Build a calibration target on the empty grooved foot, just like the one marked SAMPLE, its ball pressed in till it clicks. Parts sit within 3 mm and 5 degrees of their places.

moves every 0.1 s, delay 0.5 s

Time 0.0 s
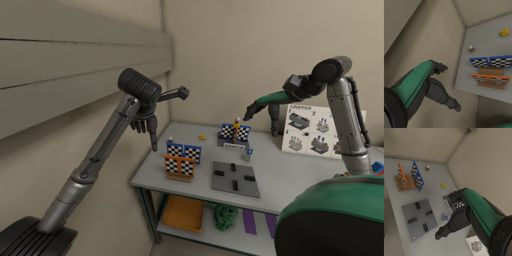C532 R559552347499600500453499588096t515488623i521606624m504606625r487607622l472604602e601571286 L463562339500600499548500412096t515512623i521394624m504394625r487393622l472396602e435568264 E472528

hold
B500498499
B498494495
B497487490
B495480484
B493473479
B491468475
B491463472
B489460468
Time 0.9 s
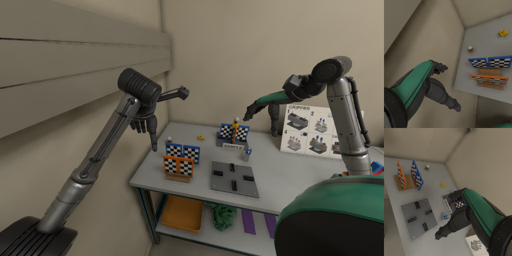C532 R559552347499600500453500588096t515488623i521606624m504606625r487607622l472604602e602571286 L463563339500600500548499412096t515512623i521394624m504394625r487393622l472396602e436568264 E472528

B488456465
B487454464
B487453463
B487453462
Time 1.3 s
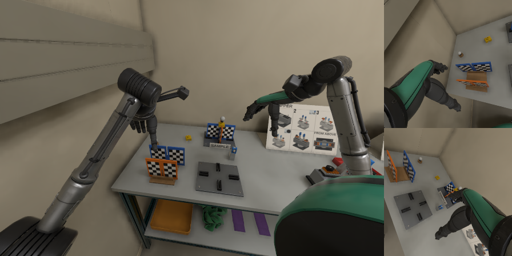C532 R559552347499600500453499588096t515488623i521606624m504606625r487607622l472604602e601571286 L463562339500600499548500412096t515512623i521394624m504394625r487393622l472396602e435568264 E472528

B488453463
B488455465
B489458467
R499499499 B490462470
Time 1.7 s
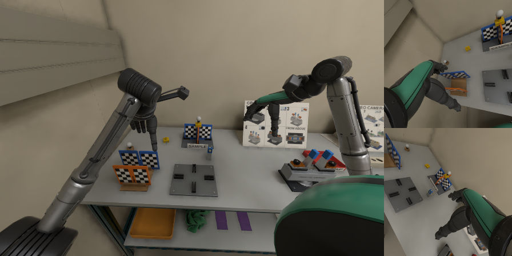C532 R559552347499600500453499588096t515488623i521606624m504606625r487607622l472604602e601571286 L463562339500600499548500412096t515512623i521394624m504394625r487393622l472396602e435568264 E472528

B491467474
B492472478
B495478483
B497485488
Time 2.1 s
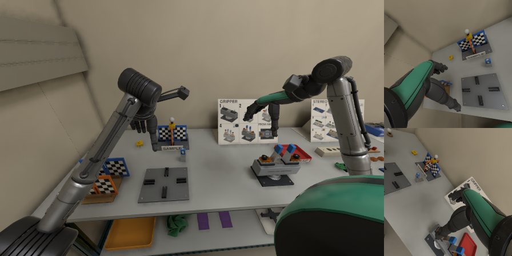C532 R559553347499600500453499588096t515488623i521606624m504606625r487607622l472604602e601571286 L463562339500600499548500412096t515512623i521394624m504394625r487393622l472396602e435568264 E472528

B498492494
hold
hold
hold
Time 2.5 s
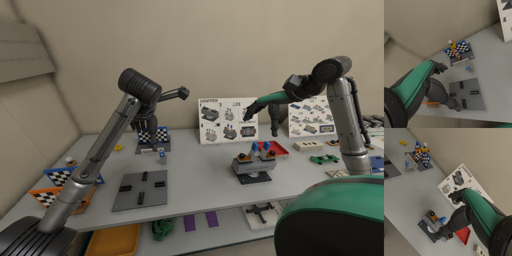C532 R558552347499600500453499588096t515488623i521606624m504606625r487607622l472604602e599571287 L463562339499600499548500412096t515512623i521394624m504394625r487393622l472396602e433568263 E472528

hold
hold
E502500
E518498
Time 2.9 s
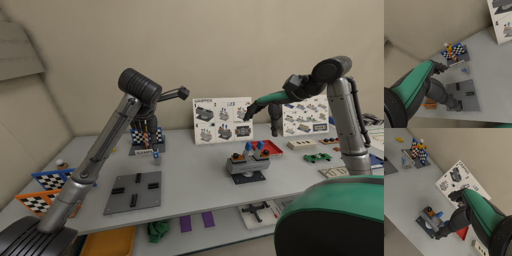C532 R559552347499600500453499588096t515488623i521606624m504606625r487607622l472604602e601571286 L463562339500600499548500412096t515512623i521394624m504394625r487393622l472396602e435568264 E472528

E547496
E582493
E609491
E620490
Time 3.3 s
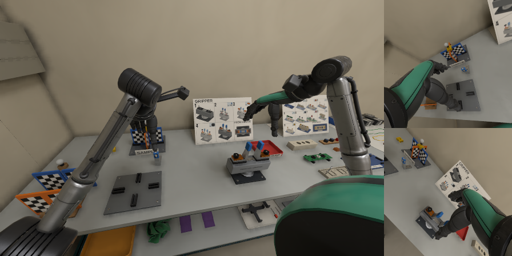C532 R559552347499600500453499588096t515488623i521606624m504606625r487607622l472604602e601571286 L463563339500600499548500412096t515512623i521394624m504394625r487393622l472396602e435568264 E472528

E612490
E586492
hold
hold
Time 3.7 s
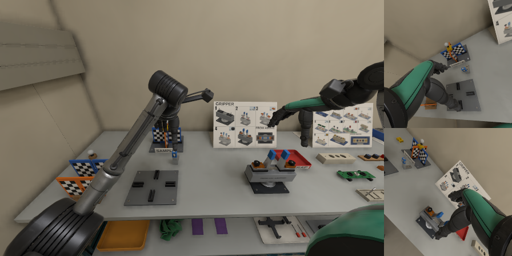C531 R588553327499600500478499598096t515488623i521606624m504606625r487607622l472604602e614571257 L494563344500600500523500403096t515512623i521394624m504394625r487393622l472396602e447569279 E487527

hold
hold
hold
hold
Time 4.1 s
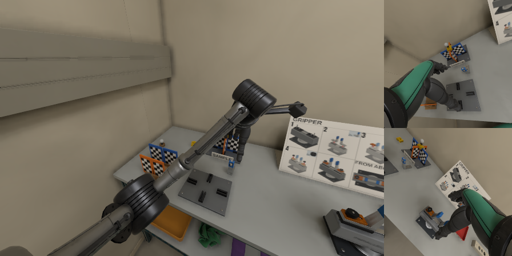C529 R621554283499600501518499598096t515488623i521606624m504606625r487607622l472604602e616572209 L540564336499600500483500401096t515512623i521394624m504394625r487393622l472396602e472569294 E510525

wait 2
Li501500500r500505501
Lm501500500r500528499l501515506
Li502500500m502500500r501560478l505546502
Lr502559452l507563478
Lr504534448l506547454
Ll504519457
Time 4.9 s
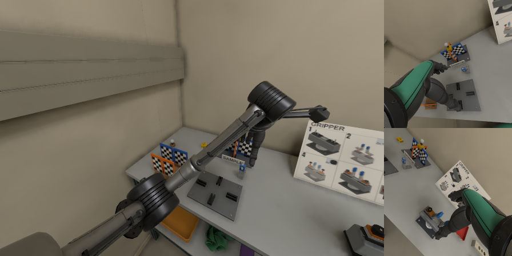C529 R622554280499600501521499598096t515488623i521606624m504606625r487607622l472604602e616572205 L543564334499600500481500402096t515512623i521394624m504394625r487393622l472396602e474569295 E512525

Lr500500488l500500479
Lr500500497l500498495
L497501502i501503501l500500497
L489504508500501500500t500495502i500505502m500503501r500500498l501500497e485501507
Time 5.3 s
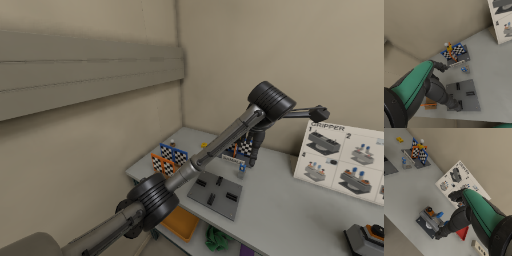C529 R622554280499600501521499598096t515488623i521606624m504606625r487607622l472604602e616572205 L543564334499600500481500402096t515512623i523395624m506394625r490458588l477454594e474569295 E512525

L480508513500502500500t500499500i500504501m500501500r500500499l501500498e473500512
L474510517500503500500t500496501i500503500m500504500e464499515
L472511519500503500500t500495501i500504500m500504500e460497514
L472512519499503500500m500504500e459495513
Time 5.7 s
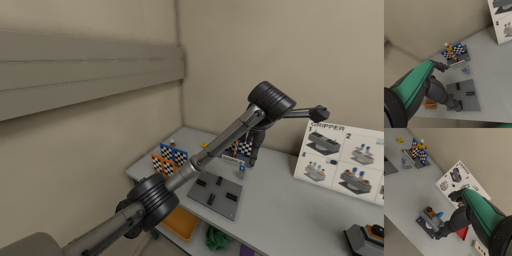C529 R622554280499600501521499598096t515488623i521606624m504606625r487607622l472604602e616572205 L543564334499600500481500402096t515512623i523395624m506394625r490460567l478461562e474570295 E512525

L472511519499503500500t500494500i500504500m500504500e459492511
L472511519499504500500i500503500m500504500e460492509
L472511520t500497500i500504500m500504500e465496504
L473511519500503500500t500496500i500503500m500504500
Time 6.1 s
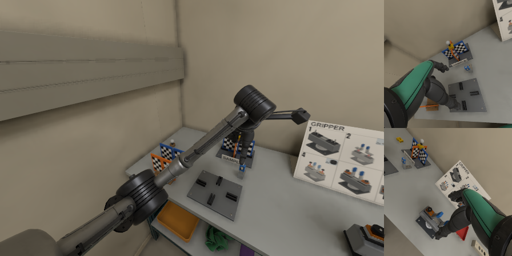C529 R622554280499600501521499598096t515488623i521606624m504606625r487607622l472604602e616572205 L535567340499600500478500403095t515509624i523400626m506397625r490460566l479461559e460569300 E512525

L473510519500503500500t500495500i500504500m500504500
L473511519500504500500i500504500m500504500
L472511520500503499500t500496500i500504500m500505500
L472511520500503499500t500495500i500504500m500505500
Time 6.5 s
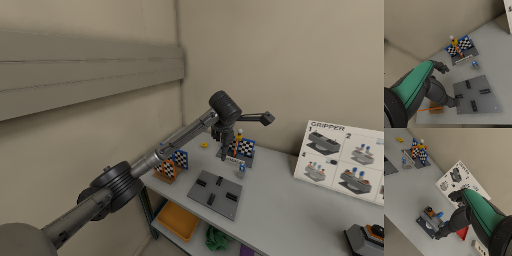C529 R622554280499600501521499598096t515488623i521606624m504606625r487607622l472604602e616572206 L525571347499600500474500404084t515502624i523405626m506401626r490460566l479461559e448567303 E512525

L472510520500503500500i500504500m500505500
L473510519500503500500t500496500i500504500m501505500
L473510519500503500500t500496500i500504500m501505500
L472511520500503500500t500496500i500504500m500505500
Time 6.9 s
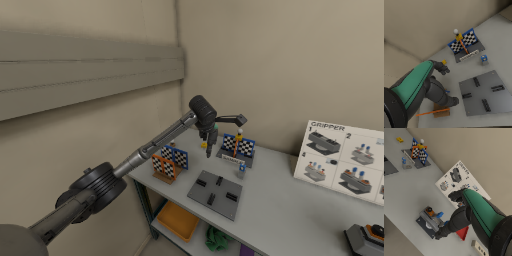C529 R622554280499600501521499598096t515488623i521606624m504606625r487607622l472604602e616572206 L512576356499600500468500405074t515497624i523410626m506407626r490460566l479461559e434569302 E512525

L472511520500503500500t500496500i500504500m500505500
L473511520500503500500t500496500i500505500m500505500
L473510520500503500500t500496500i500505500m500505500
L473510520500503500500t500496500i500505500m500505500
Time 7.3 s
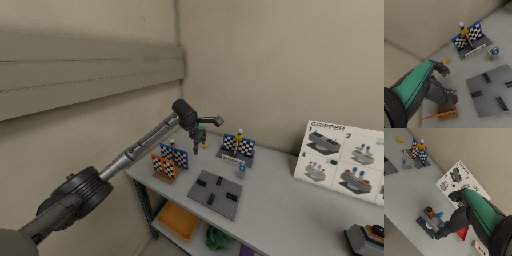C529 R622554280499600501521499598096t515488623i521606624m504606625r487607622l472604602e616572205 L501581365500600500465500407063t515492624i523415626m506413626r490460566l479461559e426570300 E512525

L472510520501503500500t500496500i500505500m500506500
L472511520501503499500t500496500i500505500m500506500
L472511520t500496500i500506500m500506500
L473510520500502500500t500496500i500505500m500505500
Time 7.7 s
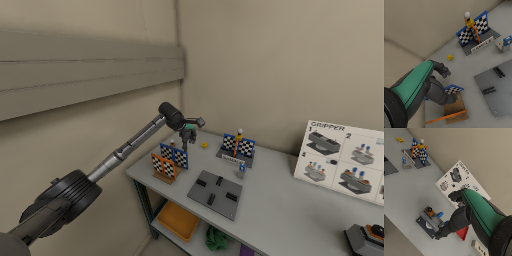C529 R622554280499600501521499598096t515488623i521606624m504606625r487607622l472604602e616572205 L489585373500600499460499408053t515487624i523420626m506420626r490460566l479461559e421570298 E512525

L474509519500503500500t500496500i500505500m500505500
L478508516500503500500t500496500
L483506512t500495500
L491502506501501500500t500495500
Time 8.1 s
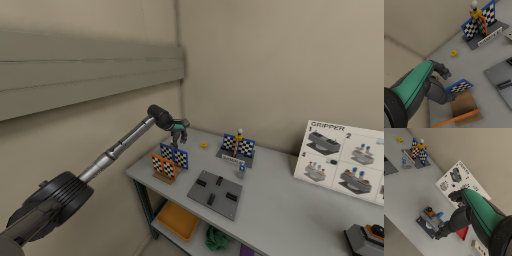C529 R622554280499600501521499598096t515488623i521606624m504606625r487607622l472604602e616572205 L479589380500600500456500410043t515483624i523426626m506426626r490460566l479461559e417570296 E512525

L497500502t500496499i500503499m500502499e497497500
L500500500t499498500i500501500m500500499
hold
Lm500499500
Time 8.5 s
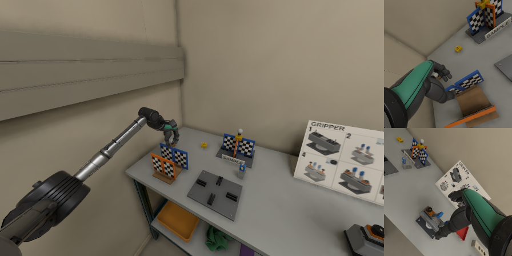C529 R622554280499600501521499598096t515488623i521606624m504606625r487607622l472604602e616572205 L468594388500600499453499412031t515478624i523432626m506432626r490460566l479461559e416569296 E512525

hold
hold
L499508501
L498517502500499500500
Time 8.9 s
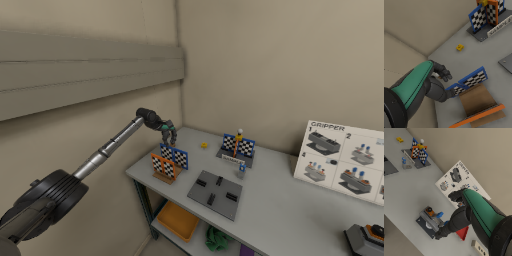C529 R622554280499600501521499598096t515488623i521606624m504606625r487607622l472604602e616572206 L466594389500600500452500412025t515474624i523434625m506433625r490460566l479461559e415568297 E512525

L498523501
L499522501t500496500i500504500m500502501
L500521500t500494500i500506500m500504501
L500517500i500506500m500505500
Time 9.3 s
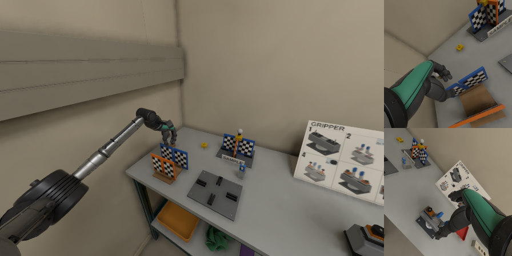C529 R622554280499600501521499598096t515488623i521606624m504606625r487607622l472604602e616572205 L466595389500600500452500412026t515474625i523433626m506433625r490460566l479461559e415568296 E512525

L500511500t500495500i500506500m500506500
Lt500495500i500506500m500506500
Lt500495500i500506500m500505500
Lt500495500i500506500m500506500
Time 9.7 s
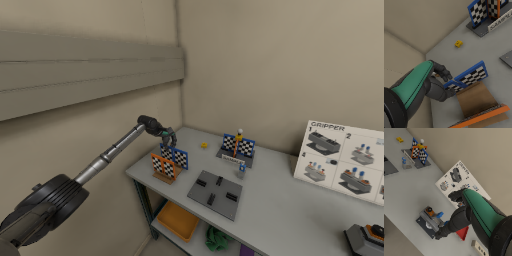C529 R622554280499600501521499598096t515488623i521606624m504606625r487607622l472604602e616572205 L465605390500600500453500412021t515471625i523436626m506434626r490460566l479461559e416571295 E512525

Lt500495500i500506500m500506500
Lt500500499i500502499m500506499
Lt500496499i499504499m500501499
Lt501490497i499506497m500502498r500500499l500500499
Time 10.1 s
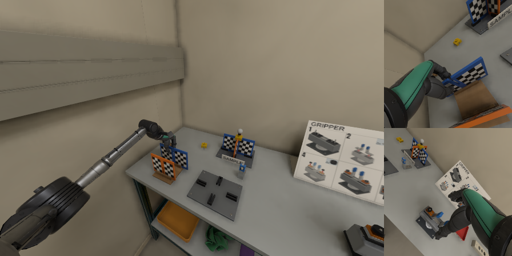C529 R622554280499600501521499598096t515488623i521606624m504606625r487607622l472604602e616572205 L465608390500600500453500412007t515465625i523444626m506441626r490460566l479461559e416572294 E512525

Lt502482495i499505498m499503498r500500497l500500497
Lt502481493i499506497m499505497
L500498500t502483494r500500497
L500489500r500500497l501499498
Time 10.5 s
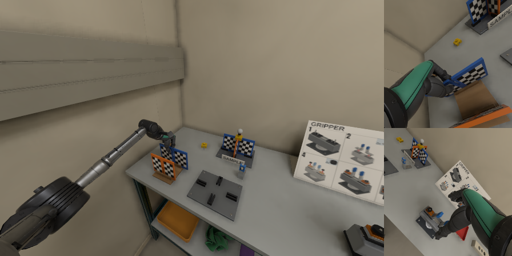C529 R622554280499600501521499598096t515488623i521606624m504606625r487607622l472604602e616572206 L465608390500600500453500412003t515465625i524447626m507446626r490460566l479461559e416572294 E512525

L500479499i498506497m500504498l501499498
L503473497i498506497r500500497l501499498
L508474493r500499497l500500498
L517482486
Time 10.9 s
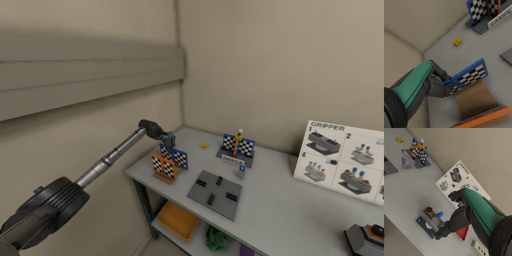C529 R622554280499600501521499598096t515488623i521606624m504606625r487607622l472604602e616572205 L465608390500600500453500412001t515464625i524448626m506447624r490460563l479461556e416572294 E512525

L527492478i499504498r500499498l500500498
L535500471499501501500
L539500468
L541501467498501500500i499504498r500499499l500499499
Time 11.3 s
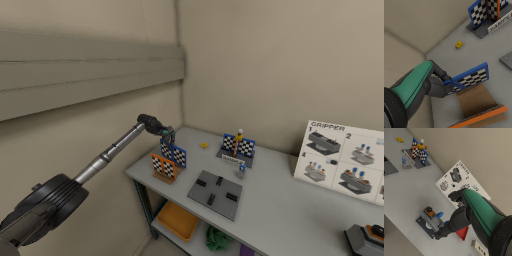C529 R622554280499600501521499598096t515488623i521606624m504606625r487607622l472604602e616572205 L467598389500600500453500412001t514464625i523449626m506446625r490460559l479460554e415570296 E512525

L541501466
L541500467e512506501
L540501467499501500500i499504498r499499499l500499499e514505502
L540500467e517506503
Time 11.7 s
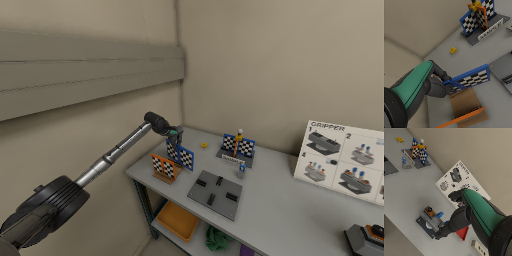C529 R622554280499600501521500598096t515488623i521606624m504606625r487607622l472604602e616572205 L480597378499600500453500412001t514464625i523449626m506446625r490459557l479460552e417573294 E512525

L540501467e520507503
L539500468498500500500
L536499471
L528500477
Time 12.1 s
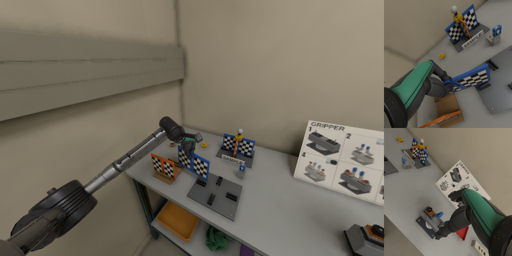C529 R622554280499600501521499598096t515488623i521606624m504606625r487607622l472604602e616572205 L497597365499600499452499412001t514464625i523449626m506446625r490458556l478458551e422576295 E512525

L519500484
L510500491
L504499497500501500500
hold
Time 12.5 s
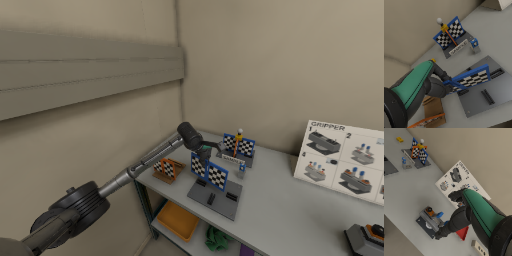C529 R622553280499600501521499598096t515488623i521606624m504606625r487607622l472604602e616572205 L513597352499600497452497412001t514464625i523449626m506446625r490458556l478458551e430578295 E512525

Lt504484494m500506497r500499500
hold
hold
hold
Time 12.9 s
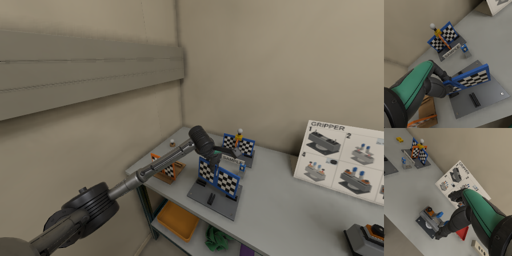C529 R622553280499600501521499598096t515488623i521606624m504606625r487607622l472604602e616572205 L519597348499600497452497413001t514464625i523449626m506446625r490458556l478458551e434579296 E512525

hold
hold
L500501501500495499500
L500502502501490498500
L500503502501489498500
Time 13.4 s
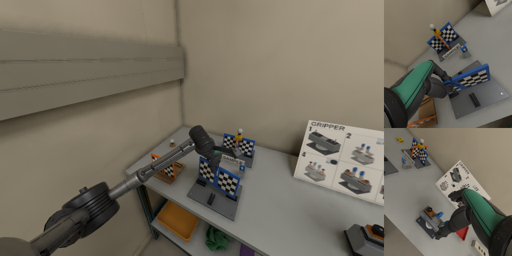C529 R622553280499600501521499598096t515488623i521606624m504606625r487607622l472604602e616572205 L519597348499600497451497413001t514464625i523449626m507446624r490457556l478458551e434579296 E512525

L500502501501491498500
L500501501500494499500
hold
Lt505483495i499504498
hold
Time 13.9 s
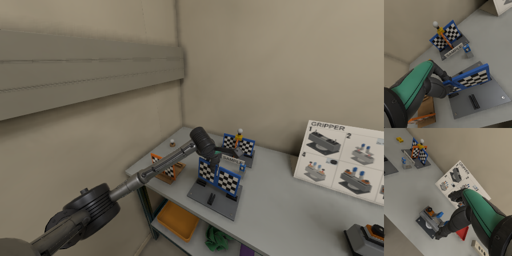C529 R622553280499600501521499598096t515488623i521606624m504606625r487607622l472604602e616572205 L519598348501600498461499408001t514464625i523449626m507446624r490457556l478458551e435580295 E512525

hold
hold
hold
hold
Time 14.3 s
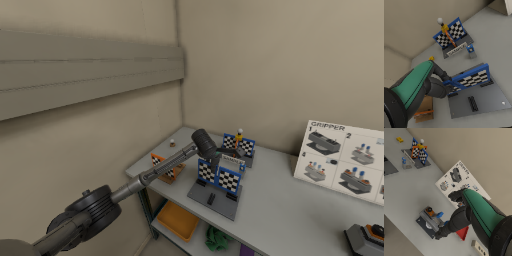C529 R622553280499600501521499598096t515488623i521606624m504606625r487607622l472604602e616572205 L519599349502600498465499406001t514464625i523449626m507446624r490457556l478458551e435581295 E512525

L500500499501500500500
L501502499501501501500
L501505499502501502500
L501508499502501502500
L501510499
L501510499500500501500
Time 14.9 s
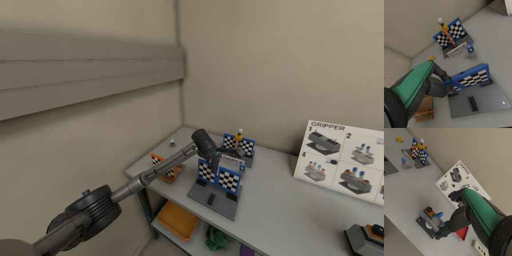C529 R622553280499600501521499598096t515488623i521606624m504606625r487607622l472604602e616572205 L519599349502600499465499406001t515464625i523449626m507446624r490457556l478458551e435581295 E512525

L502507498
L503504498
L501503499499500498500
L498504501498500496500
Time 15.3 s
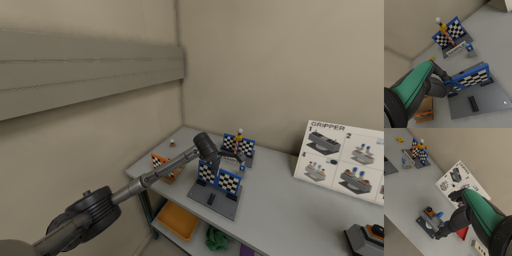C529 R622553280499600501521499598096t515488623i521606624m504606625r487607622l472604602e616572205 L519602348500600501464501407001t515464625i523449626m507446624r490457556l478458551e435582294 E512525

L496506502498500496500
L495506502499500497500
L497504501
hold
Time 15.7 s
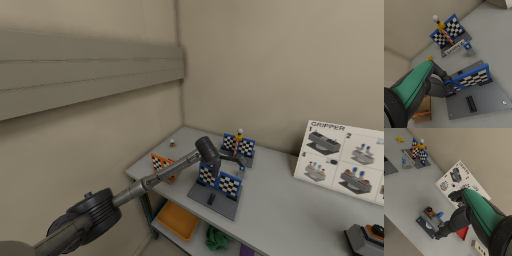C529 R622553280499600501521499598096t515488623i521606624m504606625r487607622l472604602e616572205 L520604348500600500464500407001t515464625i523449626m507446624r490457556l478458551e435582293 E512525

hold
hold
Lt504487496i499503499m499504499
L500500500t501496499i500501500m500501500
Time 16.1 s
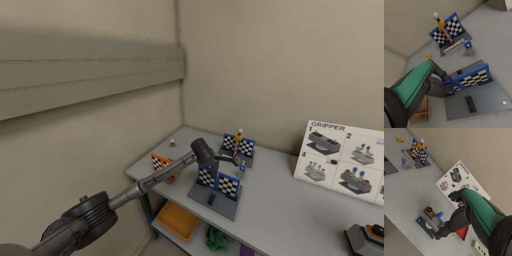C529 R622553280499600501521499598096t515488623i521606624m504606625r487607622l472604602e616572205 L519607349504600498464500407001t515464625i523449626m507446624r490457556l478458551e433584292 E512525

Lt500501500i500499500m500499500
L500498500m500500499
L499488500i500499500m500499499
L499477501m500500499
L497468502t501501499i501492502m500496500
L493467502i500493500m500497500r500501501l500501501
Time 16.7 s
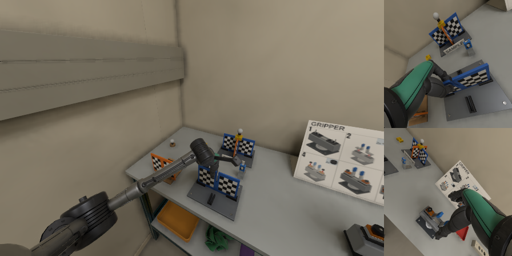C529 R622553280499600501521499598096t515488623i521606624m504606625r487607622l472604602e616572206 L519607349504600498464500407002t515464625i524448626m507446625r490457556l478458551e433584292 E512525

L482472506500501501500t501506499i500484499m500492501r500502503l500502503e489487507
L469482511500502501500t500500499i500493499m500498501r500503504l500501503
L457488515500503501500t500503500i500493499m500494501r500501506l501502505
L450492517500503501500t500501500m500497501l501500504
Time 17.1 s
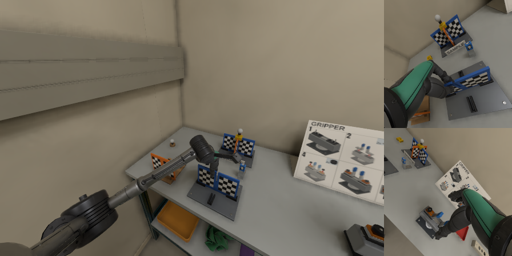C529 R622553280499600501521499598096t515488623i521606624m504606625r487607622l472604602e616572205 L519602349504600498464500407005t514467625i523450626m507445624r490457556l478458551e434582293 E512525

L448494518500503501500i500499500r500500503
L448496518500503501500i501499500r500500502l500500502
L448500518500503501500r500500502l500500502
L448501519500503501500m499499500r500500502
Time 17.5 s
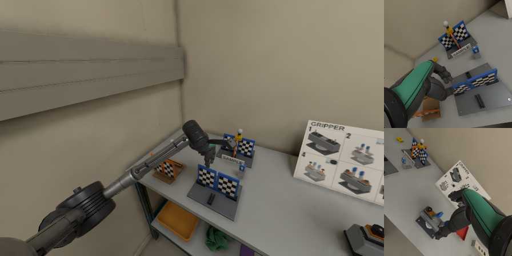C529 R622554280499600501521499598096t515488623i521606624m504606625r487607622l472604602e616572206 L509591352503600499463500407016t515470624i523437626m507439625r490460559l478459553e426577295 E512525

L448503518500503501500r500500502l500500501
L448504518501502501500i500499500m500499500
L451508517501502501500l501501501
L455510516501503500500
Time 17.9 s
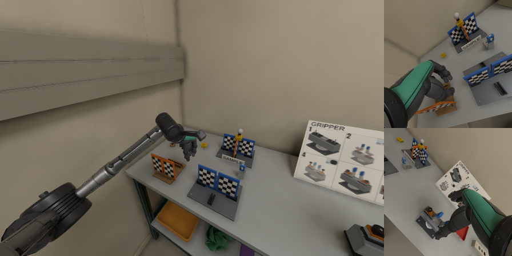C529 R622554280499600501521499598096t515488623i521606624m504606625r487607622l472604602e616572205 L488589359502600499459500409020t515471624i524436625m507436625r490460564l478460558e412575291 E512525

L465511513
L476509509500501501500
L488505504
L496502501
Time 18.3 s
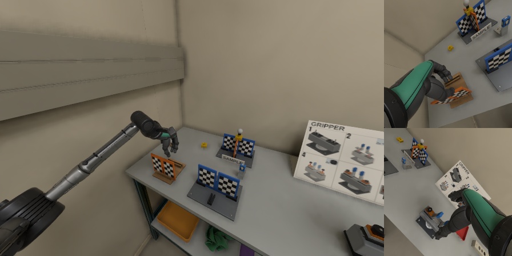C529 R622554280499600501521499598096t515488623i521606624m504606625r487607622l472604602e616572205 L466590367501600500455500411021t515471624i524435625m506435625r490460566l478460559e401572285 E512525

hold
L500500500
hold
hold
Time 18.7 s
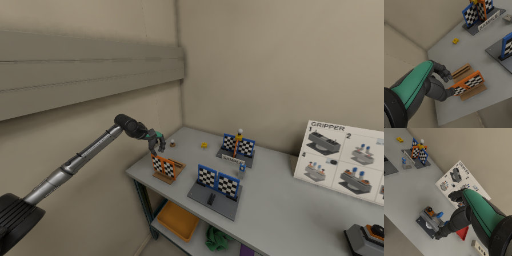C529 R622553280499600501521499598096t515488623i521606624m504606625r487607622l472604602e616572205 L453594371500600500453500412021t515471624i524435625m507435626r490460566l479461560e398571282 E512525

hold
L501508500
L501516500501500499500
L500521500
L499520500501500500500t500498500i500502500m500503500
L500520500t500495500i500504500m500506500
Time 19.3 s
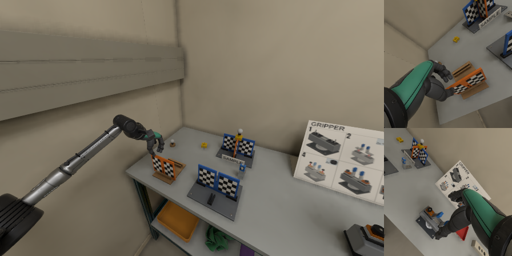C529 R622554280499600501521499598096t515488623i521606624m504606625r487607622l472604602e616572205 L452595371500600500453500412021t515471624i524435625m507435626r490460566l479461560e397571282 E512525

L500517500i500504500
L500510500t500496500i500504500m500506500
Lt500496500i500504500m500506500
Lt500496500i500504500m500506500
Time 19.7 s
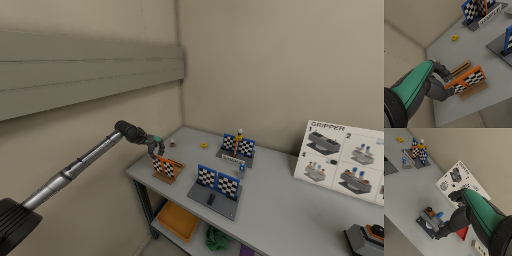C529 R622554280499600501521499598096t515488623i521606624m504606625r487607622l472604602e616572205 L452602372500600501453501412020t515471624i524435625m507436626r490460566l479461560e397573280 E512525

Lt500496500i500505500m500506499
Lt500501500i500505500m500501499
Li500505500
Li500505500
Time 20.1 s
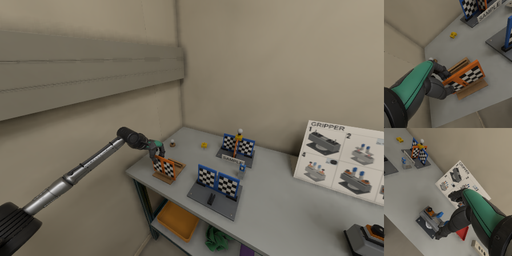C529 R622554280499600501521499598096t515488623i521606624m504606625r487607622l472604602e616572205 L452607372500600501453501412010t515466624i524440625m507442626r490460566l479461560e397574279 E512525

Lt500493498i499501499m499504499
Lt501486496i498503498m499506498r500500497l500500498
Lt501482494i498504497m499508497
L500498500t502484495i499506497r500500497l501500497
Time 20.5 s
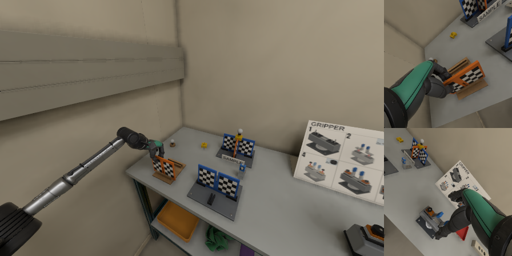C529 R622554280499600501521499598096t515488623i521606624m504606625r487607622l472604602e616572205 L452607372500600501453501412005t515465625i524446626m507446625r490460566l479461560e397575279 E512525

L500488500t501486495r500500497l501499497
L501477500500501500500r500500497e497490505
L506469498500504500500i498506498m500508496r500500497l500500498
L512467496500508500500r500500497l500500498
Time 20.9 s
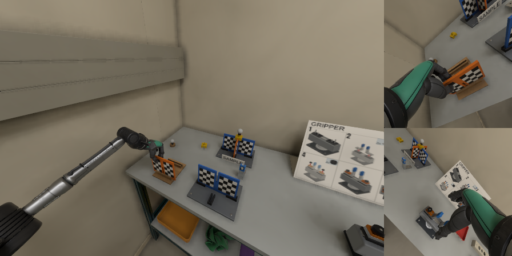C529 R622554280499600501521499598096t515488623i521606624m504606625r487607622l472604602e616572205 L452607372500600501453501412002t515463624i523446625m506447625r490460564l479461558e397575279 E512525

L520471494500513500500
L526478492500517500500r500499497l500499498
L529483491499520500500
L529483491499520501500
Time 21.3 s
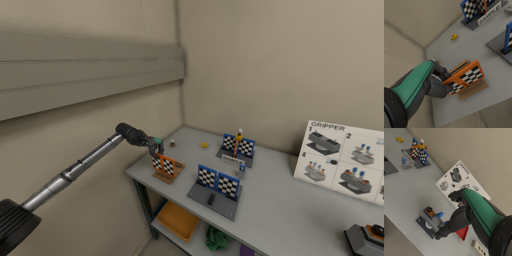C529 R622553280499600501521499598096t515488623i521606624m504606625r487607622l472604602e616572205 L453599371500600501451501413001t515463624i524446625m506447625r490460561l479460555e397572281 E512525

L530483491500519500500r500499499l500499498
L531483491500519500500
L532484491499520500500
L532483491499520500500r499499499
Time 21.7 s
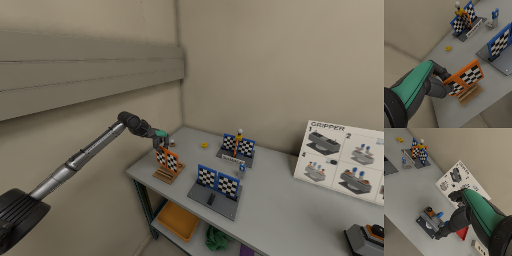C529 R622554280499600501521499598096t515488623i521606624m504606625r487607622l472604602e616572205 L463590369500600501432501426001t515463624i523446625m507447625r490459558l479459553e401570286 E512525

L533484490500519500500
L533483490500519500500
L533483490500519500500
L534483490500519500500
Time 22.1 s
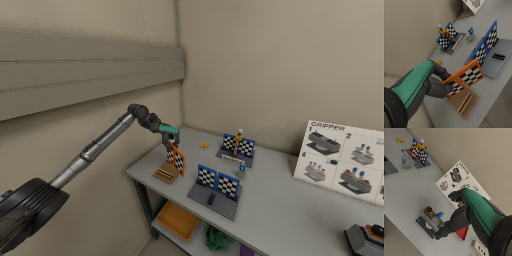C529 R622554280499600501521499598096t515488623i521606624m504606625r487607622l472604602e616572205 L476583365499600501415500448001t516463624i523446625m507447625r490458557l478458551e409568293 E512525

L534485490500519500500
L534486491499520500500
L533488491499520500500
L532490491500519500500
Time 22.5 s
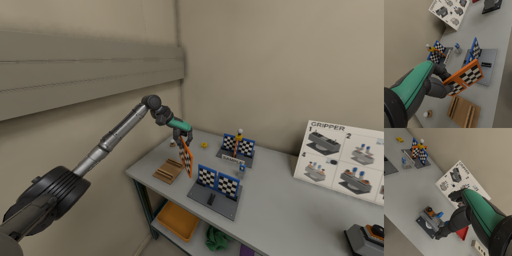C529 R622554280499600501521499598096t515488623i521606624m504606625r487607622l472604602e616572205 L490576361499600501403499474001t516463624i523446625m507447625r490458556l478458551e419565299 E512525

L531492491500519500500
L530495491500519500500m498509496r500499500
L530499492500519500500
L529502492500519501500e529483503
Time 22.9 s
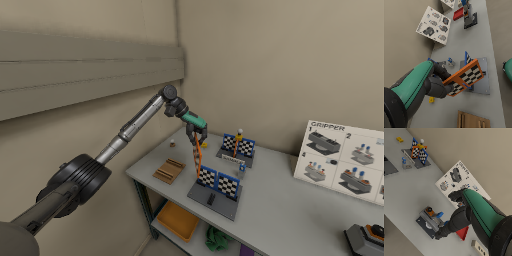C529 R622554280499600501521499598096t515488623i521606624m504606625r487607622l472604602e616572205 L504571357499600500400499502001t516463624i523446625m507447625r490458556l478458551e432560305 E512525

L525505492500517501500e523481503
L519506494500514500500e517484501
L511505497500508499500e510489502
L504502499500503500500t500486496m500507496e503494501
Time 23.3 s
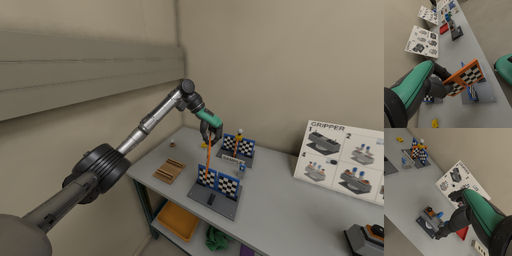C529 R622554280499600501521499598096t515488623i521606624m504606625r487607622l472604602e616572205 L517569353498600501404498530001t515463624i523446625m506448625r490457556l478458551e445555308 E512525

L500500500500501500500e500497501
hold
hold
hold
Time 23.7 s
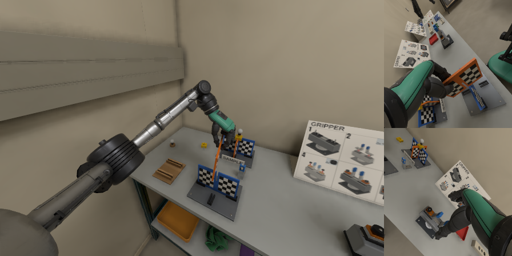C529 R622554280499600501521499598096t515488623i521606624m504606625r487607622l472604602e616572205 L525571351498600501412497548001t515463624i523446625m505448625r490457556l478458551e452550308 E512525

L501501500497504499500
L501503501495508498500t499486495i499506498
L502504501494509498500
L501504501495508498500
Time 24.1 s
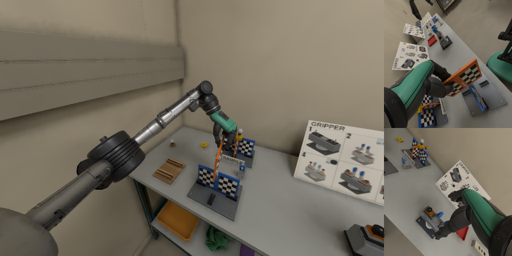C529 R622553280499600501521499598096t515488623i521606624m504606625r487607622l472604602e616572205 L526572351498600501413497549001t515463625i523445625m505448625r490457556l478458551e453548308 E512525

L501502500497505499500
L500500500499502500500
hold
hold
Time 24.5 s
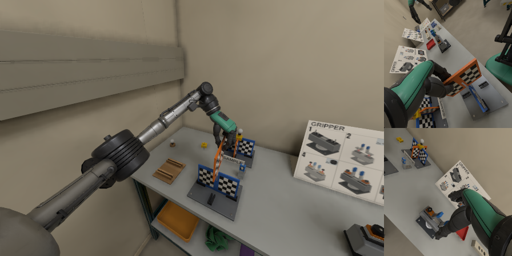C529 R622553280499600501521499598096t515488623i521606624m504606625r487607622l472604602e616572205 L527573351500600496417502556001t515463625i523445625m505448625r490457556l478458551e458546308 E512525

hold
hold
hold
hold
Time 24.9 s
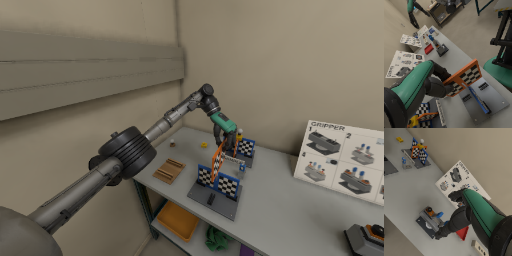C529 R622553280499600501521499598096t515488623i521606624m504606625r487607622l472604602e616572205 L527574351500600493420505560001t515463625i523445625m505448625r490457556l478458551e461544307 E512525

L500504500499499502500
L500510499499498503500
L500513499
L500515499
L499519500t498487495m500508495
L499524500
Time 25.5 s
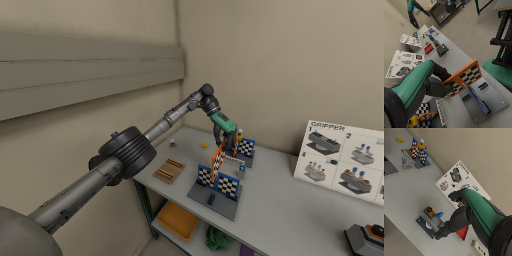C529 R622553280499600501521499598096t515488623i521606624m504606625r487607622l472604602e616572205 L527574351499600492420504560001t515463625i523445625m505448625r490457556l478458551e461544307 E512525

L500523500
L500520500
L500511500
L500504500
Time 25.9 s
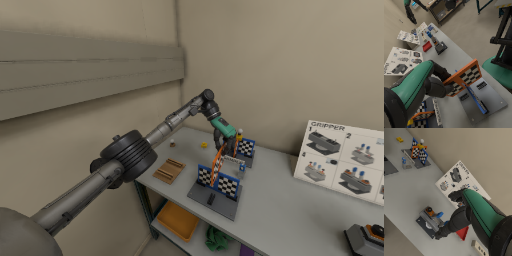C529 R622553280499600501521499598096t515488623i521606624m504606625r487607622l472604602e616572205 L527581350497600492419503559001t515463625i523445625m505448625r490457556l478458551e461547307 E512525

hold
hold
hold
hold
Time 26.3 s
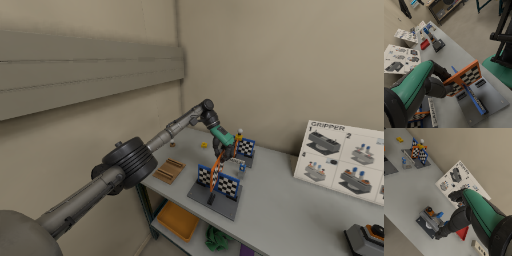C529 R622554280499600501521499598096t515488623i521606624m504606625r487607622l472604602e616572205 L527589351497600492419503559001t514463624i523446625m506448624r490457556l478458551e461551306 E512525

L501502499499499502500
L501504498498498503500
L501507499
L500510499500499501500
L499514499501500500500
L499518498502500499500
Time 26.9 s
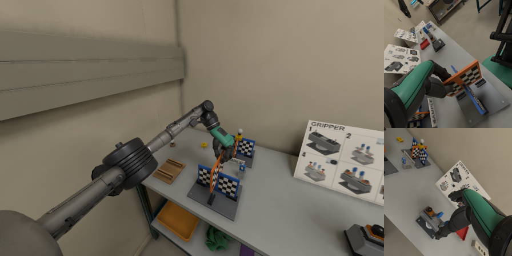C529 R622553280499600501521499598096t515488623i521606624m504606625r487607622l472604602e616572205 L527590351497600491419502558001t514463624i523446625m506448624r490457556l478458551e461551306 E512525

L499520498503500498500
L499520498
L499516499501500499500
L500511499
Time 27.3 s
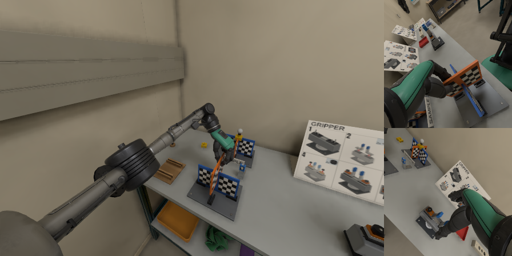C529 R622554280499600501521499598096t515488623i521606624m504606625r487607622l472604602e616572205 L527594350495599491418501557001t514463624i523446625m506448624r490457556l478458551e462553306 E512525

L499506498
L499503497
L499504499499500501500
L501506502497500502500
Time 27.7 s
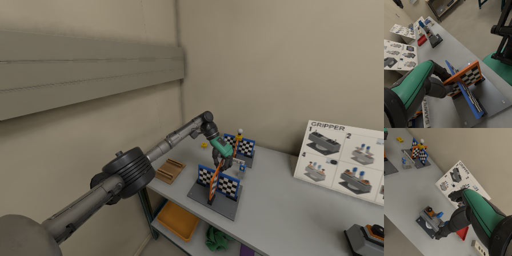C529 R622553280499600501521499598096t515488623i521606624m504606625r487607622l472604602e616572205 L527602350497600493418501557001t514463624i523446625m506448624r490457556l478458551e459558305 E512525

L503506504
L503505504498500501500
L501503502
hold
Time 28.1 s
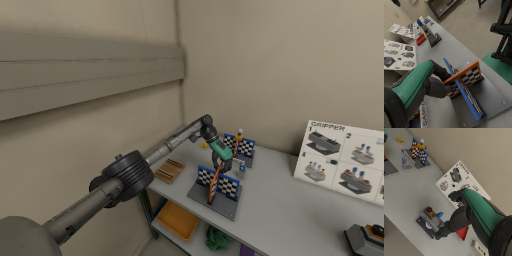C529 R622553280499600501521499598096t515488623i521606624m504606625r487607622l472604602e616572205 L526604349496600493418501557001t514463624i523446625m506448624r490457556l478458551e459559305 E512525

hold
hold
Lt499489497i499504499m500505498
L500499500t500496499i500501499m500502499
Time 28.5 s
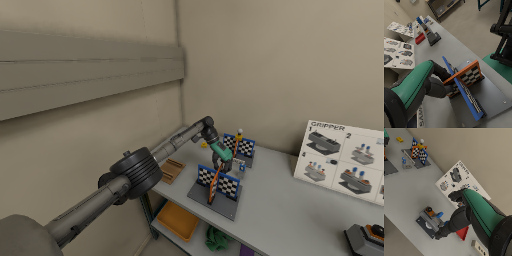C529 R622554280499600501521499598096t515488623i521606624m504606625r487607622l472604602e616572205 L527607350495599490418502557001t514463624i523446625m506448624r490457556l478458551e465556304 E512525

Lt500501500i500499500m500499500
L500498500t500501500i500499500m500499500
L500489500t500502500i500498500m500498500
L499477500t500502500i500497500m500498500
L499468499500498500500t500504500i500495500m500494500r500501501l500501501
L500466499500494500500t500502500m500494500r500500503e484493506
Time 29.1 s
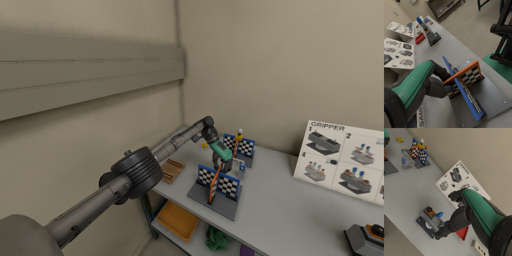C529 R622553280499600501521499598096t515488623i521606624m504606625r487607622l472604602e616572206 L527607350495599490418501557003t515464625i524445625m506447625r490457556l478458551e465556304 E512525

L500471499500489500500i500497500r500502506l500501504
L499477499500484500500r500501503
L499483499499483500500r500503504l501501506
L499485499499484500500r500501505l501500503
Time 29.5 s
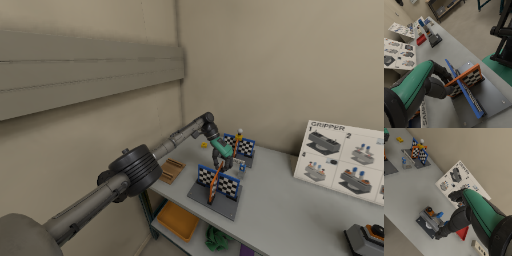C529 R622554280499600501521499598096t515488623i521606624m504606625r487607622l472604602e616572205 L527599350495599490417501556009t515467625i523442625m506444625r490457556l478459551e463555305 E512525

L500492499499490500500m500499501l500500503
Lr500500502l500500502
Lr500500501
hold
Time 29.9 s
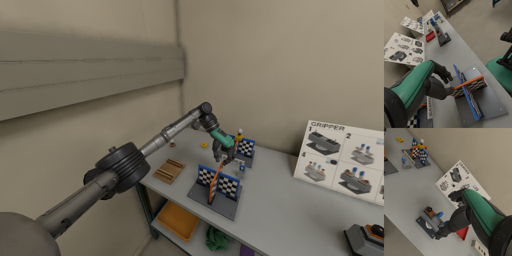C529 R622554280499600501521499598096t515488623i521606624m504606625r487607622l472604602e616572205 L527588350497599490408501539014t515468625i523439625m506439625r490459561l478460555e453555307 E512525

L500499500
Ll501501501
R500499500e502501501 L500499500501500500500e499502501
R500498500e504501503 L500499500e498505503
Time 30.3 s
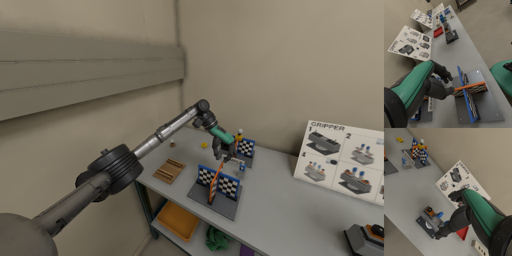C529 R622554280499600501521499598096t515488623i521606624m504606625r487607622l472604602e616572205 L527586350498599489405501530015t515468625i523439625m506438626r490460566l478460559e450556307 E512525

Re506503504 Le498508504
Re506503504 Le499510505
Re507503505 Le499512505
Re508504506 L499498499e499513506
R500498499e508504506 Le499514507
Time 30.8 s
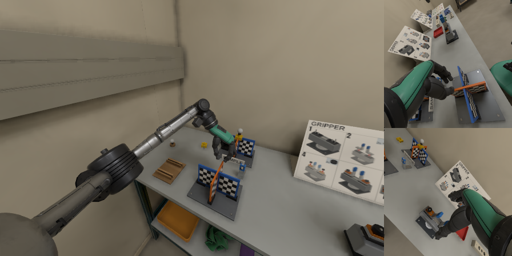C529 R622552279499600501521499598096t515488623i521606624m504606625r487607622l472604602e617571206 L527585350498599489405501530015t515468625i523439625m506438626r490460566l479461560e450556307 E512525

Re508503506 Le499514508
Re508503505 Le500514508
Re508503505 Le501514508
Re507503505 L500499500e501514508
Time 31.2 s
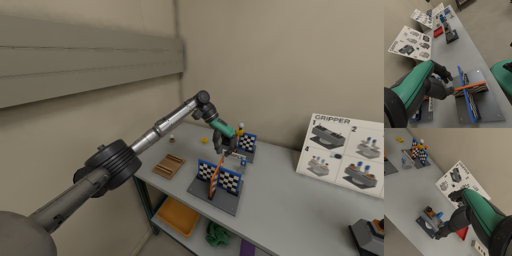C530 R622546277499600501521499598096t515488623i521606624m504606625r487607622l472604602e618566205 L527579348498599489405501530015t515468625i523439625m506438626r490460566l479461560e449553306 E512525

Re506503505 Le501514508
Re506503505 Le501513508
Re505503504 Le502513509
R499500500e505503504 L500500500e502514509
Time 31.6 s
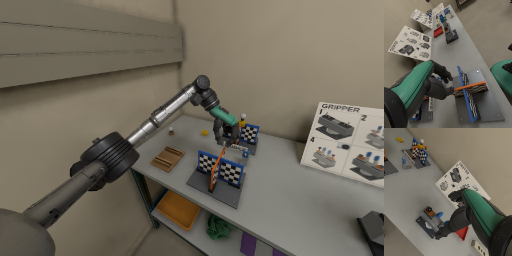C532 R621535273499600501521500598096t515488623i521606624m504606625r487607622l472604602e621557204 L525568344498599489405501530015t515468625i523439625m506438626r490460566l479461560e448550306 E512525

Re504503504 L500500500e502515509
Re504503504 Le503514509
Re503502503 L500500500e503512508
R500500500e502502501 Le502509506
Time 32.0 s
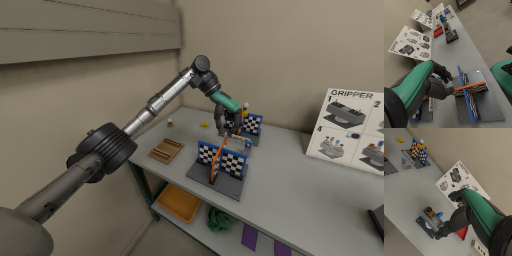C534 R620525269500600501520500598096t515488623i521606624m504606625r487607622l472604602e623548202 L525558340498599489405501530015t515468625i523439625m506438626r490460566l479461560e447546305 E512525

Re501501500 L500500499e501506504
L500501499e501504503
hold
L499501500
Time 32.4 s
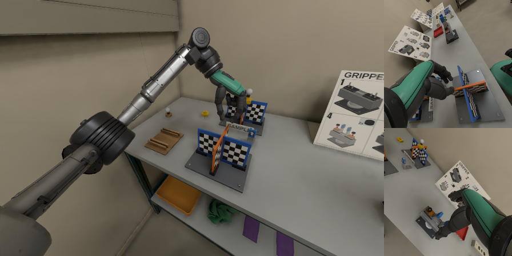C537 R619514265499600500520500598096t515488623i521606624m504606625r487607622l472604602e624538199 L523547335498599489405502530015t515468625i523439625m506438626r490460566l479461560e447541304 E512525

hold
hold
hold
L492504509501496499500i500499500m500499500
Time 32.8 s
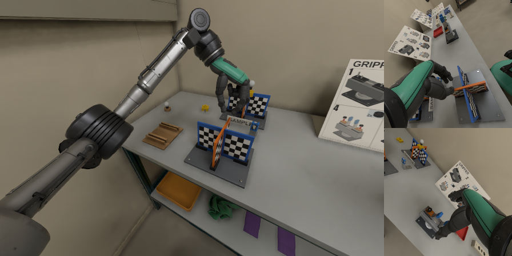C538 R619511263499600501520500598096t515488623i521606624m504606625r487607622l472604602e624534198 L523543333498599489405502530015t515468625i523439625m506438626r490460566l479461560e447539303 E512525

L483507519503491498500t500502500i500498500m500498500
L474511528505487496500i500498500
L470513532506484495500i500498500
L467514535506482495500t501502500i500498500m500498500
L467513536507482495500i500498500
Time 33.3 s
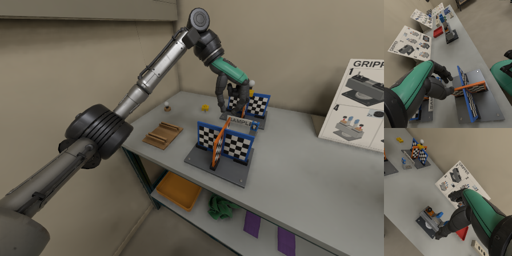C538 R619511264499600500520500598096t515488623i521606624m504606625r487607622l472604602e624534198 L523543333498599489405502530015t515468625i523439625m506438626r490460566l479461560e447539304 E512525

L467514536507483494500t500502500i500498500m500498500
L467514536507482494500
L467514536507482495500t500502500i500497500m500498500
L467513537507482495500i500498500
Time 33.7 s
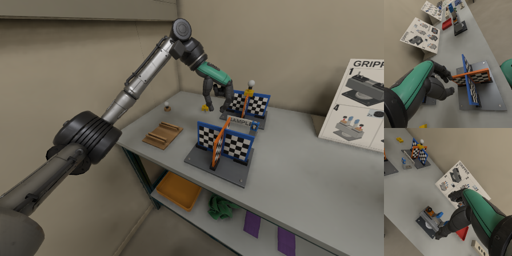C538 R619511264499600500520500598096t515488623i521606624m504606625r487607622l472604602e624535198 L512548346505600497401506510019t514470625i524437625m506436626r490460566l479461560e434545302 E512525

L468514537507482494500t500503499i500497500m500497499
L468514536507482494500i500499500m500498499e480508490
L468514536507482495500t500503500i500497500m500497500
L468513536507482495500t500503500m500497500
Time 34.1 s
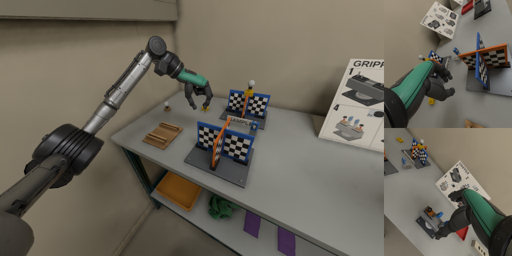C538 R619511264499600500520500598096t515488623i521606624m504606625r487607622l472604602e624535198 L500553360512599507402513488022t515472625i524435625m506434626r490460566l479461560e425549300 E512525

L468514536507482495500i500497500
L468514537507482494500t500503500i500498500m500498500
L468514537507482494500i500498500m500498500
L468514537507482495500t500503500i500497500m500497500
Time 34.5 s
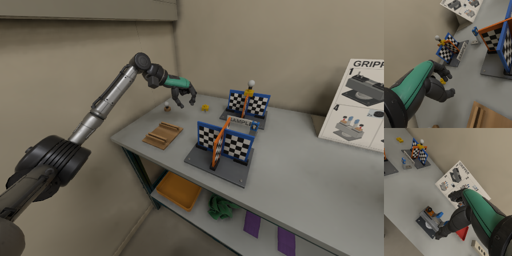C538 R619511264499600500520500598096t515488623i521606624m504606625r487607622l472604602e624535198 L485559377516596522410524463028t515475624i524432625m506432625r490460566l479461560e415554295 E512525

L468514537508482495500
L470513535507483495500t500502500i500498500m500498500
L476510529506486496500
L483507521505489497500
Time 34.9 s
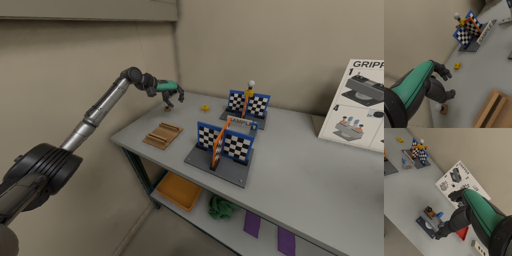C538 R619511264499600500520500598096t515488623i521606624m504606625r487607622l472604602e624535198 L471565393516592534425534444034t515478624i524428625m506429625r490460566l479461560e412558292 E512525

L492504511
L497502504
L500500501500499500500
hold
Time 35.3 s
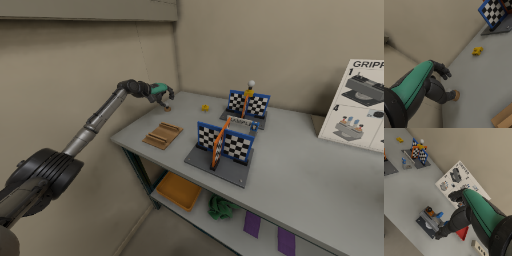C538 R619511264499600500520500598096t515488623i521606624m504606625r487607622l472604602e624535198 L459570406513588545441544432039t515480624i524426625m506426625r490460566l479461560e413559292 E512525

hold
hold
hold
L500507505
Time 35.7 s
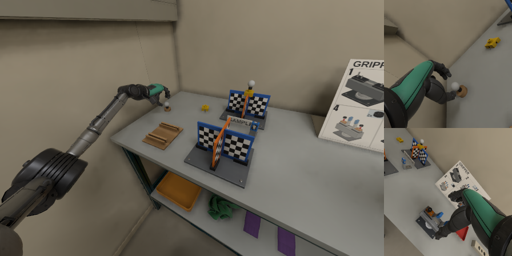C538 R619511264499600500520500598096t515488623i521606624m504606625r487607622l472604602e624535198 L454572412511586550449548429040t515481624i524425625m506425625r490460566l479461560e414560292 E512525

L501514510t500497500i500503500m500502500
L502518512t500495500i500505500m500505500
L501515510i500505500
L501509506t500496500i500505500m500505500
Lt500496500i500505500m500505500
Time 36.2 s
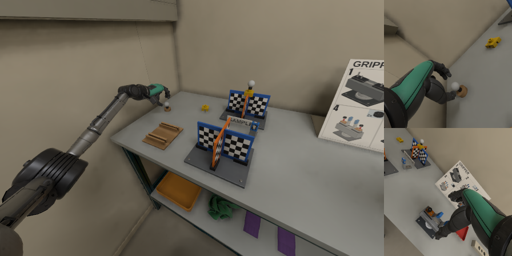C538 R619511264499600500520500598096t515488623i521606624m504606625r487607622l472604602e624535198 L454572412511586550449548429040t515481624i524425625m506425625r490460566l479461560e415560293 E512525

Li500505500m500505500
Lt500496500i500505500m500505500
Lt500499500i500501500m500501500
Lt501493498i500503499m500502499r500500499l500500499
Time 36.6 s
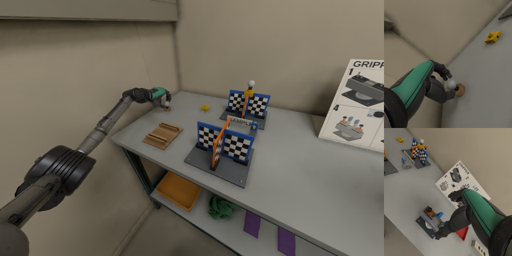C538 R619511264499600500520500598096t515488623i521606624m504606625r487607622l472604602e624535198 L455579416511586550449548428031t515476624i524430625m506430625r490460566l479461560e420560295 E512525

Lt501486496i499505498m500505497r500500497l500500497
Lt502482495i499508497m500507497l501500497
L500498500t502480494i498510497m499509496r500500497
L500488500t503471489i498515495m499514494r500500497l501499497
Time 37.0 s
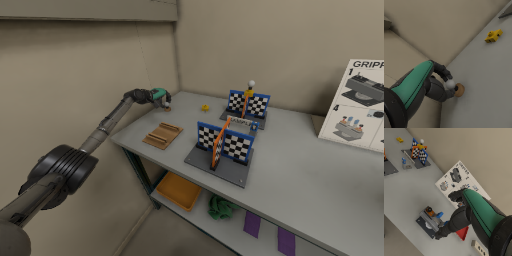C538 R619511264499600500520500598096t515488623i521606624m504606625r487607622l472604602e624535198 L455579417511586550449548429025t515475625i524435626m506434626r490460566l479461560e420560295 E512525

L503477500t504468487i497517494m499515493
L512473499t504468487m500516493r500500497l500500498
L525475498i497518494r500499497l500500498
L539481498t503468487l500500498
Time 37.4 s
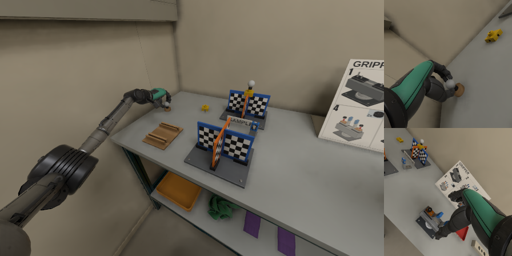C538 R619511264499600500520500598096t515488623i521606624m504606625r487607622l472604602e624535198 L455580417511586550449548429023t515472624i524435625m506434625r490460563l479461557e420560295 E512525

L550485499r500499497l500499498e520492509
L556492499
L556496499
L557500498499500500500i498517494r500499499l500499499
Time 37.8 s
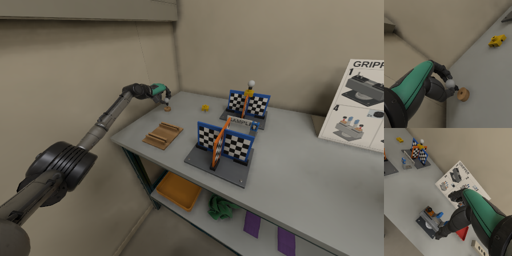C538 R619511264499600500520500598096t515488623i521606624m504606625r487607622l472604602e624535198 L458571417511586550449548429021t515471624i523435625m506435624r490460560l479461554e421557296 E512525

L556504498
L554507498
L550510499r499499499
L540509499
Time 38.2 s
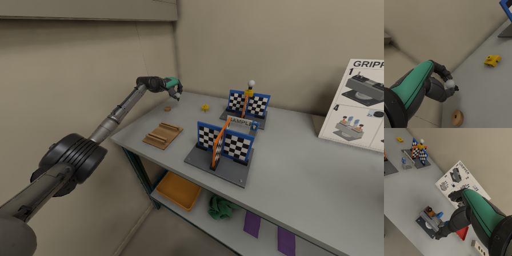C538 R619511264499600500520500598096t515488623i521606624m504606625r487607622l472604602e624535198 L479566416511586550449548428021t515472624i523436625m506435624r490459557l478460552e431554300 E512525

L528506500
L513503500
L504501500
L500500500
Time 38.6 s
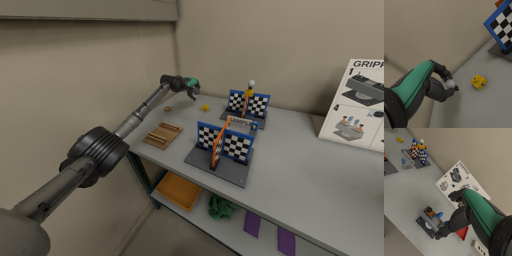C538 R619511264499600500520500598096t515488623i521606624m504606625r487607622l472604602e624535198 L502568416511587549449547428021t515472624i524436625m507435624r490458556l478459551e447551301 E512525

hold
hold
hold
hold
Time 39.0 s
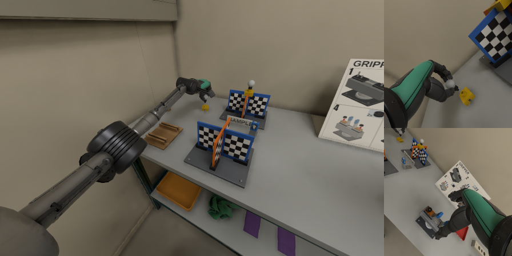C538 R619511264499600500520500598096t515488623i521606624m504606625r487607622l472604602e624535198 L512571416510587549449547428021t515472624i524436625m507435624r490458556l478459551e454549301 E512525

L499503496498500498500
L498506493496500497500
L498507495
L499505499499500499500
L500503502
L500503503
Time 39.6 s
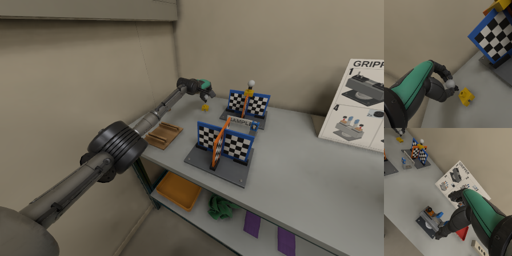C538 R619511264499600500520500598096t515488623i521606624m504606625r487607622l472604602e624535198 L512571415511587549449547428021t515472624i524436625m507435624r490458556l478459551e453549301 E512525

L500502503
L499502503
L499504502
L499506500t505467486m499515494r500499500l500499500
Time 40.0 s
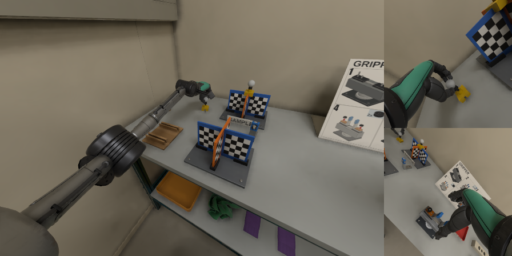C538 R619511264499600500520500598096t515488623i521606624m504606625r487607622l472604602e624535198 L511574414513588546450546426021t515472624i524436625m507435624r490458556l478459551e452551301 E512525

L500507499
L500507499
L500508499
L500508500
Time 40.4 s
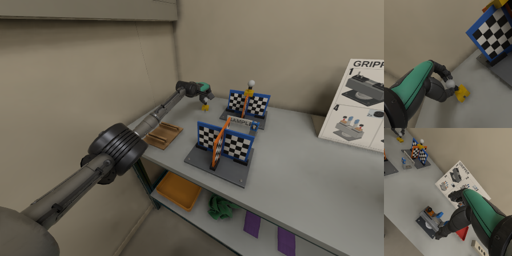C538 R619511264499600500520500598096t515488623i521606624m504606625r487607622l472604602e624535198 L511575415513588546450546426021t515472624i524436625m507435624r490458556l478459551e454550301 E512525

L500506500
L499502500
L499496500
L500490500
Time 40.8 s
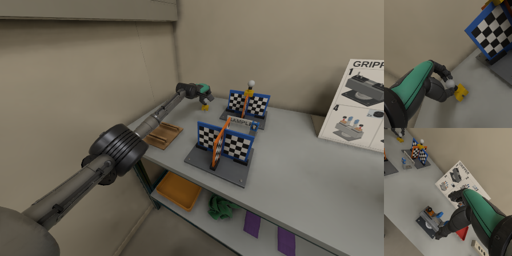C538 R619511264499600500520500598096t515488623i521606624m504606625r487607622l472604602e624535199 L512576415513588546450546427021t515471624i524436625m506435625r490457556l478458551e454551301 E512525

L500489500
hold
hold
hold
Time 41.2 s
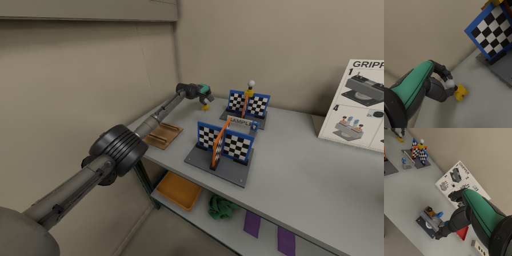C538 R619511264499600500520500598096t515488623i521606624m504606625r487607622l472604602e624535198 L511576415513588546450546427021t515471624i524436625m506435625r490457556l478458551e454551301 E512525

hold
hold
hold
hold
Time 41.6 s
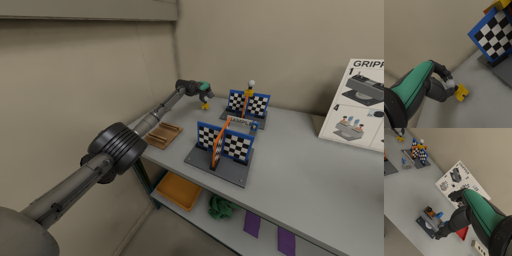C538 R619511264499600500520500598096t515488623i521606624m504606625r487607622l472604602e624535198 L511573415513588546450546426021t515471624i524436625m506435625r490457556l478458551e454550301 E512525

hold
L501493491500501500500
L502486480500502500500
L502479469500503500500e468517498
L502475461500504500500
L503473456499505500500
L503472454499505500500
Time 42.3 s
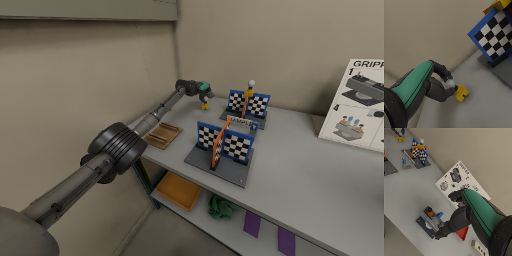C538 R619511264499600500520500598096t515488623i521606624m504606625r487607622l472604602e624535198 L512572414513588546450546427021t515471624i524436625m506435625r490457556l478458551e452551301 E512525

L503473453499505501500
L503474452499504501500
L503475452499504500500
L503477451499505500500
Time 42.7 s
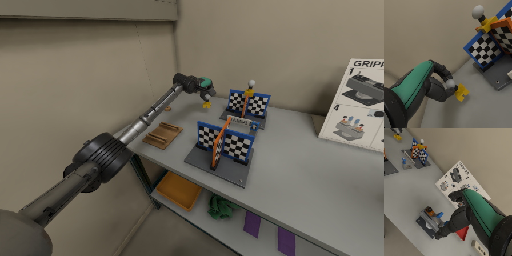C538 R619511264499600500520500598096t515488623i521606624m504606625r487607622l472604602e624535198 L513562400516587546447547430021t515471624i524436625m506435625r490457556l478458551e439557299 E512525

L503478450499505501500
L504480450499505501500
L504481450500505500500t504468487i497518493
L503483449500505500500e491498498
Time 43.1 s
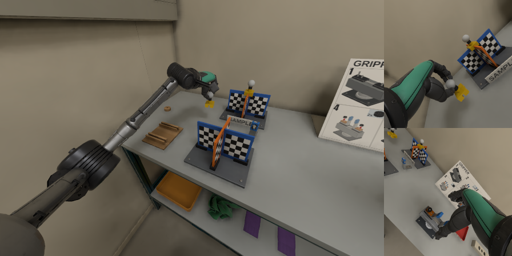C538 R619511264499600500520500598096t515488623i521606624m504606625r487607622l472604602e624535198 L514551381518587546443547433021t515471624i524436625m506435625r490457556l478458551e431560297 E512525

L502486448499505501500e492497499
L503490447499505501500
L503495449499505501500
L503500453499505501500
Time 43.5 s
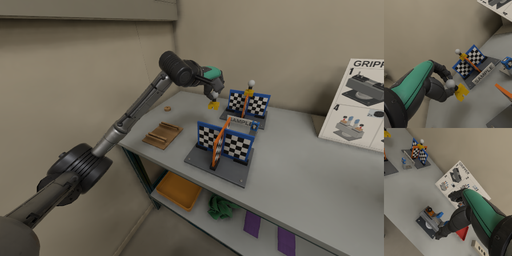C538 R619511264499600500520500598096t515488623i521606624m504606625r487607622l472604602e624535198 L516543361521587545438547437021t515471624i524436625m506435625r490457556l478458551e427561296 E512525

L502504463499504500500
L501505474500503500500
L501504486
hold
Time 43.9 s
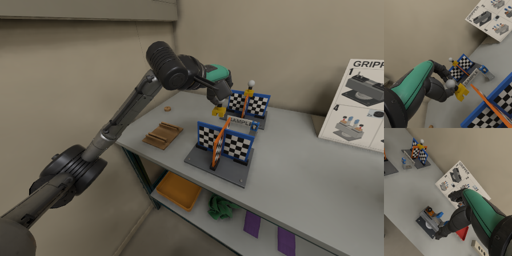C538 R619511264499600500520500598096t515488623i521606624m504606625r487607622l472604602e624535198 L517538340523587544434547441021t515471624i524436625m506435625r490457556l478458551e424562295 E512525

hold
L500499500
hold
hold
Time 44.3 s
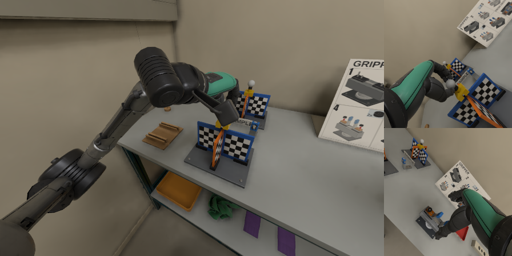C538 R619511264499600500520500598096t515488623i521606624m504606625r487607622l472604602e624535198 L518540328525587543432547444021t515471624i524436625m506435625r490457556l478458551e423564294 E512525

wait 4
L500503501499501500500
L500506503498501501500
L499509503498501501500
L500509501
L500508499
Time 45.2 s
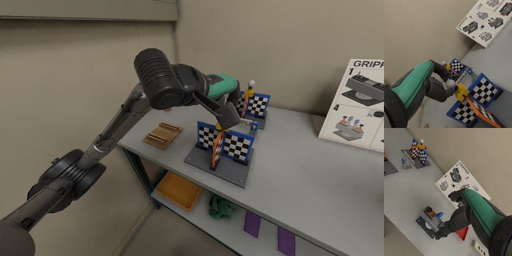C538 R619511264499600500520500598096t515488623i521606624m504606625r487607622l472604602e624535198 L518540328525587542431547444021t515471624i524436625m506435625r490457556l478458551e423564294 E512525

L500507499
L500505500
hold
hold
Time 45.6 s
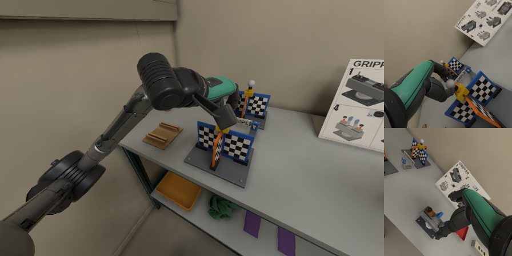C538 R619511264499600500520500598096t515488623i521606624m504606625r487607622l472604602e624535198 L518543329525588540430545444021t515471624i524436625m506435625r490457556l478458551e422565293 E512525

hold
Lt501483495i498509497m500508497
Lt500499500i500501500m500501500
Lt500501500i500499500m500499500
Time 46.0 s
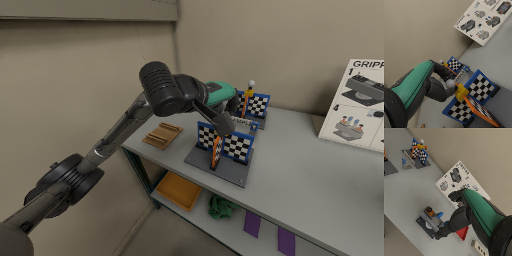C538 R619511264499600500520500598096t515488623i521606624m504606625r487607622l472604602e624535198 L518545329525588541430545444021t515471624i524436625m506435625r490457556l478458551e422566293 E512525

Lt500501500i500498500m500498500
Lt500501500i500498500m500498500
Lt500502500i500498500m500497500
Lt500506500i500493500m500493500r500502503l501502502
Li500494500r500503504l500501503
Lt500503500i500496500m500497500r500502506l500501504
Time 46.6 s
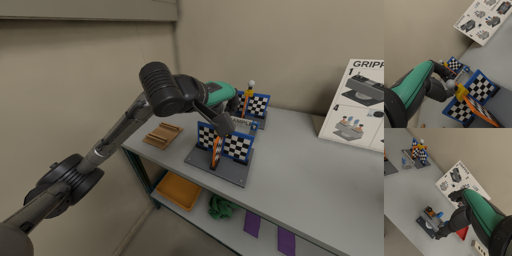C538 R619511264499600500520500598096t515488623i521606624m504606625r487607622l472604602e624535198 L518545329525588541430545444025t515474624i524434625m506434625r490457556l478458551e422566292 E512525

Ll500501502
L498495498t500502500i499499500m500499500l501502504
L496487494r500500502
L495480493t500503500i500497500m500497500r500500502l501501504
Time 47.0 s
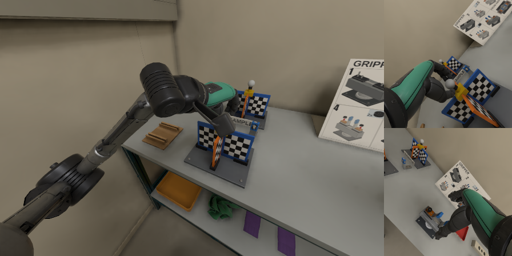C538 R619511264499600500520500598096t515488623i521606624m504606625r487607622l472604602e624535198 L518546329525588540430545444034t515478624i524429625m506428625r490458558l478459552e422566292 E512525

L495476494r500500502l501500502
L492476499t500504500i500496500m500496500r500500502
L485479504i500497500
L478480507t500505500i500495500m500495500
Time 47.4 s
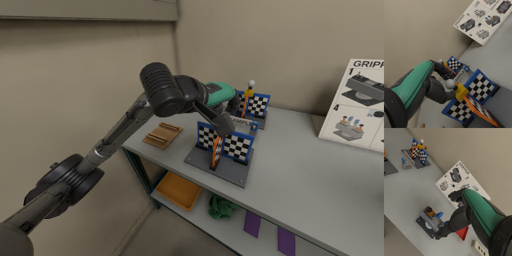C538 R619511264499600500520500598096t515488623i521606624m504606625r487607622l472604602e624535198 L518544329524588540430545444039t515480624i524426625m506426625r490460563l478461557e422565293 E512525

L473478509
L469477510t500504500i500496500m500496500
L466480512t501503500i500497500
L468487511t501503500i500497500m500497500
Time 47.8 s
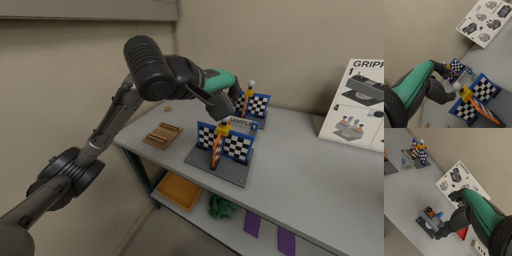C538 R619511264499600500520500598096t515488623i521606624m504606625r487607622l472604602e624535198 L515535327525588540430545444046t515483624i524423625m506423625r490460565l479461559e422561295 E512525

L475495509
L484500505
L493501502t500501500
hold
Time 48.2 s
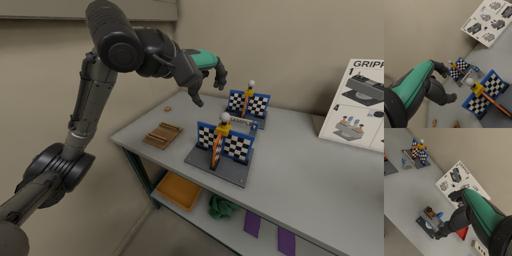C538 R619511264499600500520500598096t515488623i521606624m504606625r487607622l472604602e624535198 L503526331525588540430545444055t514488624i524418625m506418625r490460566l479461559e416557294 E512525

L500500500
hold
hold
hold
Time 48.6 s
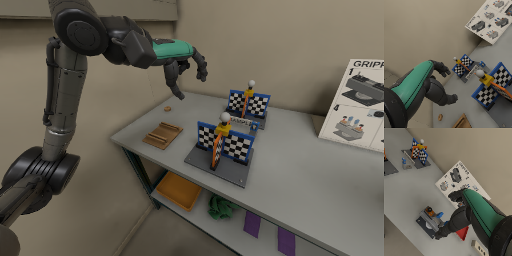C538 R619511264499600500520500598096t515488623i521606624m504606625r487607622l472604602e624535198 L494524334525588540430545444060t515490624i524416625m506416625r490460566l479461559e411557292 E512525

L500499500
hold
hold
hold
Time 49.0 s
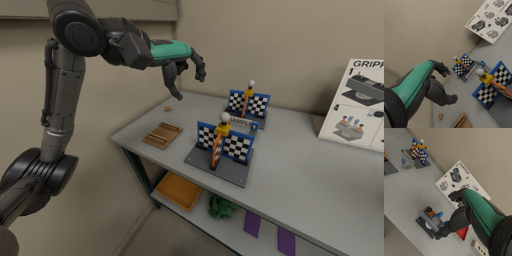C538 R619511264499600500520500598096t515488623i521606624m504606625r487607622l472604602e624535198 L494524334525588540430545444060t515491624i524416625m506416625r490460566l479461559e411557292 E512525

hold
hold
hold
hold
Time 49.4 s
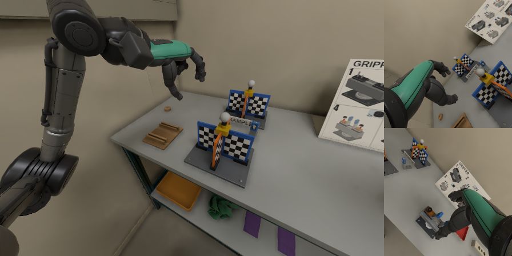C538 R619511264499600500520500598096t515488623i521606624m504606625r487607622l472604602e624535198 L494524334525588540430545444060t515491624i524416625m506416625r490460566l479461559e411557292 E512525

done
